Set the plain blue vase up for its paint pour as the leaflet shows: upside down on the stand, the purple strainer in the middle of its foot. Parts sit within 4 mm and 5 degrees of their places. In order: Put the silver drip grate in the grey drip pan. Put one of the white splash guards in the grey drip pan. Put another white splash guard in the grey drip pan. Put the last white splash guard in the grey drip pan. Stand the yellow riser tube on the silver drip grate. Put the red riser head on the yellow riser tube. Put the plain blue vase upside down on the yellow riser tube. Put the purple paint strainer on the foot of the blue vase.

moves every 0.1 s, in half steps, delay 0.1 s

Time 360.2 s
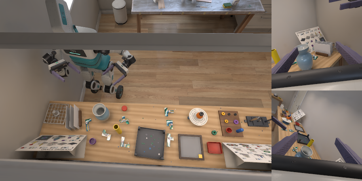C565 R372745393580507440448458426128e312814446 L430783407427507432432499573128e451818511

hold
B500500497
B499500489
B498500479
B497500468
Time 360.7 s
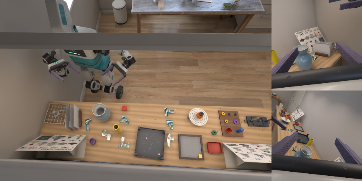C565 R370745393578507438446458427128e311814447 L428784406426507433433499574128e451818510

R498500500 L498500500 B496500458
B495500449
B494500441
B494501435
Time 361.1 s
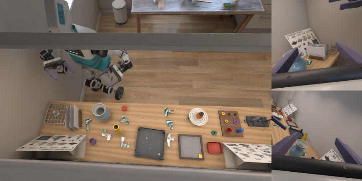C565 R354745397567507426435458437128e304814460 L413784400416507446446499584128e453818498

L500500500 B493501429
R500500500 L500500498 B493500425
B493500423
B493501423
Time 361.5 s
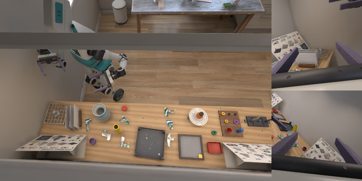C565 R332745405549507413423458453128e298814478 L390783395406507467467499594128e452818481

B493501423
B493500425
B493500429
B493500434
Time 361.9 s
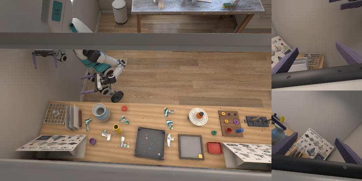C565 R313745419528507404414458472128e297814497 L367783395401507489489499599128e447818465

B494501440
B495501448
B496500457
L502500500 B497500466
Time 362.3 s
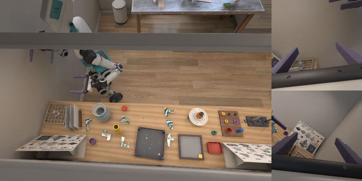C565 R303745430513507401411458485128e298814508 L353783398400507504504499600128e443818456

B498500476
R502500498 B499500487
hold
L502500500
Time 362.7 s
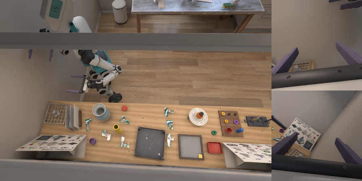C565 R299745435507507400410458491128e300814515 L347783400401507510510499599128e440818452

hold
hold
hold
L488512488500498492500
L471526477497494482500
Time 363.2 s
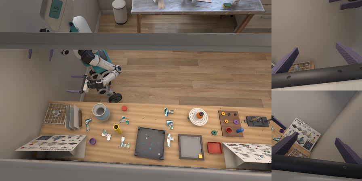C565 R299745434507507400410458491128e300814514 L347784399401508510510499600128e441817451

L453542462497490470500
L438554448499486462460
L428562439499486462460
L422566433499488466460
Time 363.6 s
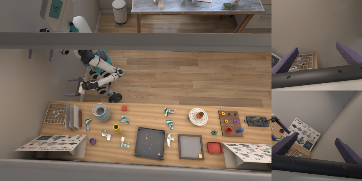C565 R299745434507507400410458491128e300814514 L338792392404528504503499600128e445813438

L420568433499488468500
L420566433499488468460
L420566433501488468460
L424564435503488468475
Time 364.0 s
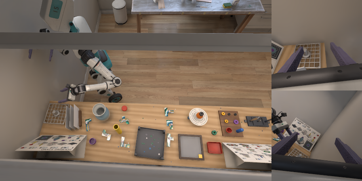C565 R299745434507507400410458491128e300814514 L318809376415553496495499600074e438799401

L436556444501488470500
L446546454501490476500
L457538460501492480500
L467530463501492484500e446448454
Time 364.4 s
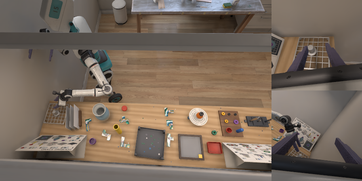C565 R299745434507507400410458491128e300814514 L305820366427568492488499599059e427785384

L473530467501492486500e447504478
L471546471501494484500e436548490
L469558475503494482500e430562499
L477556485503496486500e448546502
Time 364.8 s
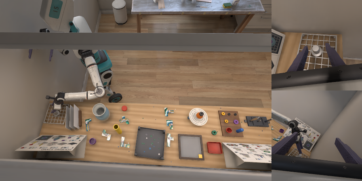C565 R299745434507507400410457491128e300814515 L299828358437577489483500599059e415784377

L492542494500498492500
L500522498500498496500
L500506500
hold
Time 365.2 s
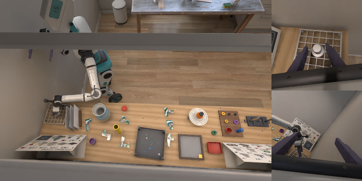C565 R299745434507507400410458491128e300814514 L296837356444582489481500598059e407790378

hold
L496510498498500500500
L492524498
L490540498
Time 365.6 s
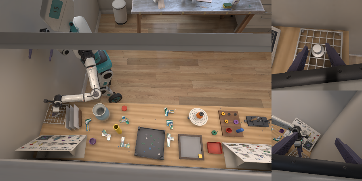C565 R299745434507507400410458491128e300814514 L295840356444582489481500598059e406792378

L488546498
L490538498
L494524500500500500460
L498514498500500500460
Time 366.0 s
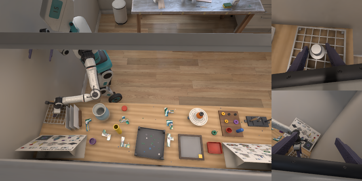C565 R299745434507507400410458491128e300814514 L293848356444582489481500598059e404796380

L498510500500500500460
L498506500500500500460
hold
hold
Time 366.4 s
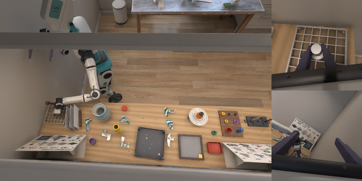C565 R299745434507507400410458491128e300814514 L292849356444582489481500598032e403796380

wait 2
L500480500
L500454500
L498412498
L500384500
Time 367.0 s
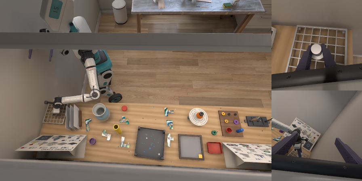C565 R299745434507507400410458491128e299814514 L292840356444582489481500598032e403793378

L500368500
L498366500
L498364500
L498364500
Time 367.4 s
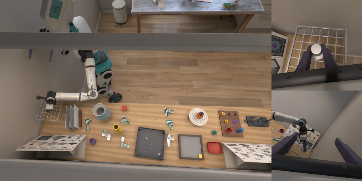C565 R299745434507507400410458491128e300814514 L293812356444582489481500598032e399784374

L500368500
L500380500
L498408500
L498438500
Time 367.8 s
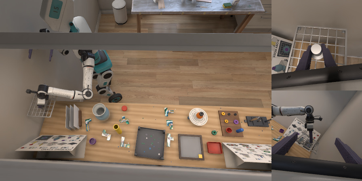C565 R299745434507507400410458491128e300814514 L293787355444582489481500598032e389777371

L500468502
hold
L500498500
hold
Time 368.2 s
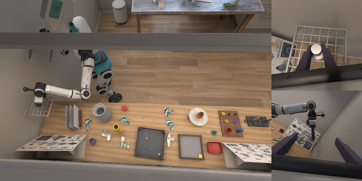C565 R299745434507507400410458491128e300814514 L293783356444582489481500598032e387776371

hold
B497500500
B491500499
B484500498
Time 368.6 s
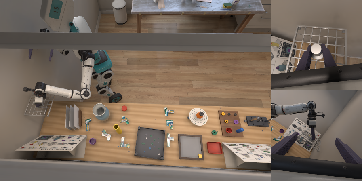C565 R300745435507507400410458491128e301814515 L293783356444582489481500598032e389776371

B478500497
B472500496
B466500495
B460500495
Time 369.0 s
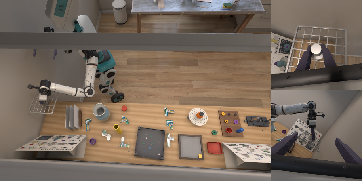C565 R308745440506507400410458492128e308814519 L301783361444582490482500598032e395776375

B455500494
B450501493
B446501493
B442500492
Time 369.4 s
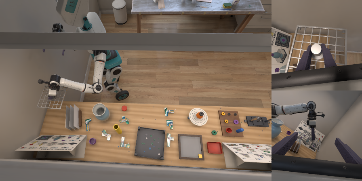C565 R329745452504507400410458494128e332814532 L319783373444582491484500599032e415776386

B439500491
B435501491
B433501491
B431500491
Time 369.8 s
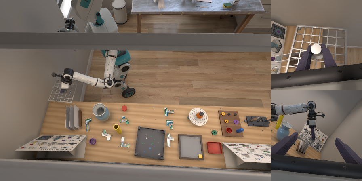C565 R353745466501507400410458496128e358814546 L341783387443582492487500599032e437776397

B429500491
B428501490
B428501490
B429501490
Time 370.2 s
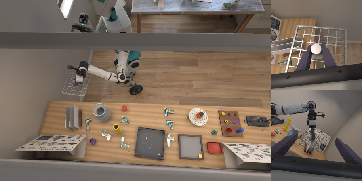C565 R377745479498507400409458499128e380814557 L363783401443582494489500599032e456776406

B430501490
B431500491
B433500491
B435501491
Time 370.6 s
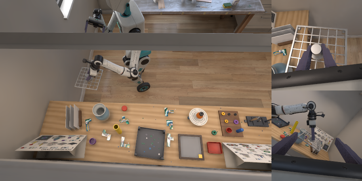C565 R407745494495507400409458502128e417814573 L391783416443582496493500600032e487776420

B438501491
B442500492
B446500493
B451500494
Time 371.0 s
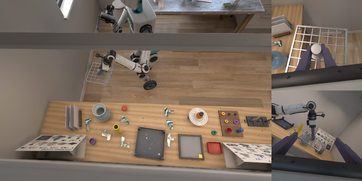C565 R431745504493507401410458504128e442814583 L412783427443582497495500600032e508776429

B456500494
B461500495
B466500495
B472500496
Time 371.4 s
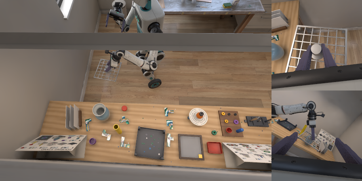C565 R447745511491507401410458505128e459814590 L427783434443582498497500600032e523776434

B479501497
B485501498
B491500499
B498499500
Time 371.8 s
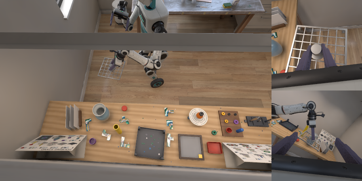C565 R453745513490507401410458506128e466814592 L433783437443582498497500600032e529776436

B505500505
B512500512
B519500519
B526501526
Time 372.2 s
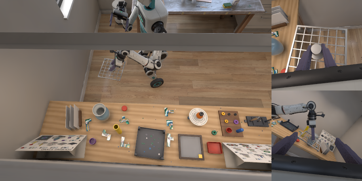C565 R451745509493507400410458503128e461814589 L433783432443582496494500600032e529776435

L500498500 B533501533
B539501540
R500500498 L502498498 B545502546
B551503551
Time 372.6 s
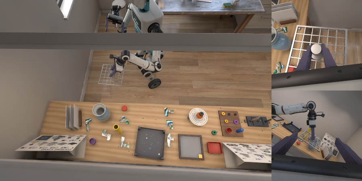C565 R443745494505507400410458492128e444814573 L435783415444582490482500598032e530776429

B556503555
B560503560
B563504564
R502500500 L502498500 B566504566
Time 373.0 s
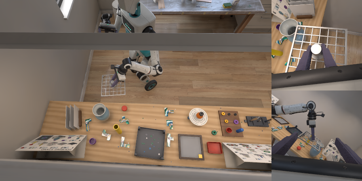C565 R434745467524507403413458476128e421814546 L441783388447582480465500594032e532776419

B568504568
B570504570
B570505571
B570505571
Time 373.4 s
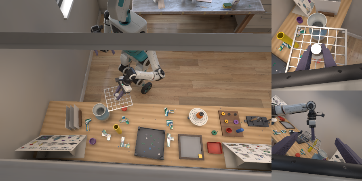C565 R431745435544507410420458458128e401814509 L454783360452582469445500584032e536776409

R502500500 B569505570
B568504568
B565504565
B562503562
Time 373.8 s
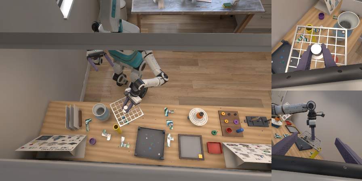C565 R434745403562507422431458442128e389814470 L473783334460582459429500571032e543776400

B558503559
B554503554
B549502549
B543502543
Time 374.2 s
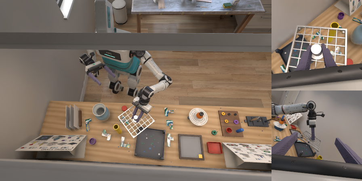C565 R442745379574507433441458431128e386814437 L491783318467582453418500558032e549776395

B537501537
L500496502 B531501531
R498498502 B524500524
L498496502 B516500517
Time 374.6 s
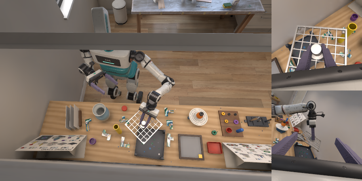C565 R448745365580507441449458425128e387814418 L503783309472582450413500549032e553776391

L496496502 B509500509
R498500504
R498500502
hold
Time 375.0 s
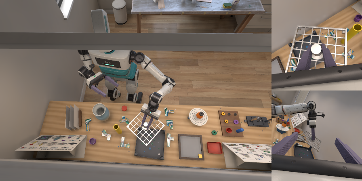C565 R448745363581507442450458425128e387814415 L505783308473582450412500548032e554776391

L500496502498500500500
hold
hold
L506514490500488500500
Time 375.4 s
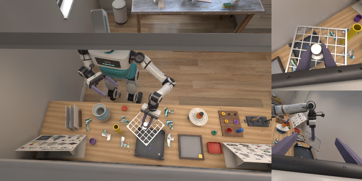C565 R448745364581507442450458425128e387814415 L505783308473582449412501548032e554776391

L513538478500476500500
L521566461500468500500
L528586447500462500500
L532600441500458500500
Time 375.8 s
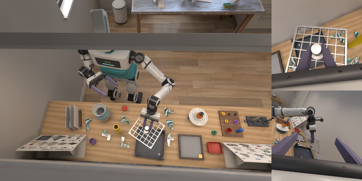C565 R448745364581507442450458425128e387814415 L508794301483582445405500530032e554779392

L534606439500456500500
L532604443500458500500
L528596453500464500500
L519576471498474500500
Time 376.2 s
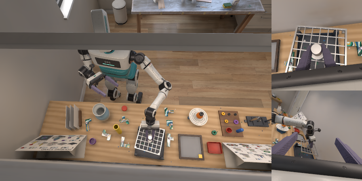C565 R448745363581507442450458425128e387814415 L516820287503582443400500495032e546788389

L508552488498486500500
L502524498500494500500
L500504500500498500500
L500496500
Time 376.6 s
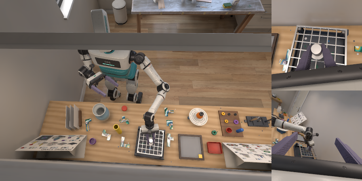C565 R448745363581507442450458425128e387814415 L517828286507582443401500488032e545791389

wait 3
L498496502
hold
L500496502
hold
hold
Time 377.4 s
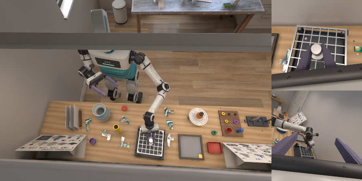C565 R448745363581507442450458425128e387814415 L517827286507582443401500488032e545791389

hold
L498508500
L498518500
L498526500500502500500
L500528500
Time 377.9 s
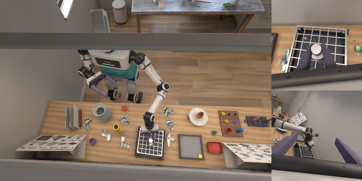C565 R448745363581507442450458425128e387814415 L517830285507582443401500488032e544792390

L500534502
L500542502
L500552502
L500552500
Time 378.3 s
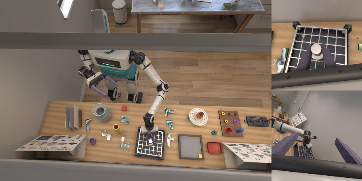C565 R448745363581507442450458425128e387814415 L517838286506582443401500489032e544795391

L500542500
L500524500
L500510502
hold
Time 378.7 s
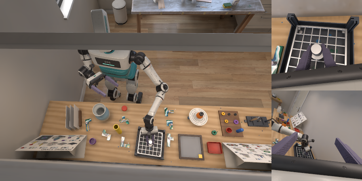C565 R448745363581507442450458425128e387814415 L517848285506582443401500489032e543798392

hold
hold
L500500500500500500518
hold
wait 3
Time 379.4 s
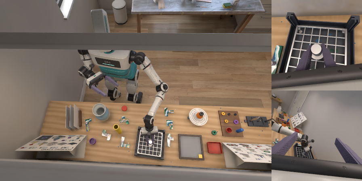C565 R448745364581507442450458425128e387814415 L517848285506582443401500489038e543798392

hold
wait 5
L500502500
hold
hold
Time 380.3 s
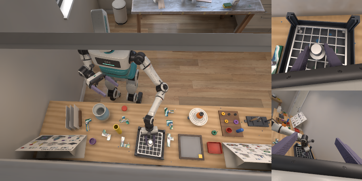C565 R448745364581507442450458425128e387814415 L517848285506582443401500489050e543798392

hold
R489484486490508498500 L500486502
R477464469480516497500 L500470506
R456444452466526497500 L500452508
R436426440454538500500 L498444510
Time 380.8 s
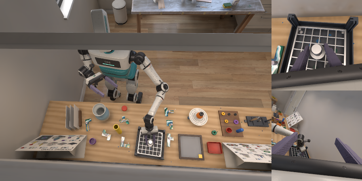C565 R446741360578502437445453431128e387814415 L517845286506582443401500489050e544797392

R418414439444548504500 L498450508
R404410447440554508500 L500464504
R392412460439560516500 L500480500
R389414474439564522500e464504503
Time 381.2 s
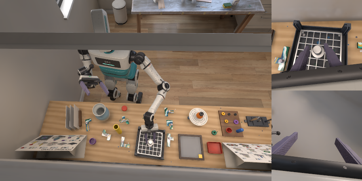C565 R429723348553474419431432476128e382814414 L517835288506582443401500489050e546793392

R394418492441566528500e464504505
R402426510443566532500e468506507 Le496508500
R415432525445568536500e470508509
R429440535447568540500e472506511
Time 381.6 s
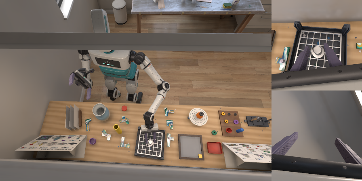C565 R403703346519441421457423547128e372815415 L517834288506582443401500489050e545794392

R447448542452566546500 L500500500
R464456547456566548500
R482464551456566550500
R500474550458564552500
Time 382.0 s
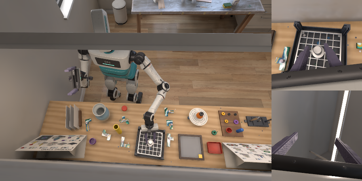C565 R394693354508422438509439579128e367815417 L517834288506582443401500489050e545794392

R518486545460562553500
R532496543460560555500
R543510534460560559500
R553524524462558561460
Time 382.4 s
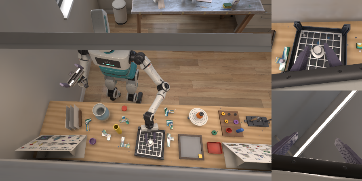C565 R397690365519411460565481573128e362817420 L517834288506582443401500489050e545794392

R561540514464556563460
R564554504466554565460e475502515
R564572492466550569500
R561588482467548573460
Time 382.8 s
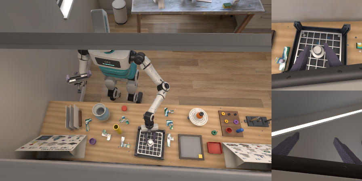C565 R412700368551419470585542530096e356818424 L517834288506582443401500489050e545794392

R551604470469546575460
R543618462471542575460
R526628455473538575460
R510632450477534575464
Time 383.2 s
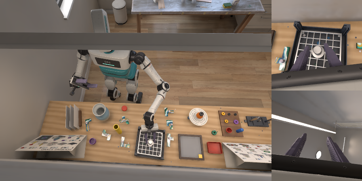C565 R421721362576445465557582494058e347816428 L517834288506582443401500489050e545794392

R494632450481530573500
R478632451485526571500e443468522
R464630455486524569500
R450628458488520568500
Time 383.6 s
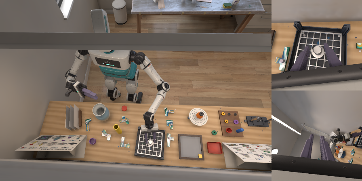C565 R421750351586484452502596471022e333810433 L517834288506582443401500489050e545794392

R437622462492518566500
R427618467496516564500
R417612473498514564500
R409608477500512562500
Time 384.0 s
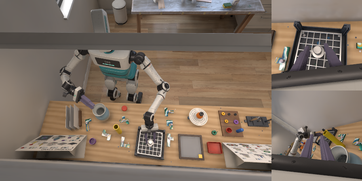C565 R405781342574527439446578468022e321800440 L517834288506582443401500489050e545794392

R399600484502512562500
R392592492504510560500
R386584500508508560500
R382578506510508560500
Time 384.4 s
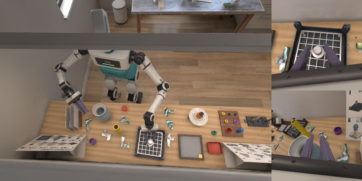C565 R382802339549557434414545475022e314792444 L517834288506582443401500489050e545794392

R382566512512508558500
R389556518514506552500
R415538517511504540500
R442522514509502528500
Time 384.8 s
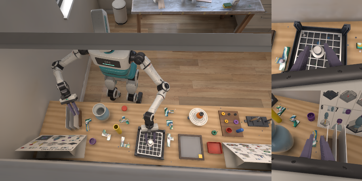C565 R357816342519577439402509482022e311786447 L517834288506582443401500489050e545794392

R472510509505502516500
hold
hold
R500500500
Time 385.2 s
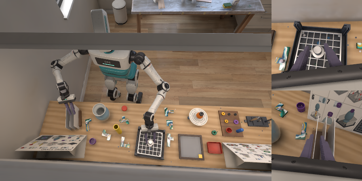C565 R352818344510580441401500483022e310786447 L517834288506582443401500489050e545794392

R500502500
R502510498
R504522496
R504536492
R504542490
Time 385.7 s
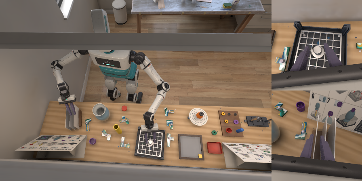C565 R352821343510580441401500483022e311787447 L517834288506582443401500489050e545794392

R502532492
R502520494500500500478
R500512496
R500510498
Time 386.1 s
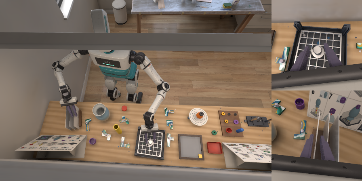C565 R353828341510580441401500483022e312790447 L517834288506582443401500489050e545794392

hold
hold
hold
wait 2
R502480500 L500490500
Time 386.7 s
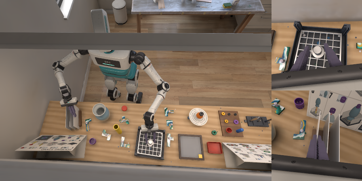C565 R352828341510580441401500483002e312790447 L517834288506582443401500489050e545794392

R502456500 L500482500
R502426502 L500486500
R504408512
R507400538
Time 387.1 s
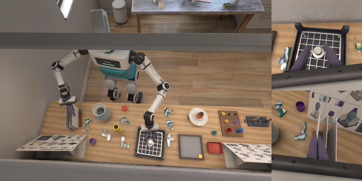C565 R353817342510580441401500483002e311785444 L517832288506582443401500489050e546793391

R512402566
R517404577
R517412575
R514432560 L500500500
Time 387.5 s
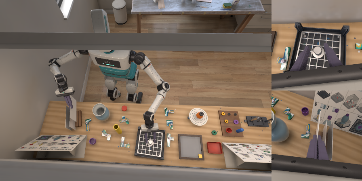C565 R355798354510580440401500483002e308778447 L517832288506582443401500489050e546793391

R509454540
R505478520
hold
hold
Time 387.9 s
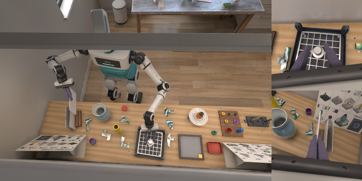C565 R358787363510580441401500483002e306774448 L517832288506582443401500489050e546793391

hold
B497500502
B489500508
R500498502 B477500516
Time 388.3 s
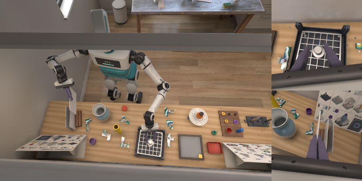C565 R359787364511580441402500482002e307774449 L519832290507582443401500488050e547793394

B465499525
R502496504 L502496504 B454499533
L502498504 B447498539
B441498542
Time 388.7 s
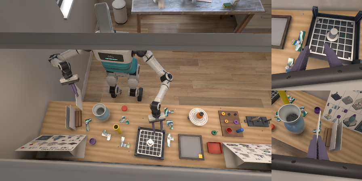C565 R373787375516580442404500473002e313774454 L539832317512582444402500479050e557793423

R500498500 B438497545
L500498500 B436497546
B438497545
B442498542
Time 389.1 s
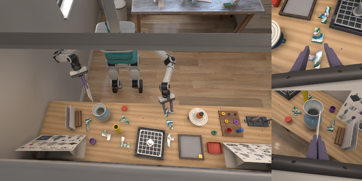C565 R391787394524580445409500460002e320774464 L563831360520582446406500465050e566793468

B448498538
B455499533
B465499526
B476499518
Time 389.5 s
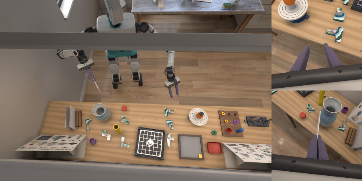C565 R402787410530580448413500450002e325774472 L578831393525582448410500456050e569793501

R498502498 L498502496 B488500509
B499500504
B506500508
B511500518
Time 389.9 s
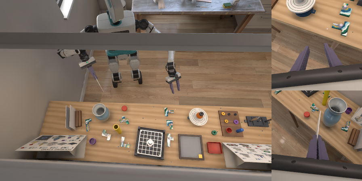C565 R404787411531580448414500449002e325774473 L580831398526582449411500454050e569793506

L502502500 B515501529
B519501538
R504500498 L502502500 B523501545
L502500502 B527501552
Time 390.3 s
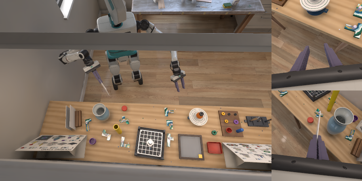C565 R421787398537580452421500439002e336774450 L597831406532582453417500444050e574793511

B530502559
B533502566
B536502571
B539503574
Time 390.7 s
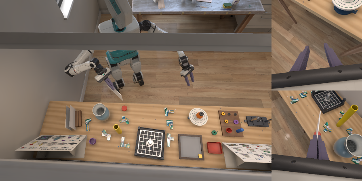C565 R452787382545580461434500425002e359774416 L623831425541582460430500429050e580793524

R502500500500498500500 B540503577
L502502502 B541503579
B541503580
B541503579
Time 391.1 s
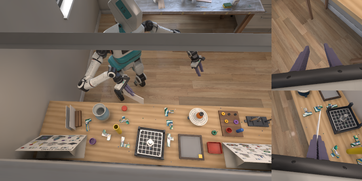C565 R489787372553580472453500412002e386774389 L647831450548582469446500416050e584793535

B540503578
B539503576
B537503572
B535502567
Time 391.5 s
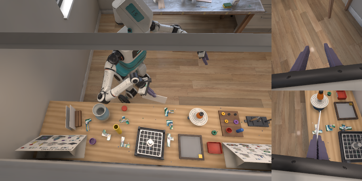C565 R537787371558580487477500403002e439774358 L669832487555582483470500404050e585793555

B532501561
R498498500 B528501555
L500500498 B525501548
R498498500 B521501540
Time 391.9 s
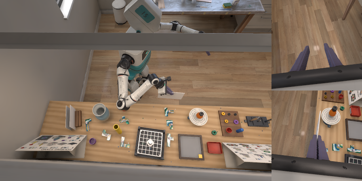C565 R564787376560580496493500400002e465774348 L677832511557582492486500401050e583793564

B516501531
L498498498 B511500522
R496498500500502498500 B507500513
R496498498 L500498496
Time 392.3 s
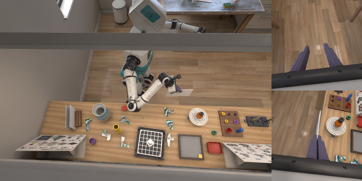C565 R579787380560580501501500400002e486774344 L679832525557582497494500400050e582793570

hold
hold
hold
hold
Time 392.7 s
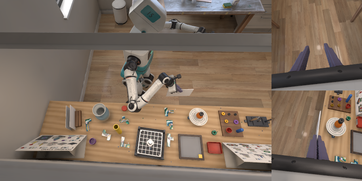C565 R579787380560580501501500400002e487774344 L679832525557582497495500400050e582793570

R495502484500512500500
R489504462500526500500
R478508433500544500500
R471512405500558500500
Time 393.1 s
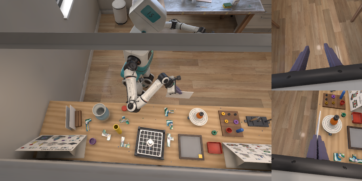C565 R577788372559580489481500402002e483773343 L680832525557582497495500400050e582793570

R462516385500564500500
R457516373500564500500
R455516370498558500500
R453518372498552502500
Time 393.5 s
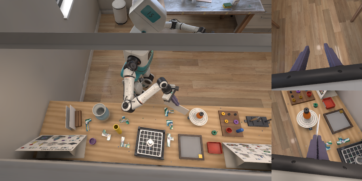C565 R568791345548580463439501421000e473770343 L680832525557582497495500400050e582793570

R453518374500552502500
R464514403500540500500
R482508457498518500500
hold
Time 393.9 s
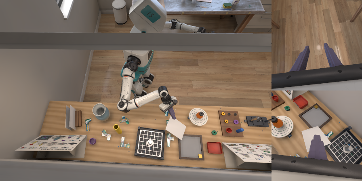C565 R561794325536580452420501440000e468768343 L680832525557582497495500400050e582793570

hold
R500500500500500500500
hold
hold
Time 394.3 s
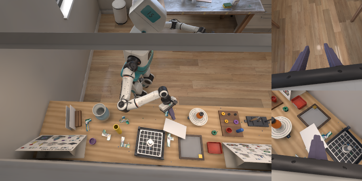C565 R560794325536580451419500441000e468768343 L680832525557582497495500400050e582793570

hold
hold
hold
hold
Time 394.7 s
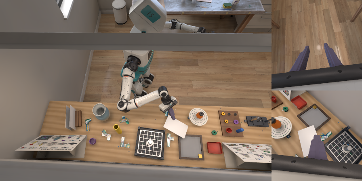C565 R560794325536580451419500441000e468768343 L680832525557582497495500400050e582793570

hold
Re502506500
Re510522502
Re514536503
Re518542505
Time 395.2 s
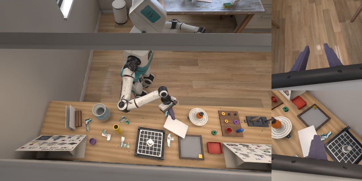C565 R561794325536580452420500441000e469772343 L680832525557582497495500400050e582793570

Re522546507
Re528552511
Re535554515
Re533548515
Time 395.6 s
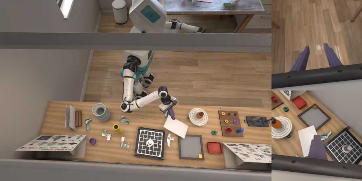C565 R560794325536580452420501441000e475783346 L680831525557582497495500400050e582793570

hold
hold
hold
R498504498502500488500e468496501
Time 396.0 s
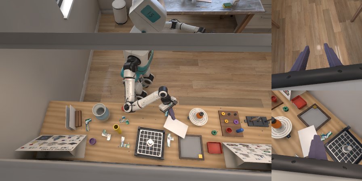C565 R560794325536580452419500441000e477786347 L680832525557582497495500400050e582793570

R498508496505500476500
R496510496511498470500e437534520
R496510496515498465500e449564538
R492514492519498463540e458586556
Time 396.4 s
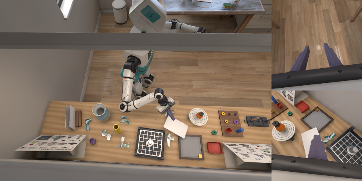C565 R560796324551575457422519441000e465793351 L679832525557582497495500400050e582793570

R482522489528496457540e465604577
R471530485540492451540
R467532485550490452540
R470528489557488458540
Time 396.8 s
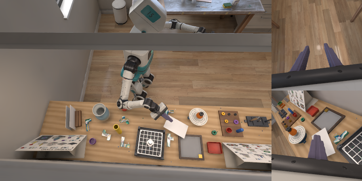C565 R556801323573563474435553446006e460810365 L680832525557582497495500400050e582793570

R472526493563484468540
R472526497563480476540
R476536499558480486537e521494485
R480550499550482492500
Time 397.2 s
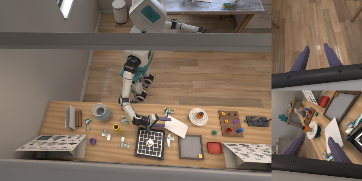C565 R549808321589543514460589477097e463816370 L680832525557582497495500400050e582793570

R486574501538486497500
R490592502528488501500
R496576504518492501500
R498546502508498502500
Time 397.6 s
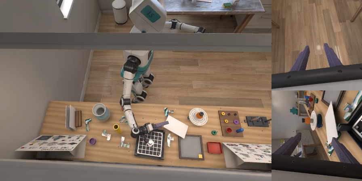C565 R546824321587534535464593498104e466816368 L680832525557582497495500400050e582793570

R500528500502500502500
R500518500
hold
hold
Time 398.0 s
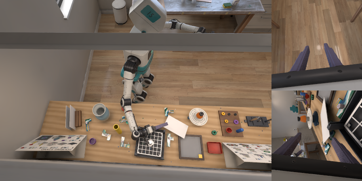C565 R546830321587534536464593500104e466816369 L680832525557582497495500400050e582793570

hold
R508506502500500502500
R516510505
R522514509498500502500e516510507
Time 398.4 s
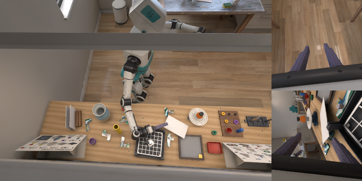C565 R547830321587534536463593500104e466816369 L680832525557582497495500400050e582793570

R526516511
R530514513
R530512513500500502500
R528512511
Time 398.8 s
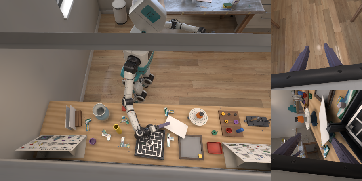C565 R553834324586536535462593499104e470818371 L680832525557582497495500400050e582793570

R526512511
R524510509
R518506507
R510504504
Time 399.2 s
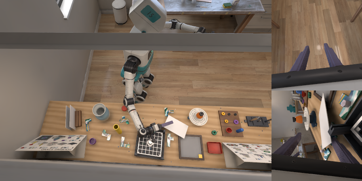C565 R559836326586536536462592499104e472819372 L680832525557582497495500400050e582793570

hold
hold
R498500500500500500476
hold
R500500500
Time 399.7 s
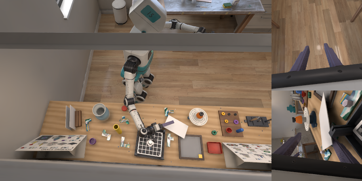C565 R559836327586536535462592499104e472820372 L680832525557582497495500400050e582793570

hold
hold
hold
R500500500500500500472
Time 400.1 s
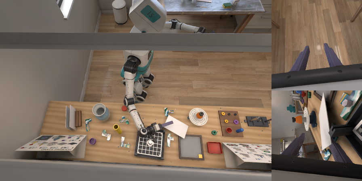C565 R559836327586536536462592499080e472820372 L680832525557582497495500400050e582793570

hold
hold
hold
R500500500500500500474
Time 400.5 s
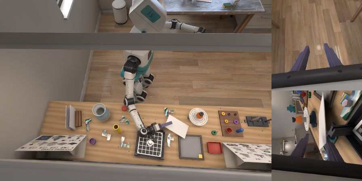C565 R559836327586536536462592499052e472820372 L680832525557582497495500400050e582793570

hold
hold
hold
R500500500500500500474
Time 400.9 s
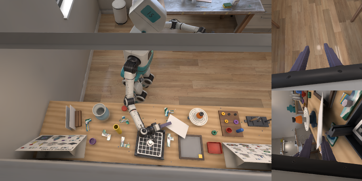C565 R559836327586536536462592499026e472820372 L680832525557582497495500400050e582793570

hold
hold
hold
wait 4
R494480500
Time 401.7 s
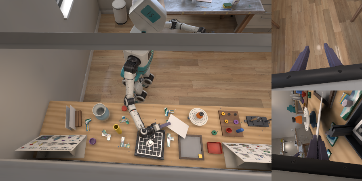C565 R559837327586536536462592499003e472820372 L680832525557582497495500400050e582793570

R488458498
R484434495
R482416493498500498500e491488486
R488402494492504498500e492488488
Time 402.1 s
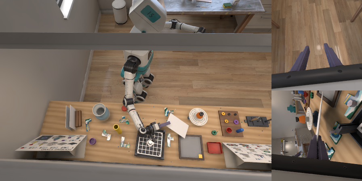C565 R557828326586537535461592499003e470818370 L680832525557582497495500400050e582793570

R496398494486510499500e490490490
R500418488476518499500e486498501
R501444480466526501500e481508515
R499474472456534508500e475516527
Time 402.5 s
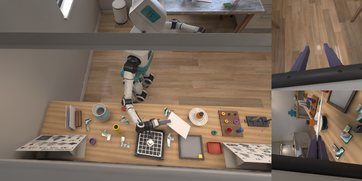C565 R556808324588541523460591491003e468816368 L680832525557582497495500400050e582793570

R497494466448538514500e473520533
R495504464447538522500e475512525
R493504464449538532500e478500507
R489504466453538540500e487482480
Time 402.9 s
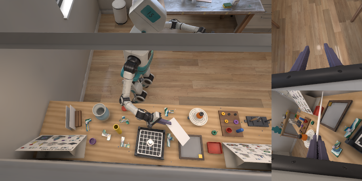C565 R555805317583552481445579472003e462819374 L680831525557582497495500400050e582793570

R487504466460536547500e500464454
R485504467468536553500e519440429
R483502469478534557500e531410409
R479506471490532556500e549400414
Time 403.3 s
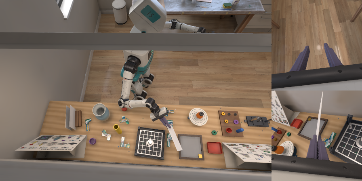C565 R552807310551565443414544473003e463811364 L679832525557582497495500400050e582793570

R477510475498528552500
R483516485503520540500e563454468
R492520494505514528500e541472480
R496514500503506514500e520484491
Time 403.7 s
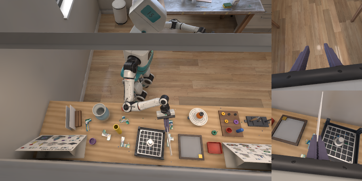C565 R548809305507575434400504494003e478793350 L680832525557582497495500400050e582793570

hold
hold
hold
hold
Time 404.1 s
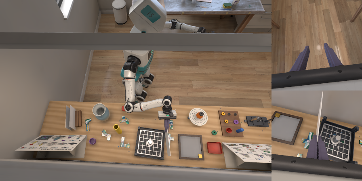C565 R547810305503576435400500495003e478792349 L680832525557582497495500400050e582793570

hold
Re498490496
Re488468486
Re481452481
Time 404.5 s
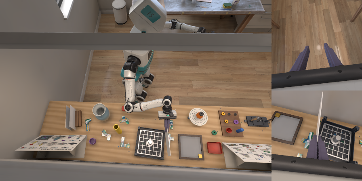C565 R548811305503576435400500495003e478792349 L680832525557582497495500400050e582793570

Re481448481
Re485450485
Re486450487
R500500500500500500500e488444486
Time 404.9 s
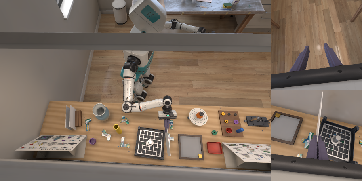C565 R548811305503576435400500495003e473779345 L680832525557582497495500400050e582793570

Re490454490
R500500500e494466494
Re492464494
hold
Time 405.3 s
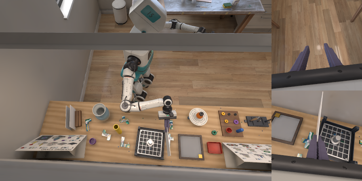C565 R548811305503576435400500495003e472772343 L680831525557582497495500400050e582793570

Re498486498
hold
hold
hold
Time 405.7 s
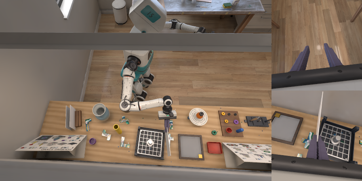C565 R548810305503576435400500495003e471768343 L680832525557582497495500400050e582793570

R496504498498508500500
R494508498498516500500
R494512498500522500500
R494512496500522500500
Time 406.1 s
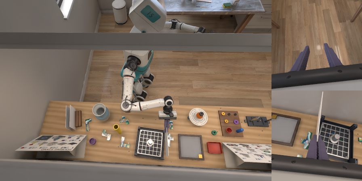C565 R547812304498576435400500503003e473770343 L680832525557582497495500400050e582793570

R496514496498516500500
R496516498498508500500
R498512500
hold
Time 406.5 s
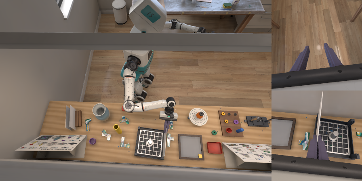C565 R546815304491576435401500514003e477772343 L680832525557582497495500400050e582793570

hold
R500498500500502500500
hold
hold
R502500500
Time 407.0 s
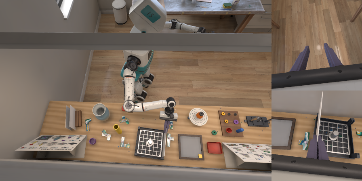C565 R546815304490576435401500515003e478772343 L680832525557582497495500400050e582793570

R502500500498498500500
hold
R500500500
R500504500
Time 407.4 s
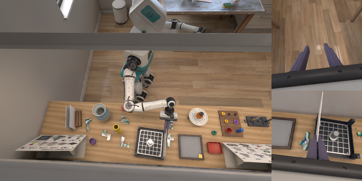C565 R546815304491575435401500514003e477772343 L680832525557582497495500400050e582793570

R500508500
R500510500
R500510500
R500510500
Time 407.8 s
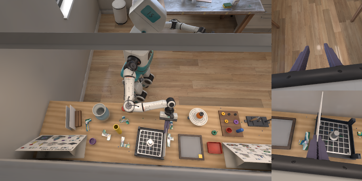C565 R546817304491575435401500514003e477773343 L680832525557582497495500400050e582793570

R500510500
hold
hold
hold
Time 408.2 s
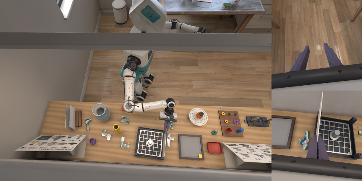C565 R546819304491575435401500514003e477773343 L680832525557582497495500400050e582793570

R500512500
R500526500
R500538500
R500542500
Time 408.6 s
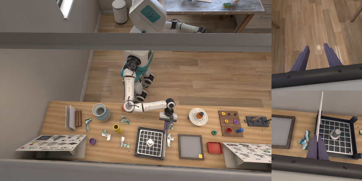C565 R546823304491575435401500514003e477775343 L680832525557582497495500400050e582793570

R500542500
R500536500
R500526500
R500516502
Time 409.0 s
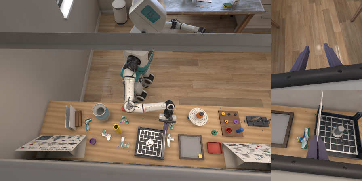C565 R546831303491575435401500514003e477777344 L680832525557582497495500400050e582793570

R500508502
R500502500
hold
hold
R500502500500502500518
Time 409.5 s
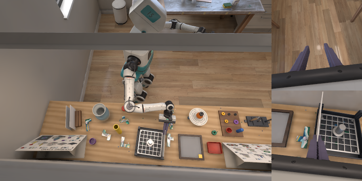C565 R546833304491575435401500514003e477777344 L680832525557582497495500400050e582793570

hold
R500502500500500500500
hold
hold
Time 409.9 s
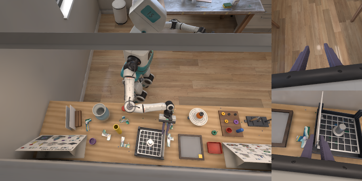C565 R546833304491575435401500514021e477777344 L680832525557582497495500400050e582793570

hold
R500478508 L500482500
R503456518 L500462500
R505432524500498500500 L500438502
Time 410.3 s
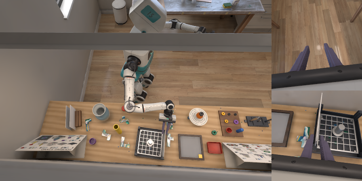C565 R546828306491575435401500514021e477776344 L680827525557582497495500400050e583792570

R507418528500494500500 L500426502
R515418525498484500500 L500434500
R529426527496472502500 L500454500
R558434546494458500500 L500476500
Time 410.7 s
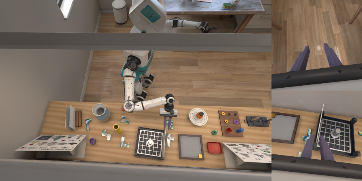C565 R550811312499574433400500502021e478772343 L679814525557582497495500400050e586787570

R585440569494446500500
R595442583494440498500e534490501
R597444589494438498500e530490499
R593446593494438496500e532492501
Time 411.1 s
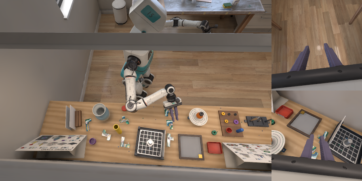C565 R567799326525571434407500464021e482771343 L680813525557582497495500400050e586787569

R592446597494438496500
R590446601496436496500
R586446605496436494500
R580444607498438492500
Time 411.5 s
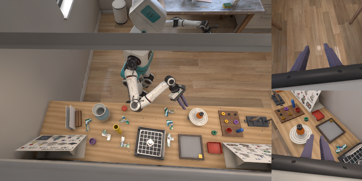C565 R589786351558567454439499421021e492769344 L679813525557582497495500400050e586787569

R576444609498438492500
R570448608498438494500
R562452598500442494500
R543466571500454494500
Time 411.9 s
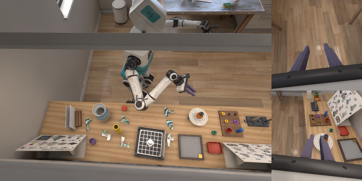C565 R604774375575564484480499402021e501768346 L680813525557582497495500400050e586787569

R523482539500466494500
R509494516502482496500
hold
hold
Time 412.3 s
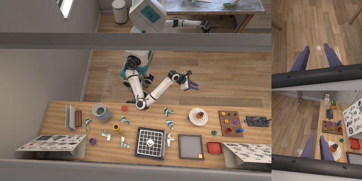C565 R608772380579562496496500400021e501769346 L679813525557582497495500400050e586787569

hold
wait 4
B500500498
B501500493
B503500487
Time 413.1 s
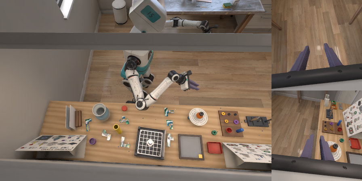C565 R607772379579561496495500400021e500769345 L680813524557582497494500400050e587787569

B504500479
R500502498 L500500498 B505500472
L500500496 B506500465
R498500498 B508500458
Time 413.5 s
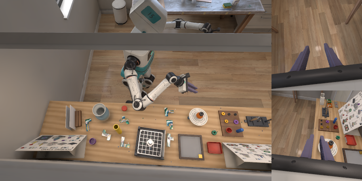C565 R601772370578561490488500401021e491769344 L684813510557582493487500401050e596787559

B509499452
B510499447
B510499442
B511500436
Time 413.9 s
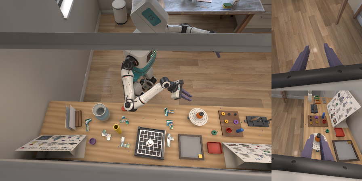C565 R587772352576561478473500404021e472769344 L690813477555582484472500404050e611787539

L500500498 B512500432
B513499428
R498502498 B514499425
Re494494500 B514499422
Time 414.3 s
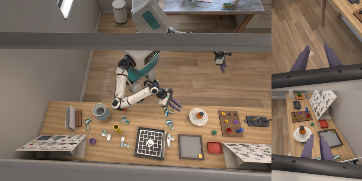C565 R562772332570561463453500412021e448769348 L690813432550582473452500412050e626787508

B514499420
B514499419
B515499418
B515499418
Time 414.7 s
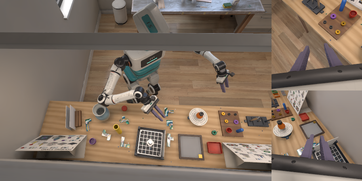C565 R533772318560561449435500424021e428768357 L680813388543582463435500424050e633787480

B515499418
B514498419
B514498421
L498498500 B514499424
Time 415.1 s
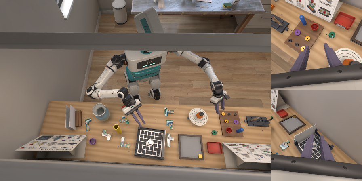C565 R492772308543561434416500445021e399768378 L652813334531582452416500446050e633787431

B513500427
B512500430
B512499434
R500500500 B511499439
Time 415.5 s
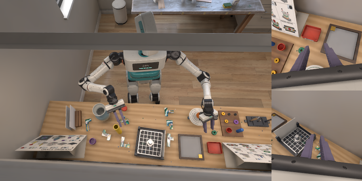C565 R463772309529561427407500463021e388768392 L625813303521582447407500463050e627787406

L502500500 B510499444
R502498500 B509500450
B508500456
R502500500 B507500462
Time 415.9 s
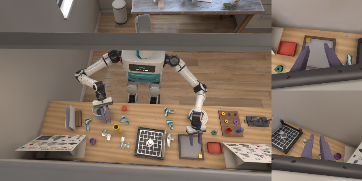C565 R437772314516561423402500480021e378768409 L596813280511582444402500480050e616787381

B506500469
L502500502 B504500476
R502500500 B503500482
R504500498 L504500502 B502500489
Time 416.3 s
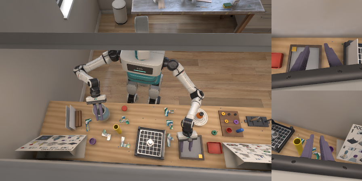C565 R423772319508561422400500490021e374768421 L577813269505582443400500491050e607787367

R502500498
L500500500
hold
hold
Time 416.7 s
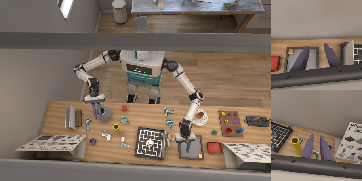C565 R422772320507561421400500491021e374768421 L575813268505582443400500492050e607787366

hold
hold
R480510501502500500500
R456522502506498500500
R426536505510496502500
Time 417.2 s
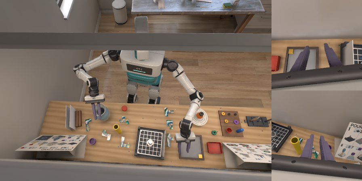C565 R419773320507563422400500491021e372768424 L575813268504582443400500492050e607787366

R404546509512496502500
R389552516510496502500
R383554520508498502500
R381556526510498502500
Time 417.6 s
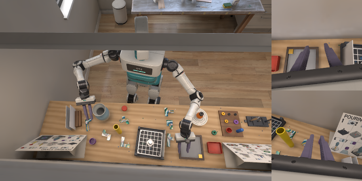C565 R397784323508569428401500488021e369769437 L575813268504582443400500492050e607787366

R383554530510498500500
R383554536508498502500
R385554540508496502500
R388554546510496502500
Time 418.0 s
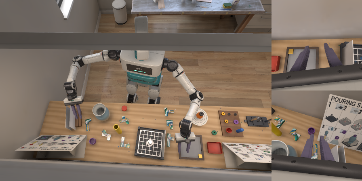C565 R374794329509573432401500487021e367769446 L575813268504582443400500492050e607787366

R390554548510498504500
R402562548510498504500
R420570543508498502500
R451564528506498502500
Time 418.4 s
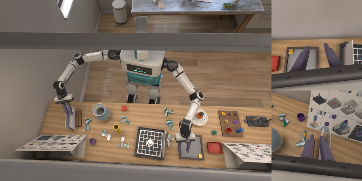C565 R348809340511578438401501484021e367769451 L575813268504582443400500492050e607787366

R478550513504500502500
R494528502
hold
R500500500
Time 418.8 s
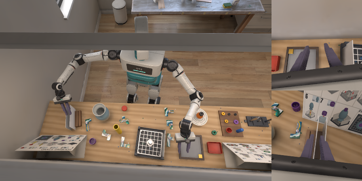C565 R343818343511579440401500483021e367770451 L575813268504582443400500492050e607787366

hold
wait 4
R502498498
hold
hold
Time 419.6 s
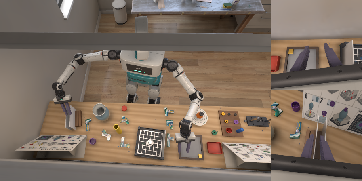C565 R344818342510580440401500483021e367770451 L575813268504582443400500492050e607787366

hold
R500512498
R498524494502500500500
R500538490
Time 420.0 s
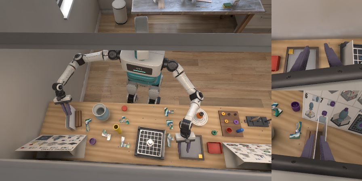C565 R343820342510580441401500483021e367771450 L575813268504582443400500492050e607787366

R500542488
R500536492
R500522494500500502480
R502514496
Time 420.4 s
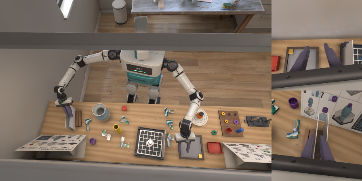C565 R343827340510580441401500483021e368774448 L575813268505582443400500492050e607787366

R502508498
hold
R500500500
hold
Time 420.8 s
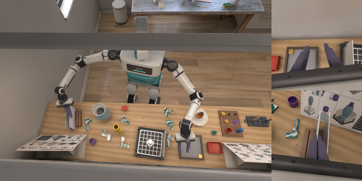C565 R344829340510580441401500483002e368774448 L575813268505582443400500492050e607787366

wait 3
R500478500
R500454500
R500420500
R500396500
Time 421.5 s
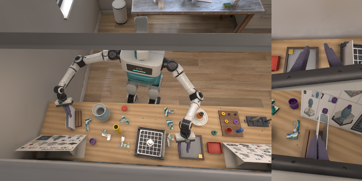C565 R344824340510580441401500483002e368773448 L575813268505582443400500492050e607787366

R500380500
R500372498
R502370496
R508372494500502500500
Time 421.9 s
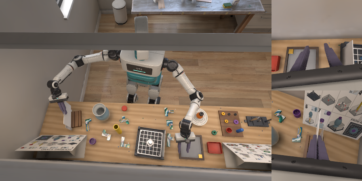C565 R344795340510580441401500483002e367766442 L575813268505582443400500492050e607787366

R521378483500504500500
R537388469498504500500e512454444 Le500500500
R560418448498504500500
R582448433500506500500
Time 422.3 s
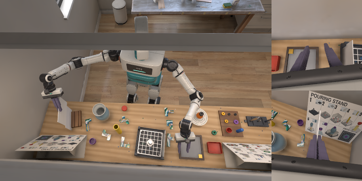C565 R350769334508580441401500486002e370757429 L575813268505582443400500492050e607787366

R595476425500508500500
R601494422498508500500
R605500426498506500500
R608500432500506500500
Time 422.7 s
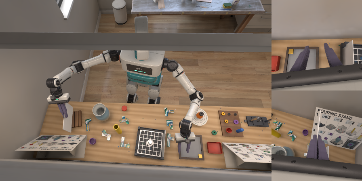C565 R371765318505580440400500491002e375756416 L575813268505582443400500492050e607787366

R612500438500506500500
R614500442498506500500
R616498446498506498500
R618498452500506498500
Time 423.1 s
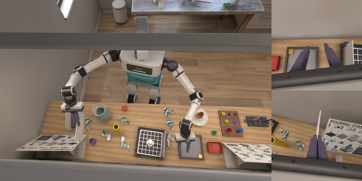C565 R393765306502580440400499496002e382755406 L575813268505582443400500492050e607787366

R621498458500506500500
R623500462500506500500
R623500468498506500500
R623500472498506500500
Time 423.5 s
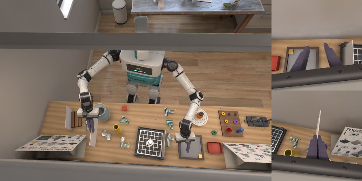C565 R419765296499581441400500501002e394752394 L575813268505582443400500492050e607787366

R625500477500506500500
R627498483500506500500
R628498487498506500500
R626500493498504500500
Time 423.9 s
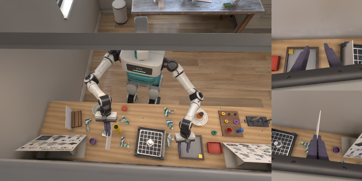C565 R451765291496580441400499507002e416747381 L575813268505582443400500492050e607787366

R624506498500504498500
R618520502500506498500
R602552502498506500500
R580586503498504500500
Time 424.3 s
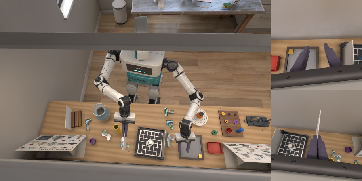C565 R477768290493580441401500511002e433746377 L575813268505582443400500492050e607787366

R554610502500502500500e524566491
R534620503500502500500
R520620501500502498500
R510610502
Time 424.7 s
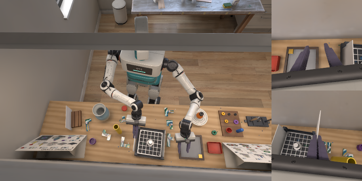C565 R488793291491580440401500514002e437761375 L575813268505582443400500492050e607787366

R504584502
R502556502502500500500
R500528500
hold
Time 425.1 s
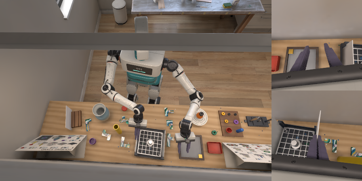C565 R489809291492580441401500514002e436767376 L575813268505582443400500492050e607787366

hold
hold
hold
R502508502
R502518502
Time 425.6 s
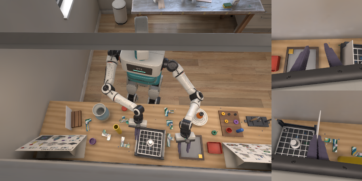C565 R489811291492580441401500514002e436768376 L575813268505582443400500492050e607787366

R500526500498500502500
R498528500
R500538500
R500548500
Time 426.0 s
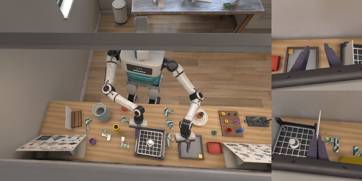C565 R490816291491580440401500514002e436770376 L575813268505582443400500492050e607787366

R500552500
R500548500
R500536500
R500522500
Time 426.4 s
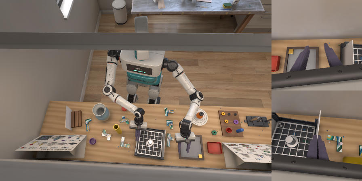C565 R489828291491580440401500514002e437777377 L575813268505582443400500492050e607787366

R500510502
hold
hold
R500500500502500500518
hold
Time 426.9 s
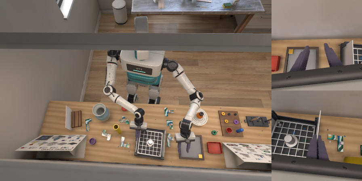C565 R490829291491580440401499514002e437777378 L575813268505582443400500492050e607787366

R500500500500500500500
hold
hold
hold
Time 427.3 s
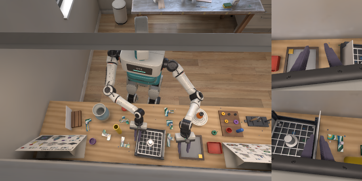C565 R490829291491580441401500514020e437777378 L575813268505582443400500492050e607787366

hold
hold
R500480504
R500456508
R502432510
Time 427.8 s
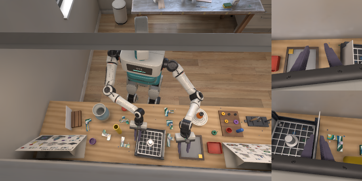C565 R490824292491580441401500514020e436775377 L575813268504582443400500492050e607787366

R502416508
R500398506
R492386504500498500500
R468396511500496500500
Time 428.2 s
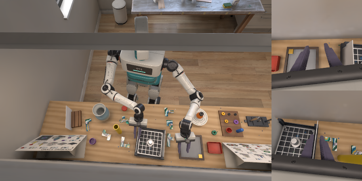C565 R490806293491580441401500514020e435768376 L575813268504582443400500492050e607787366

R439420518500496500500
R409452527500494500500
R387478534500494500500
R377494536502494500500
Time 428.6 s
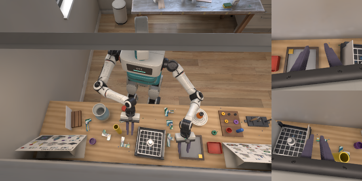C565 R471790299494579440400500509020e416761380 L575813268504582443400500492050e607787366

R377500538502494500500
R377502538502494500500
R377504536502494500500
R377504538502494502500
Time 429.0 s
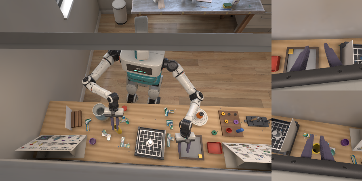C565 R444790307498580440400500504020e393764394 L575813268504582443400500492050e607787366

R377502538500494500500
R377502538500494500500
R377502538502494500500
R379502538502494500500
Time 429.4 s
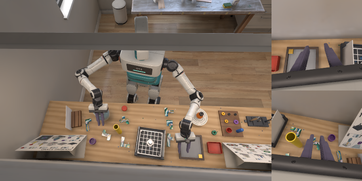C565 R417790316500580440400500499020e377766413 L575813268504582443400500492050e607787366

R377500536500494500500
R377500536500494500500
R377500538502496500500
R379500538502494502500
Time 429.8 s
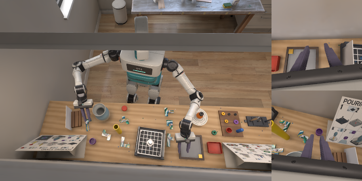C565 R390790324503580440400500495020e370766431 L575813268504582443400500492050e607787366

R379500536500494502500
R377500538500494500500
R377500538500494500500
R379504536500494500500
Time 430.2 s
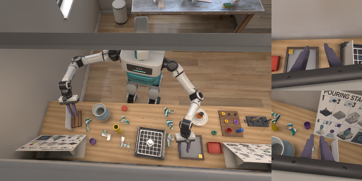C565 R363790333507580440401500490020e367764442 L575813268504582443400500492050e607787366

R381512536500494502500
R395540532500494502500
R413570527500494502500
R441594518500496502500
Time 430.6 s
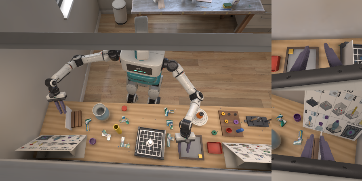C565 R342796339509580440401501485020e367765443 L575813268504582443400500492050e607787366

R466600511500498502500
R484584507
R494558502
R498528500
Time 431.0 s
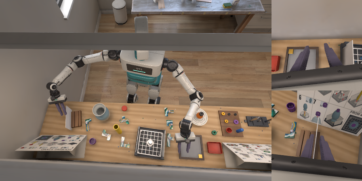C565 R335815341510580441401500483020e367769445 L575813268504582443400500492050e607787366

hold
hold
R502510496500498500500
R502522490
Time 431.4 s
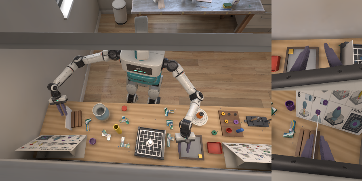C565 R335818341510580440401500483020e368770445 L575813268504582443400500492050e607787366

R501536486
R501544486
R502536490
R502522494500500500480
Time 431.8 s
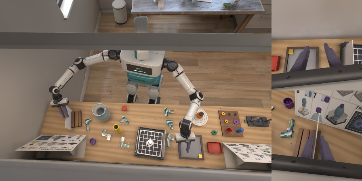C565 R335826338511580441402500483020e369774442 L575813268505582443400500492050e607787366

R500512496
R500508498
hold
R500502500
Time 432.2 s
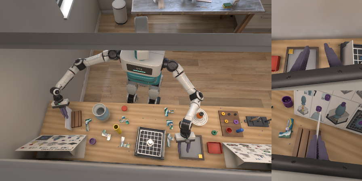C565 R335828338510580441402500483002e369774441 L575813268504582443400500492050e607787366

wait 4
R500480500
R500452500
R504420502
R508398508
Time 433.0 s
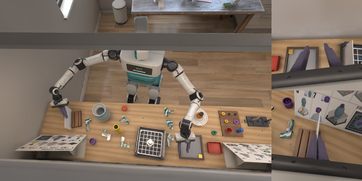C565 R335821338511580441402500483002e368771441 L575813268505582443400500492050e607787366

R521384521
R535378533
R541376541
R544376542
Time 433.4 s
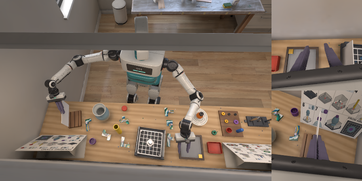C565 R341796343510580441401499483002e367764448 L575813268505582443400500492050e607787366

R541380541
R537388537
R531414529
R521442517
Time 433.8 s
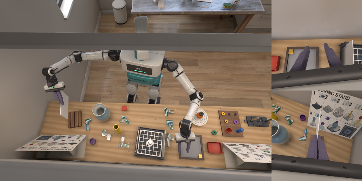C565 R349771352510580441401499483002e366759449 L575813268505582443400500492050e607787366

R510472508
R504490502
hold
hold
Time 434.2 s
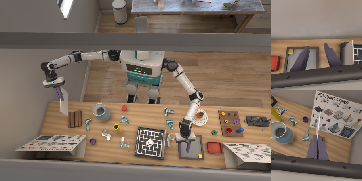C565 R351765354510580441402500483002e366758448 L575813268505582443400500492050e607787366

hold
B500500505
B499500513
B498500522
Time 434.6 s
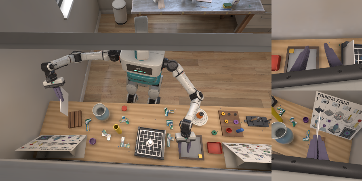C565 R352765352511580441402500481002e366758448 L577813269505582443400500491050e607787367

R502500498 L502500500 B497500530
L504500502 B496500539
B495500547
R502498500 B495500554
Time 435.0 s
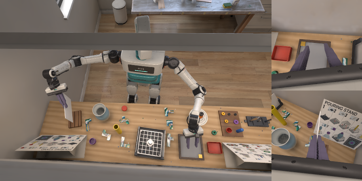C565 R366765335518580443405500469002e368758431 L600813281512582444402500479050e618787383

R502498500 B495499560
B494499566
L500500500 B493500571
R502498500e500496504 L502500502 B493500575
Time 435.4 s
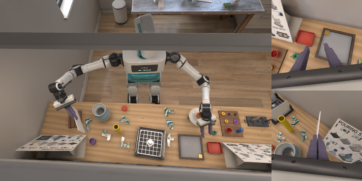C565 R388766315528580447411500454002e372758413 L627813301521582447407500462050e626787401

Re498496506 B493499577
B493499579
B493500580
B493500580
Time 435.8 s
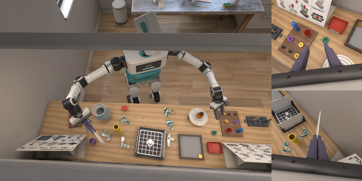C565 R429766292541580456427500431002e389757380 L663813343535582455421500439050e636787443

B493499579
B493499577
B493500573
B494500569
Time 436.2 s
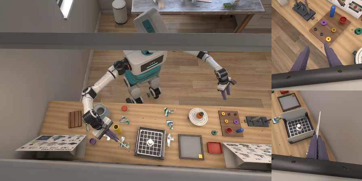C565 R469765282550580467445500416002e409757358 L684813387545582464437500422050e634787478

B494500564
R498500500 B495499558
B495499551
B496500544
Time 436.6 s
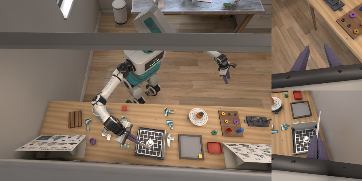C565 R497765280555580476460500408002e424757347 L692813419550582472451500413050e629787498

L500500498 B497500537
R498498500 B498500528
B498500519
L498498498 B499500510
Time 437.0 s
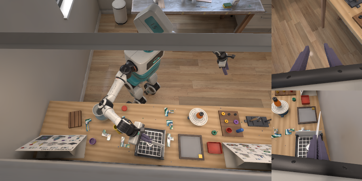C565 R515765281557580482470500405002e438757339 L695813441553582477461500408050e622787514

R496500500 L500498498
L500500498
hold
hold
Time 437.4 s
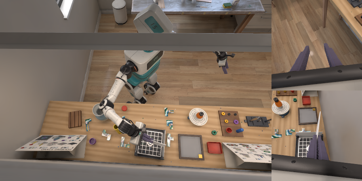C565 R516765281558580482470500404002e438757339 L695813441553582478461500408050e622787515

hold
R499494482500494500500 L500500500
R499490460500490500500
R498494440500488500500
R497498428498486500500
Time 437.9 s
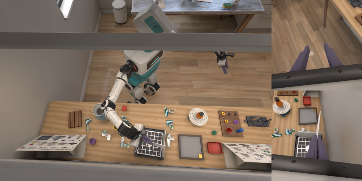C565 R515764276559580486476500403002e447755335 L695813441553582478461500408050e622787515

R498506438498488500500
R498516456498492502500
R497542472498496502500
R497574484498498500500
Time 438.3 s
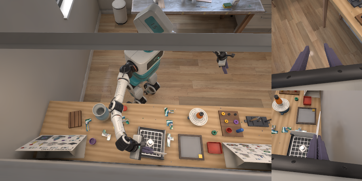C565 R515767264560580491485500401002e458751333 L695813441553582478461500408050e622787515

R498604490500498500500
R498618494
R500620498
R498612500
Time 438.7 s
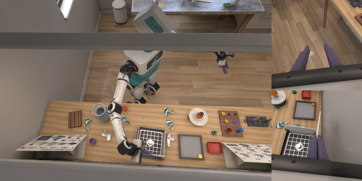C565 R515790262559580491485500401002e450763335 L695813441553582478461500408050e622787515

R498590500500498500500
R498564500
R500536500
hold
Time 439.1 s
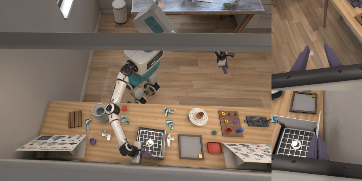C565 R515807262560580492486500401002e447768336 L695813441553582478461500408050e622787515

hold
hold
hold
R500510500500502498500
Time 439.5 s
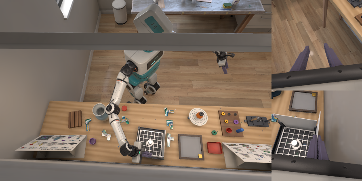C565 R515809262560580492486500401002e447769336 L695813441553582478461500408050e622787515

R502520500
R500526500
R500528500
R500538500
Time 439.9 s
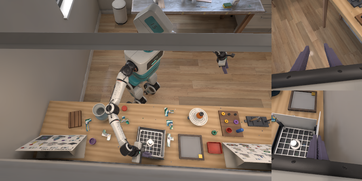C565 R515812262560579491486500401002e446770336 L695813441553582478461500408050e622787515

R500546500
R500552500
R500552502
R500540502
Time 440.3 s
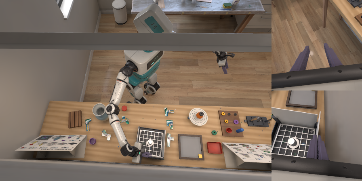C565 R515824262560579491486500401002e446774337 L695813441553582478461500408050e622787515

R502524502500500500500
R502512502
hold
hold
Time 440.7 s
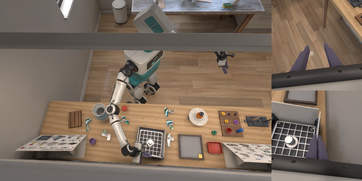C565 R515828262560579491486499401002e446775337 L695813441553582478461500408050e622787515

R500502500500500498518
hold
hold
hold
R500500500
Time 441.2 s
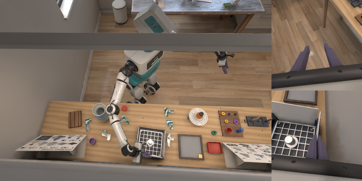C565 R515829262560579491486499401020e446775338 L695813441553582478461500408050e622787515

R500498500500500500500
hold
hold
hold
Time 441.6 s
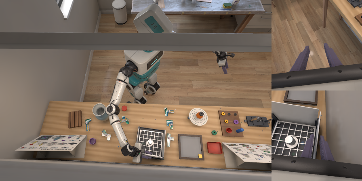C565 R515829262560579491486500401020e446775338 L695813441553582478461500408050e622787515

hold
R496480500 L500480500
R492456500 L500456500
R488432502 L500430500
R492420504500500498500 L500416500
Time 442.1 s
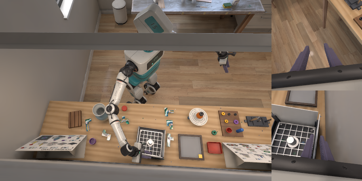C565 R514820262560579491486499401020e444772337 L695804441553582478461500408050e623783513

R509432514500498498500 L500424500
R529456527500496496500 L500448500
R560476548500496496500 L500474500
R585490569500496494500
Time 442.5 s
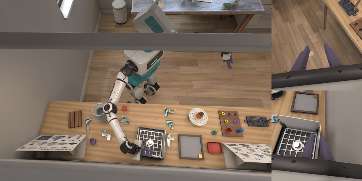C565 R520809268562578492488499401020e441770338 L695792441553582478461500408050e626778509

R595498583500496494500
R597502589502494494500
R597504591502494492500
R595504593500494492500
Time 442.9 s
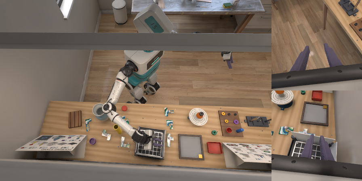C565 R542809287566575494491500400020e440772339 L695792441553582478461500408050e626778509

R592502597500494494500
R590502599500496494500
R588502601500496492500
R584504603500494492500
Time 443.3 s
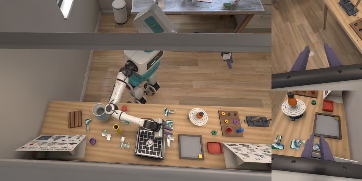C565 R562810309570572495494499400020e445775338 L695792441553582478461500408050e626778509

R580504603502494492500e540518493
R578502605502494492500
R574502609500494494500
R570502612500494494500
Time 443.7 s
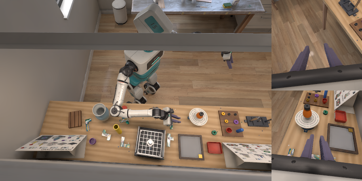C565 R579811333573568499499500400020e456781336 L695792441553582478461500408050e626778509

R568502612500496492500
R564504614502496494500
R560504610502494494500
R554502602500494494500
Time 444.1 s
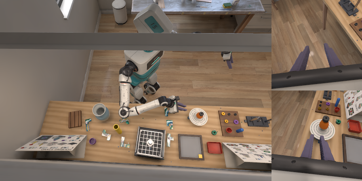C565 R592811355576565501502500400020e468786337 L695792441553582478461500408050e626778509

R541502579500496494500
R528500553500496494500
R513500526
R502500508
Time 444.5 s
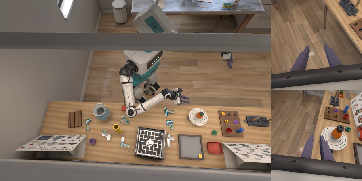C565 R600811370579562503505499400020e481792340 L695792441553582478461500408050e626778509

hold
hold
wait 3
R500502498 L502498498
hold
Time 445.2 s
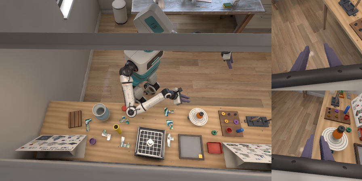C565 R600811370579562504505500400020e480793340 L695792441553582478461500408050e626778509

L500500500
hold
hold
B498500499
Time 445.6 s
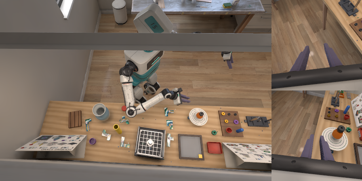C565 R600811370579562504505500400020e480793340 L695792441553582478461500408050e626777509

B493500498
B486500495
B479500493
L498498500 B472500491
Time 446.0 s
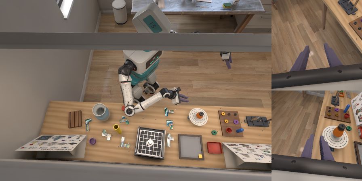C565 R594812372579562503504500400020e475793344 L691792442552582477460500408050e622777511

B464500488
B458501486
B453501484
B448501483
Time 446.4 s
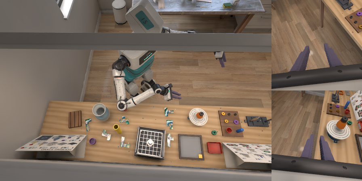C565 R578811381579562499499500400020e457793358 L677792447551582475456500410050e611777518

B443501481
B438501480
R498498500 L498498500 B435501479
B433501478
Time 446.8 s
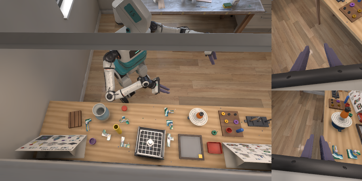C565 R553811395579562495493500400020e431793379 L656792455550582472451500413050e595777530

B431502477
B430502477
B430502477
B430501477
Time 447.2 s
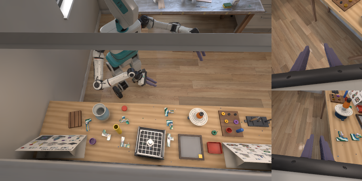C565 R526811413578562489486500401020e403792406 L633791465548582468445500417050e577777545

B431501477
B433501477
B436502478
B440501480
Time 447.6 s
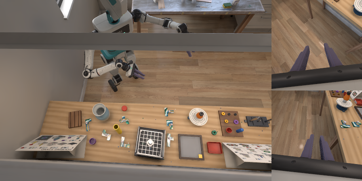C565 R500811432577562483479500402020e377792434 L611791477546582465439500421050e561777560

L502502500 B444501482
R502502500 L502502500 B449501483
B454501485
B459500487
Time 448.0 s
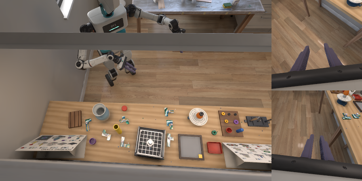C565 R484811447576562480475500403020e363793452 L597791486544582463435500424050e552778570

B466500488
B473500490
B480500493
B487500496
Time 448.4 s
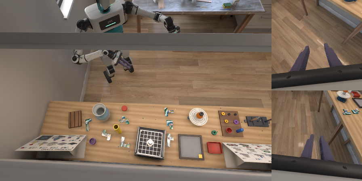C565 R473811458575562477471500404020e350793469 L586791493542582461433500426050e544778580

B494500498
B502500496
B510500488
B519500477
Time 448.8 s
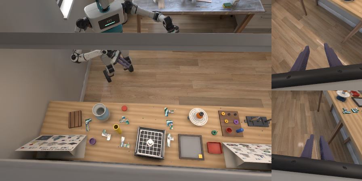C565 R471811457575562476470499405020e349793471 L585791491542582461432500427050e543778580

R498502496 L498502496 B528499466
B535499456
L500502494 B542498447
L500500496 B548497440
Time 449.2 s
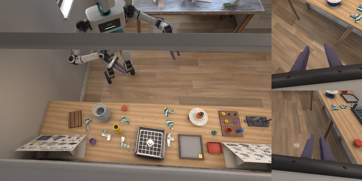C565 R460811436571562466457499410020e341793466 L578792454536582455422500437050e549778546

R498500498 B553497434
L498500498 B557496429
B560496425
B562495423
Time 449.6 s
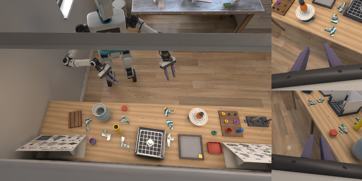C565 R437811405562562452439499421020e327792460 L556792397526582449411500455050e548777494

B563495422
B562496423
L498498500 B560496425
B557496428
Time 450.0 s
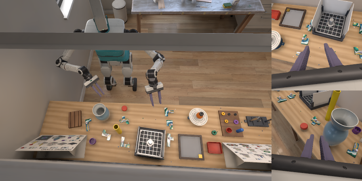C565 R410811381551562440424500435020e316792458 L524792348515582445403500474050e538777451

B553496433
B548497440
L502498502 B542498448
R502500502 B535499456
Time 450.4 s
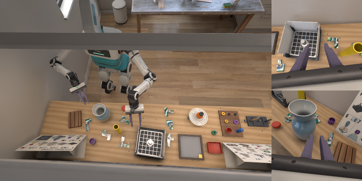C565 R376811362537562430412500453020e299792458 L481792306503582443400500496050e513777397

B527499465
L502498502 B519500476
R502498502e496494498 L504498504 B511500487
R504498500
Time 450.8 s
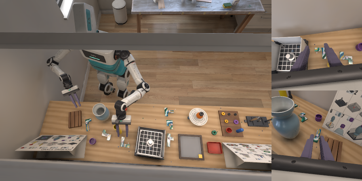C565 R363812357531562428408500460020e294792459 L463792293498582443400500504050e503778381

L504500502
hold
R500500500 L500500500
hold
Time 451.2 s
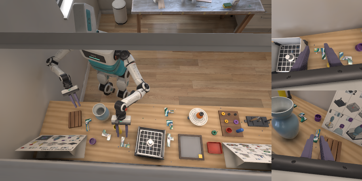C565 R364811358531562428408500460020e294792459 L464792293498582443400500504050e503778382

hold
hold
L487502516496506500518
L473504535494514500500
L458504556492518500500
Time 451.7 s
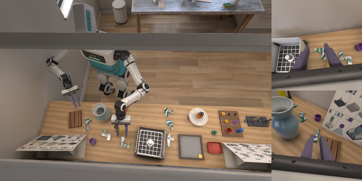C565 R364811357531562428408500460020e294792459 L462792295496581441400500507050e506779384

L446506570490520502500
L448512566492518502500
L460518551494516502500
L477530531496510502500
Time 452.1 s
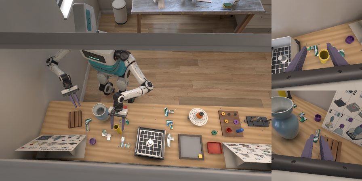C565 R364811357531562428408500460020e294792459 L452793308488577437402500519068e511782388

L488536512498506502500
L496524504
hold
L500500500
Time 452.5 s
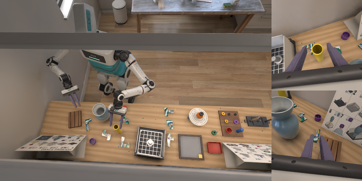C565 R364811357531562428408500460020e294792459 L449799312484575436403500525068e515785392

hold
L500502498
L498514498
L498528494500500498500
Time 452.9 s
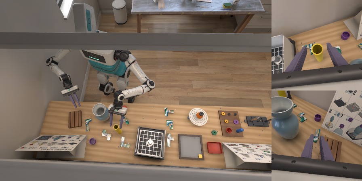C565 R364811357531562428408500460020e294792459 L449800312483575436403500525068e515785392

L498544490
L498554488
L498544492
L498526494500500500460
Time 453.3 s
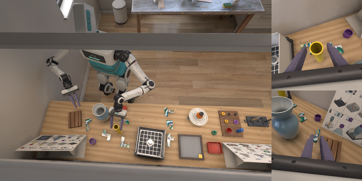C565 R364811357531562428408500460020e294792459 L448810310484575436403500525068e515788394

L500516496500500500460
L500510498500500500460
hold
L500502500
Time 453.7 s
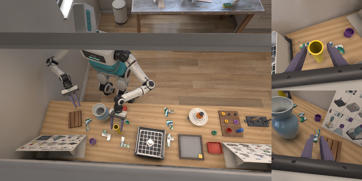C565 R364811357531562428408500460020e294792459 L448813309484576436403500525049e515789394

L500502500500500500478
hold
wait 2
L500480500
L500454500
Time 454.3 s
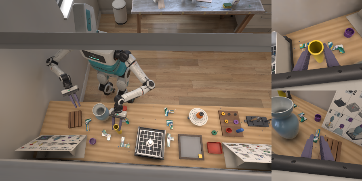C565 R364811357531562428408500460020e294792459 L448812309484576437403500525041e515789394

L500416498
L500390498
L500374498
L504372498
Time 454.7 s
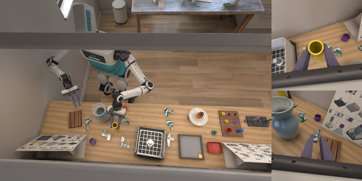C565 R364811357531562428408500461020e294792459 L448789309484576437403500525041e510781387

L522386489
L543410480
L569448467
L593480459
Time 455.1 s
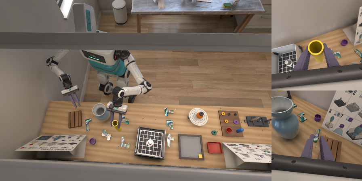C565 R364811357531562428408500460020e294792459 L455771306484576437403500525041e507773382

L610496454e539492525
L620498454e535494525
L624498455
L625498457
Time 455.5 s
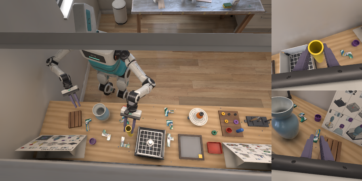C565 R364811357531562428408500460020e294792459 L480770296483576437403500525041e514770387

L625498461
L617502466
L599518474
L575542481
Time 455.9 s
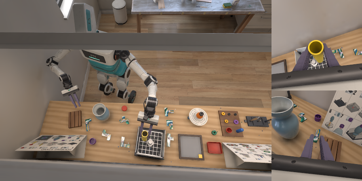C565 R364811357531562428408500460020e294792459 L508771287483576437403500525041e519765390

L550576488
L528596493
L514584497
L504558500e509526516
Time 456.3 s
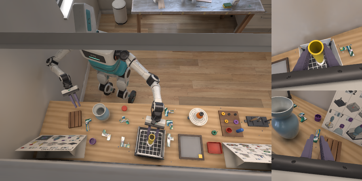C565 R364811357531562428408500460020e294792459 L516789285484575436403500525041e524771396

L500528502e502514504
hold
hold
hold
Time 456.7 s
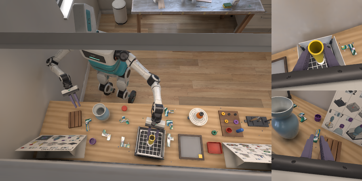C565 R364811357531562428408500460020e294792459 L516793285484576436403500525041e524773397

L496512498
L496522498
L498528498
L500530500
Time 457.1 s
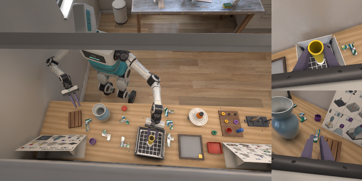C565 R364811357531562428408500460020e294792459 L516796285484576437403500525041e524774397

L500538500
L500544502
L500538502
L500526500
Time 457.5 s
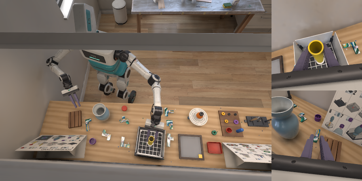C565 R364811357531562428408500460020e294792459 L516806285484576436403500525041e526777400

L500512500
hold
hold
L500502500500500500518
hold
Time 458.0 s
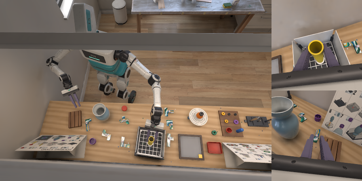C565 R364811357531562428408500460020e294792459 L516807285484575436403500525041e526777400

hold
hold
hold
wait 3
L500480504
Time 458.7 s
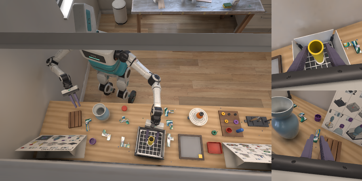C565 R364811357531562428408500460020e294792459 L516808285484575436403500525059e526777400

L500458508
L502434512
L502422512502502500500
L495434514502506500500
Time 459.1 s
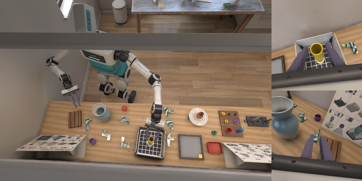C565 R364811357531562428408500460020e294792459 L516794287484576437403500525059e526773399

L483460517502510500500
L463492533502514500500
L444516550502518500521
L442530556502518500500e538494553
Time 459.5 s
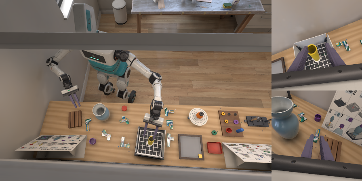C565 R364811357531562428408500460020e294792459 L510790293479576439406500533059e527771400

L444534554502516500500e540472557
L450536548502514500500e536456553
L457528540502512500500e523462537
Re500502500 L463524535502512502500e511500520
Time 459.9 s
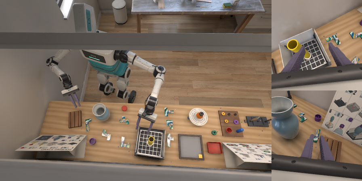C565 R364811357531562428408500460020e294792459 L498798305473577443410501544080e537764413

L457528542502514502500e501554516
L454538556502516500500
L443546572502518498500
L435554584504522498500
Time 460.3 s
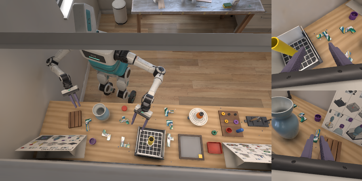C565 R364811357531562428408500460020e294792459 L489805315467578446415500553080e537774416

L433556592504524498500
L435558596504526498500
L438558598504526498500
L442560600504526500500
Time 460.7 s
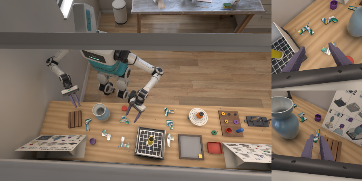C565 R364811357531562428408500460020e294792459 L473819338459580456428501569080e534794429

L446560602504526500500
L450562602504526498500
L459568592504524498500
L467572575504522498500
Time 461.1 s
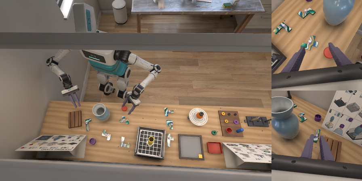C565 R364811357531562428408500460020e294792459 L463830357453581464440501580080e532801440

L480564547504516498500
L491550522502510500500
L498530508502506500500
hold
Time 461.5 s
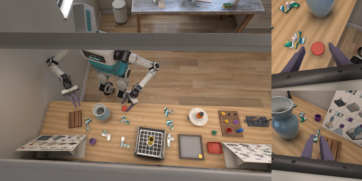C565 R364811357531562428408500460020e294792459 L460844366451582471449500586080e530805450

hold
hold
hold
L496508500
L492520498
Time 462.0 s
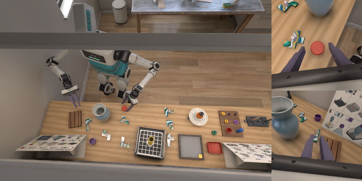C565 R364811357531562428408500460020e294792459 L459844366451582471449500586080e530805449

L490530496
L490536494
L492528496498500500500
L496518498498500500460
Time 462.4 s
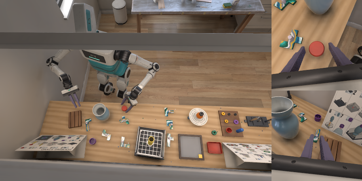C565 R364811357531562428408500460020e294792459 L457851365451582471449500586080e528807449

L498512498500498500460
L498508498500498500460
L498504498500500500500
L500502500500500500480
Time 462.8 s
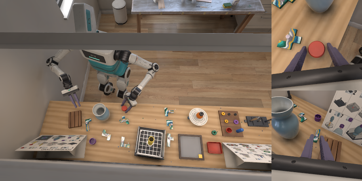C565 R364811357531562428408500460020e294792459 L457853365451582470449500586059e528807449

hold
hold
hold
hold
L500480500
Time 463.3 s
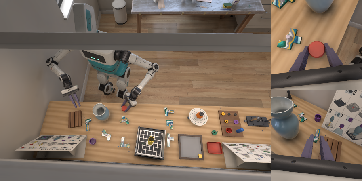C565 R364811357531562428408500460020e294792459 L457853365451582470449500586052e528807449

L500456500
L502436496500496500500
L506424488500490500500
L517422459500482500500
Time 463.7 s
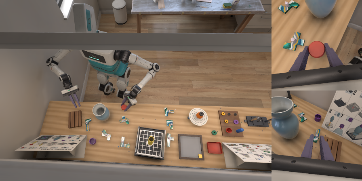C565 R364811357531562428408500460020e294792459 L457840364452582468445500584052e530805446

L529426429500474500500
L541430408500470500500
L548432398500468500500
L554434396498466500500
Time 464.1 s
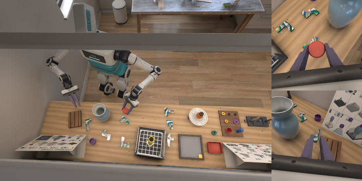C565 R364811357531562428408500461020e294792459 L464826348459582461431500572052e532800434

L558434398498466500500
L562434402498466500500
L565436406498468500500
L559446420498472500500
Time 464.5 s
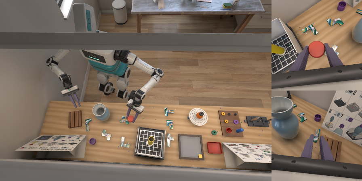C565 R364811357531562428408500461020e294792459 L479810324471582451413500550052e534782417

L550454434498478500500
L548458442498480498500
L552458442498478500500e485482465
L556458440498478500500e470516455
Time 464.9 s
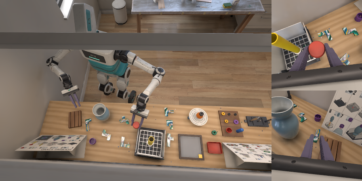C565 R364811357531562428408500461020e294792459 L491800310480582446406500534052e534772410

L556456438498478500500
L570446431498474498500
L579444427500472498500
L576460433500472500500
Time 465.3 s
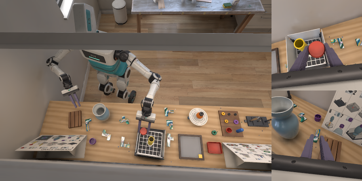C565 R364811357531562428408499461020e294792459 L506789295490582444401499516052e524773396

L564482444498472498500
L543508464496478498500
L521526481498486498500
L510522494498492498500
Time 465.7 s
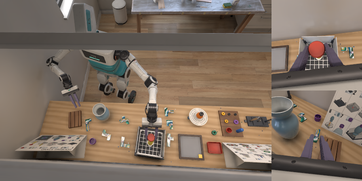C565 R364811357531562428408500460020e294792459 L516790287500582443400500500052e519771391

hold
hold
hold
L500510496
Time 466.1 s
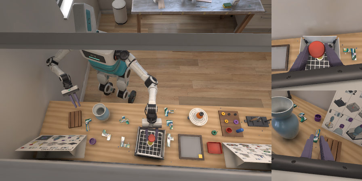C565 R364811357531562428408500460020e294792459 L517790287501581442400500499052e519772392

L500520494502500500500
L500526496
L500526500
L500524502
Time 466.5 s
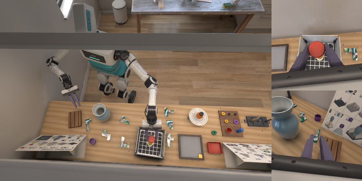C565 R364811357531562428408500460020e294792459 L517796286501582443400500499052e519773392

L500518500
L500510500
L500504500
hold
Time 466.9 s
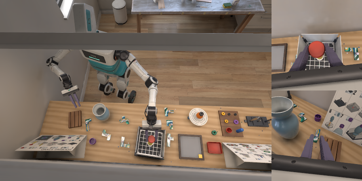C565 R364811357531562428408500460020e294792459 L517798286501582443400500499052e520774393

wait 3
L500502500
hold
hold
L500502500500500500519
hold
hold
L500502500
hold
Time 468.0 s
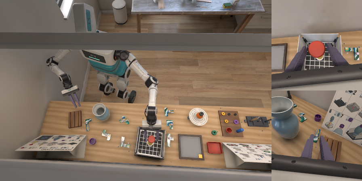C565 R364811357531562428408500460020e294792459 L517799286501582443400500499071e520775393

hold
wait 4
L500498500
hold
hold
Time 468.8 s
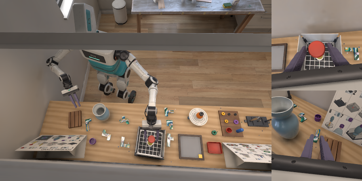C565 R364811357531562428408500460020e294792459 L517798286501582443400500499071e520775393

hold
L500478504
L500456508500500502500
L500436510498498506500
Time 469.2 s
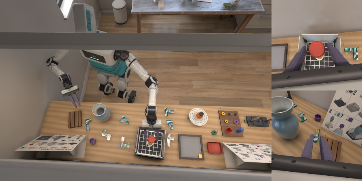C565 R364811357531562428408500460020e294792459 L517793287501582442400500499071e520773392

L496428510494494510500
L478444511491488520500
L458470514487486530540
L439496520487484538540
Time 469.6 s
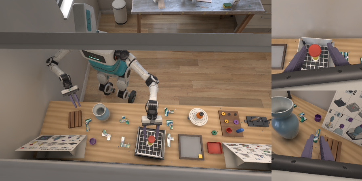C565 R364811357531562428408500460020e294792459 L513782289495578438401488493071e521770393

L425512529490482546540
L415520533492484550540
L409524537496486554528e524542549
L405526541498488560500e506566542
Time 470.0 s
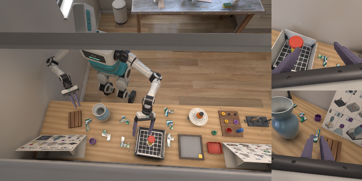C565 R364811357531562428408500460020e294792459 L496785296478568430413454482124e529776403

L404530548504488566500e494580542
L404530554511490572500
L406530559519494573500
L410530561525498573500
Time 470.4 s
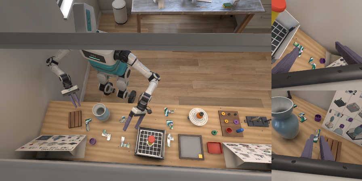C565 R364811357531562428408500460020e294792459 L473792308449551431455416471125e525799415

L416528563531502571500
L420528565537506569500
L424528567542508567500
L428526569546512562500
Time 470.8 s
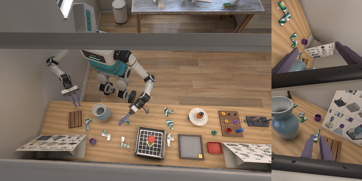C565 R364811357531562428408500460020e294792459 L457797321427536442496413451125e517812421

L435524570550516556500
L441526570554518552500
L444526570556520548500e467530525
L450528570558522544500e469526521
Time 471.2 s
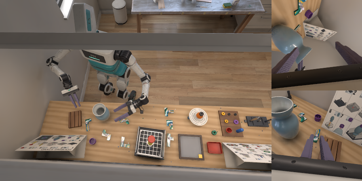C565 R364811357531562428408500460020e294792459 L442803338408517465522448417125e507823430

L458534564557524540500
L466544551557526534500
L477546535547522524500
L489540520533516515500
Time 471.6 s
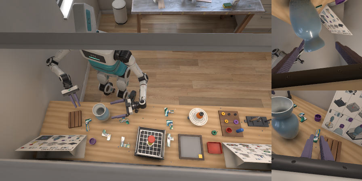C565 R364811357531562428408500460020e294792459 L434812350401502486514492401125e503826433

L496526510516510507500
L500510502506504502500
hold
hold
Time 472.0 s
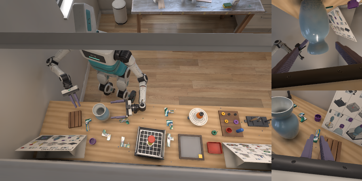C565 R364811357531562428408500460020e294792459 L434815351400499490510501400125e502826432

L486502499
L470502495498500498500
L454502494
L442504494e470512493
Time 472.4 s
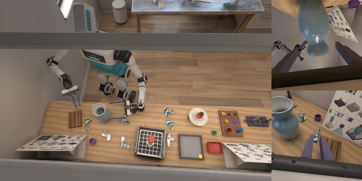C565 R364811357531562428408500460020e294792459 L428816350400500491509500400125e500827431

L436502494e466514491
L436502494e470510491
L436502494e472508489
L440500494e472508489
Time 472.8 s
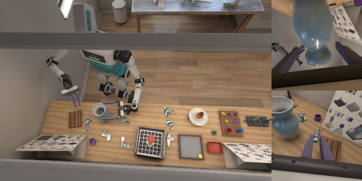C565 R364811357531562428408500461020e294792459 L413816349400500491509500400125e493829428

L456498496
L472500497500498500460
L484500499500498498460
L490500498500500498460
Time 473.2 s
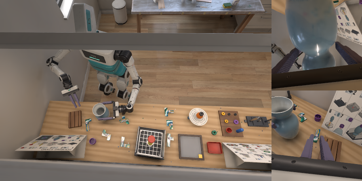C565 R364811357531562428408500460020e294792459 L406816348401501490510500401117e489830427

L496500498500500500460
L498502500500500500474
L500502500
L500502500500500500500
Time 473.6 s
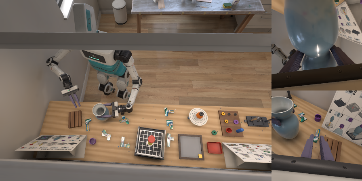C565 R364811357531562428408500460020e294792459 L405815348400500490510500400082e489830426

hold
hold
L500488500
L500470500498500498500
L502444498490496498500
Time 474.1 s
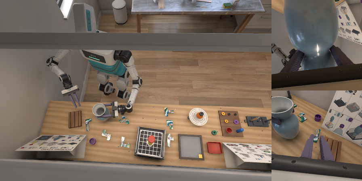C565 R364812357531562428408500460020e294792459 L405815348401501490510500400083e489830426

L502432496480492499500e502496496
L510438488472488499500
L519452475464486497500
L534462455452482492500
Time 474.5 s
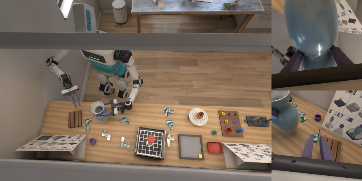C565 R364811357531562428408500460020e294792459 L407802346402501483517483403083e491829425

L550466438443476486500
L561468428437472482500
L565470426435472478500e503494486
L569472425437472474500e503492484
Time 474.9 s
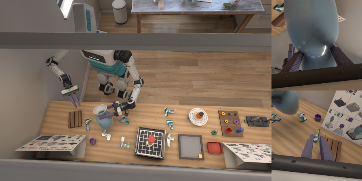C565 R364811357531562428408500460020e294792459 L418795332407501464528440425083e493827422

L573472427439470470500e509490484
L580470431439470466500e515488485
L582470433441470462500e517488485
L586472435442470458500e519486485
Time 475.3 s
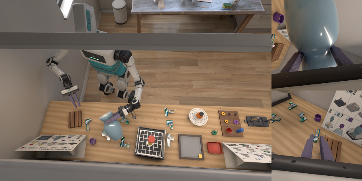C565 R364811357531562428408500460020e294792459 L435789316417500444522408467083e496825419

L588472439444472456500e519484485
L592472443448472452500e524482487
L596472444450470450500
L598472448454470448500
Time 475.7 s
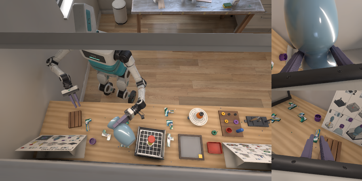C565 R364811357531562428408500460020e294792459 L455783302431501427490401509083e501821416

L602472452456470446500
L606472456460470441500
L611472460464470439500
L613470464468470439500e532474495
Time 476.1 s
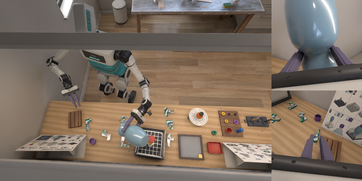C565 R364811357531562428408500460020e294792459 L475778293447500415452418530083e506817414

L615472468470470439500e530474495
L613476472474472437500e532472501
L607486476478472437500
L587502483484474443500
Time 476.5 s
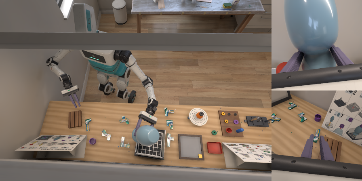C565 R364811357531562428408500460020e294792459 L500772285467500406415457530083e514810413

L562518488488478450500
L536524493493482464500
L516524497495488476500
L506514500
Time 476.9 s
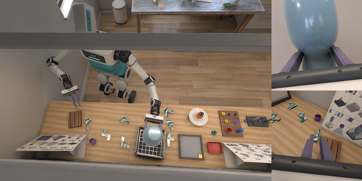C565 R364812357531562428408500460020e294792459 L515775282483500401402495517083e517809416

hold
L498498500500500500500
hold
hold
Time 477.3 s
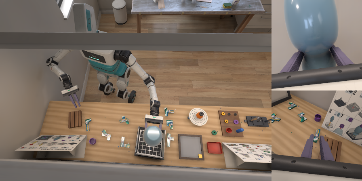C565 R364811357531562428408500460020e294792459 L516777282486499401401500514083e517809416

hold
hold
L500510504
L500522506498500502500
L500532504
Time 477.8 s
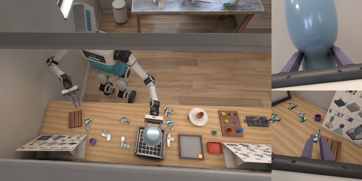C565 R364811357531562428408500460020e294792459 L515779283485499401401500515083e516811418

L502536502
L502542500
L500546500
L498558500
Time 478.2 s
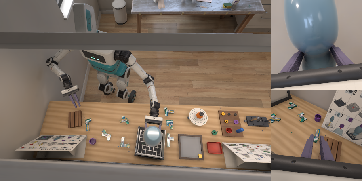C565 R364811357531562428408500460020e294792459 L516788283486498401401499514083e515813421

L500570500
L500576500
L500580500502500500500
L502580500
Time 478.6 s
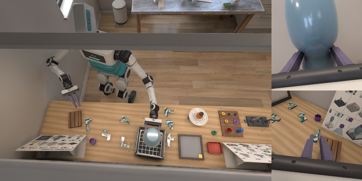C565 R364811357531562428408500460020e294792459 L516802283485498401401499515083e513816422

L502578500
L500578500
L498572500
L498556500
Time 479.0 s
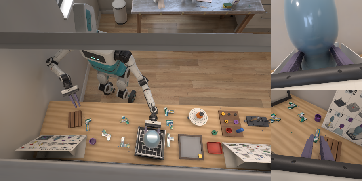C565 R364811357531562428408500460020e294792459 L516822283485499401401499515083e499823420

L498536500
L500516500
L500504500
hold
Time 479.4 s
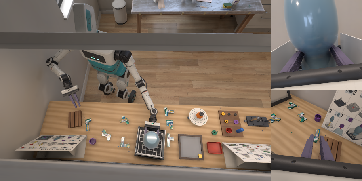C565 R364811357531562428408500460020e294792459 L516829283486499401401499514083e496824419

hold
L498502500
L498506500498500498500
L498508500
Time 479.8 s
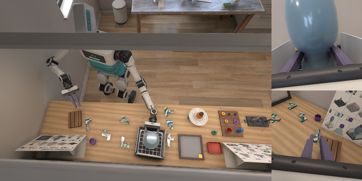C565 R364811357531562428408500460020e294792459 L516830283486499401401500514083e496824418

L498506500
hold
hold
L500498500
hold
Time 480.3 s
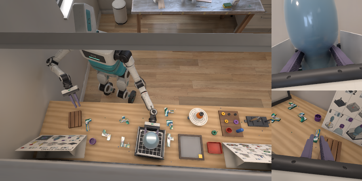C565 R364811357531562428408500460020e294792459 L515831283486499401401500514083e495825418

L500498500498500500532
hold
L500498502500500500500
hold
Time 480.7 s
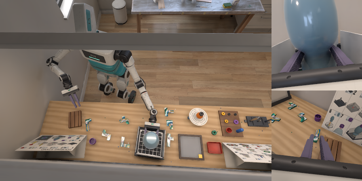C565 R364811357531562428408500460020e294792459 L515831283486498401401500514083e494825418

L500498500
hold
hold
hold
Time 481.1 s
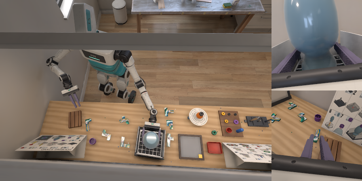C565 R364811357531562428408500460020e294792459 L515831283486498401401500514115e495824418

hold
hold
hold
L500502500
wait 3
L500500500500500500460
L500500500500500500460
L502500500500500500460
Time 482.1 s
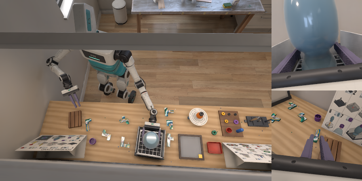C565 R364811357531562428408500460020e294792459 L516831283486498401401500514115e495824417

L502500500500500500463
L500500500
hold
hold
hold
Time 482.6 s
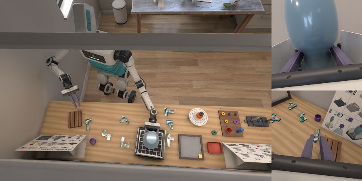C565 R364811357531562428408500460020e294792459 L516831283486498401401500514083e495824417

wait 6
L500498500
hold
hold
L502492500
L502488500
L502486496
L500492494
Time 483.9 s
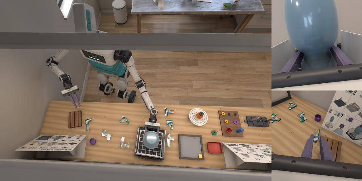C565 R364811357531562428408500460020e294792459 L516831282486499401401500514083e495824418

L500496496
hold
L500498500
L500502500
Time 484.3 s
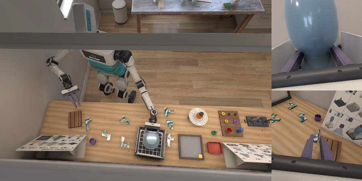C565 R364811357531562428408500460020e294792459 L516830282486498401401500514083e495824417

L500504500
hold
L500500500
hold
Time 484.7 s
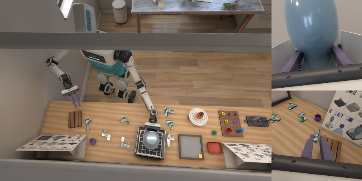C565 R364811357531562428408500460020e294792459 L516831282486498401401500514083e495824416

hold
hold
L500498502500500500532
hold
hold
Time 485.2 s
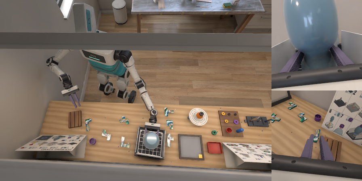C565 R364811357531562428408500460020e294792459 L516831282486498401401500514083e495824416

hold
hold
hold
hold
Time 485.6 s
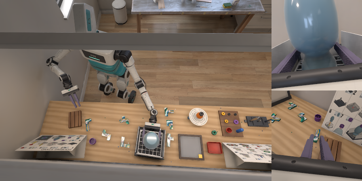C565 R364811357531562428408500460020e294792459 L516831282486498401401500514115e495824417

hold
hold
hold
L498502500
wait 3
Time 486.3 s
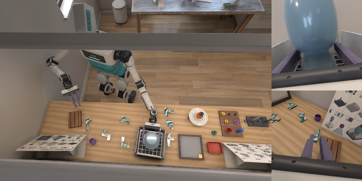C565 R364811357531562428408500460020e294792459 L516831282486498401401500514115e495824417

L503500520
L508500546
L513500576e505526574
L514500598
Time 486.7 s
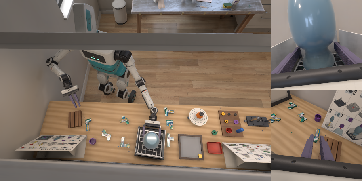C565 R364811357531562428408500460020e294792459 L517831291486499401401500514115e496827426

L514500598
L513494586
L510470562
L505440540500502500500
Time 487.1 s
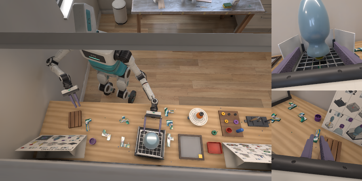C565 R364811357531562428408500460020e294792459 L520830309486499401401500514115e497830442

L501408522502504500500
L492390510504506500500e593444531
L472400509506506500500e591434525
L450424514508508498500e573438521
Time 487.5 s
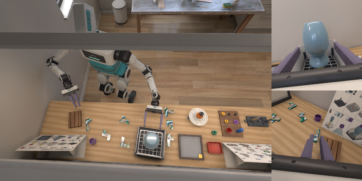C565 R364811357531562428408500460020e294792459 L518808313483503402402500517115e517818453

L425450521510510498500e539464515
L405470525512512500465
L389490528514512497500
L377500528516514495500
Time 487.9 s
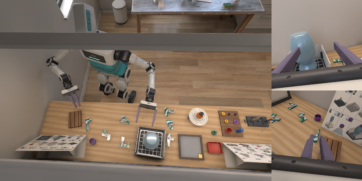C565 R364811357531562428408500460020e294792459 L498801319475512404403501525108e519816455

L371504527518516495500
L371506521520516495500
L368508511520518493500e490508436
L368508503520520491500
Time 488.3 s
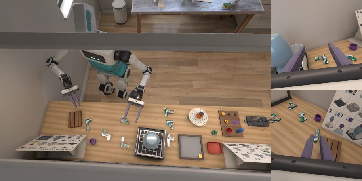C565 R364811357531562428408500461020e294792459 L473801323466525409406500535080e514821450

L370506491522520491500
L371506481522520491500
L377508468520520489500
L380506458520520489500
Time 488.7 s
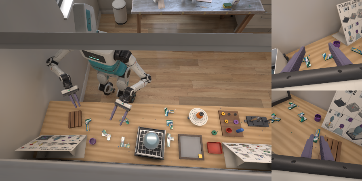C565 R364811357531562428408499461020e294792459 L441803319456543421413500549080e508819420

L382506450518518489500
L384506444516518489500
L388504440516516491500e403466405
L392508436514516491500e397462420
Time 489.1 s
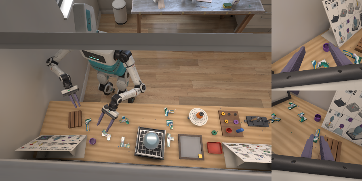C565 R364811357531562428408499461020e294792459 L419804309452555432419501558080e496813401

L398528438512516492500
L410554443512514492500
L432586458510510494500
L453610472506508496500
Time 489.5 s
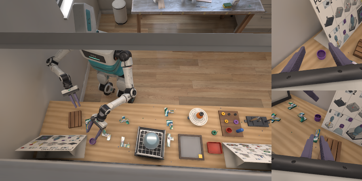C565 R363811357531562428408500461020e294792459 L397816295450565444426500567080e473804386

L471620483504506496500
L484614491502506498500
L494590496502504500500e487524516
L498564500
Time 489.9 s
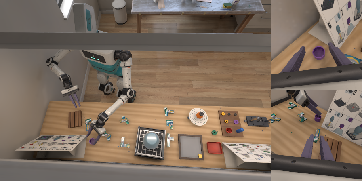C565 R364811357531562428408500460020e294792459 L393837292449568447428501570080e470807387

L500532500500500500500
L500510502
L500502502
L500502500
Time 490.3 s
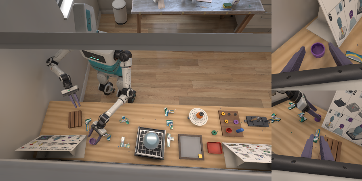C565 R364811357531562428408500460020e294792459 L392843293449568448429500570080e468809389

L500502498
L496510498
L494520496
L492532494
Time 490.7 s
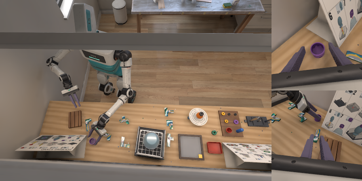C565 R364811357531562428408500460020e294792459 L392845292449568448429500570080e467809389

L490538492
L492530492
L494518494500500500460
L496510498500498500460
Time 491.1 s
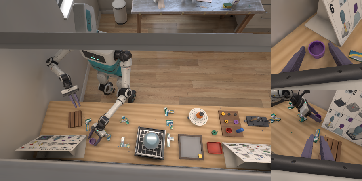C565 R364811357531562428408500460020e294792459 L390851290449568448429500570080e465809389

L498508498500498500460
hold
L500500498500500500474
hold
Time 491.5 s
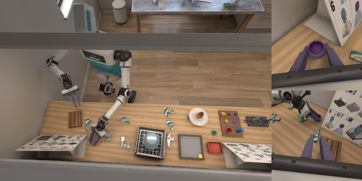C565 R364811357531562428408500460020e294792459 L389853290449568447428500569053e464809389

L500500500
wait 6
L502498500
hold
hold
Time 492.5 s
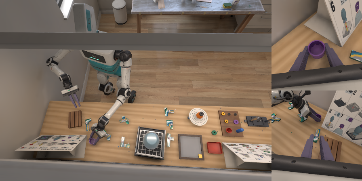C565 R364811357531562428408500460020e294792459 L390852290449568447428500569053e464809389

hold
L500480500
L500456500
L502438500500498500500
L508432500500494500500
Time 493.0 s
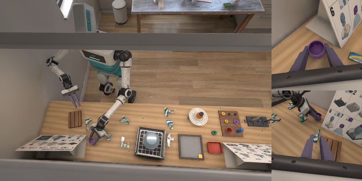C565 R364811357531562428408500460020e294792459 L390848290449568447428500569053e465808388

L538432499500490500500
L570434499502486500500
L596440501502484500500e556502506
L612442502500482500500e562502512
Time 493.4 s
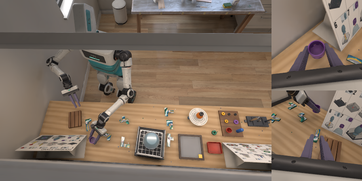C565 R364811357531562428408500460020e294792459 L401831290454568443422500562053e474807388

L618444502500480500500e566498512
L618444502500480500500e566490508
L618444502502482500500e562486508
L620444502502482500500
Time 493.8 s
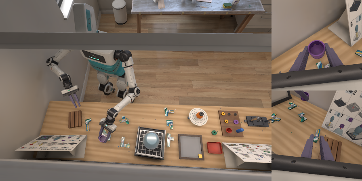C565 R364812357531562428408500460020e294792459 L426818290463568436414500550053e489806390

L620446502500480500500
L618444502500480498500
L618442502502480498500
L618442502502482500500e546472508
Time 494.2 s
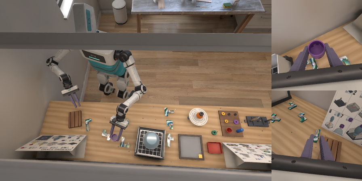C565 R364811357531562428408500460020e294792459 L449807291472568432408500539053e499802392

L618444502500480500500e542474508
L618444502500480500500e542470508
L618442502500480500500e540466509
L618442504500480498500e536462507
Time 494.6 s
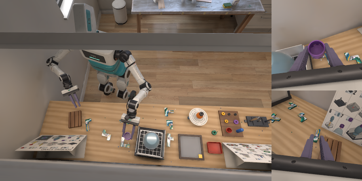C565 R364811357531562428408500460020e294792459 L479793292483568429403499523053e511793394

L618444504500480498500e534460507
L618448504500482500500e532460507
L608462502500482500500e528468509
L594482503500482498500e522480511
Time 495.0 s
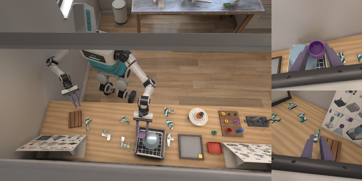C565 R364811357531562428408500460020e294792459 L505781292493568427400500509053e519785396

L562508502500484498500
L532526501500488500500
L512522500
hold
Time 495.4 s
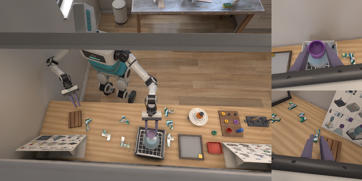C565 R364811357531562428408500460020e294792459 L517783293500568427400500499053e521786399

hold
hold
hold
hold
L500504488
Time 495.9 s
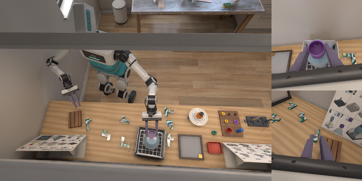C565 R364811357531562428408500460020e294792459 L517783293501568427400500499053e521786399

L499508478
L501510472
L501512472
L499518482
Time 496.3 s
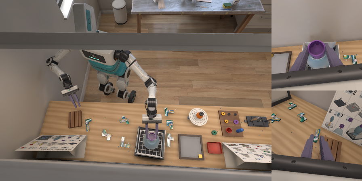C565 R364811357531562428408500460020e294792459 L517785288501569427400500499053e519785396

L500520494
hold
L500504500
L500500500502500500500
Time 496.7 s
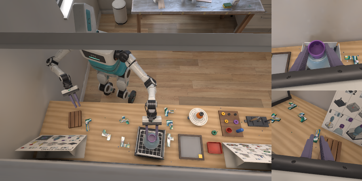C565 R364811357531562428408500460020e294792459 L517788286501568427400500499053e518786396

hold
L500500500
L500500500500500500518
hold
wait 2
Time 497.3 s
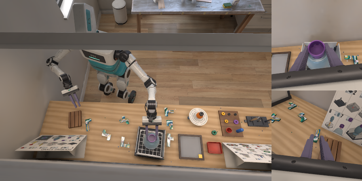C565 R364811357531562428408500460020e294792459 L517788286501569428400500499053e518786396

hold
hold
hold
hold
L500478506
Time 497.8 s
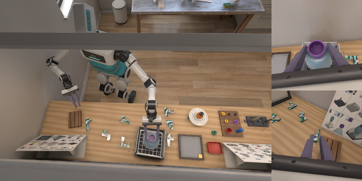C565 R364811357531562428408500460020e294792459 L517788286501569428400500499071e518786396

L500454512
L501432514
L499426516498500500500e497470484
L499446530494500500500e508492504
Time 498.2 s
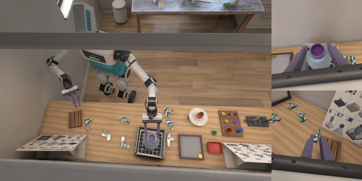C565 R364811357531562428408500461020e294792459 L517775289501568427400500499071e518780393

L498474550492500500500e521520529
L499500570490500500500e520552545
L497514584488500500500e508574554
L499522594488500500500e496586558
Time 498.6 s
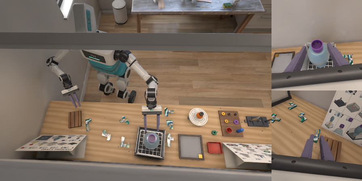C565 R364811357531562428408500460020e294792459 L516773304501562422400500499071e522790402

L500524606486500501500e482592561
L500524604488500500500e478586563
L503520580490500498500e484560557
L502514550494500498500
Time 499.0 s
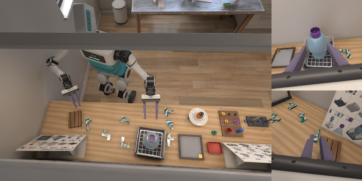C565 R364811357531562428408500460020e294792459 L516777323501554416400500499071e519805413

L501508522
hold
hold
L500500500
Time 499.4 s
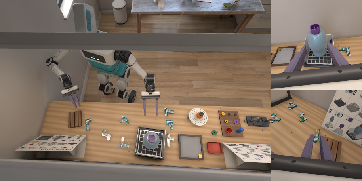C565 R364811357531562428408500460020e294792459 L516778328501552415400500499071e517810418

hold
hold
hold
hold
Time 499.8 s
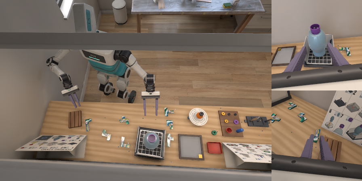C565 R364811357531562428408500460020e294792459 L516778328501553415400500499071e517810418

hold
hold
hold
hold
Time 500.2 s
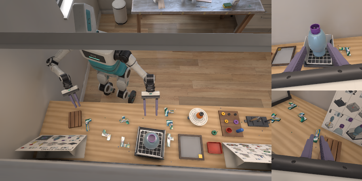C565 R364811357531562428408500460020e294792459 L516778328501553415400500499071e517810418

done
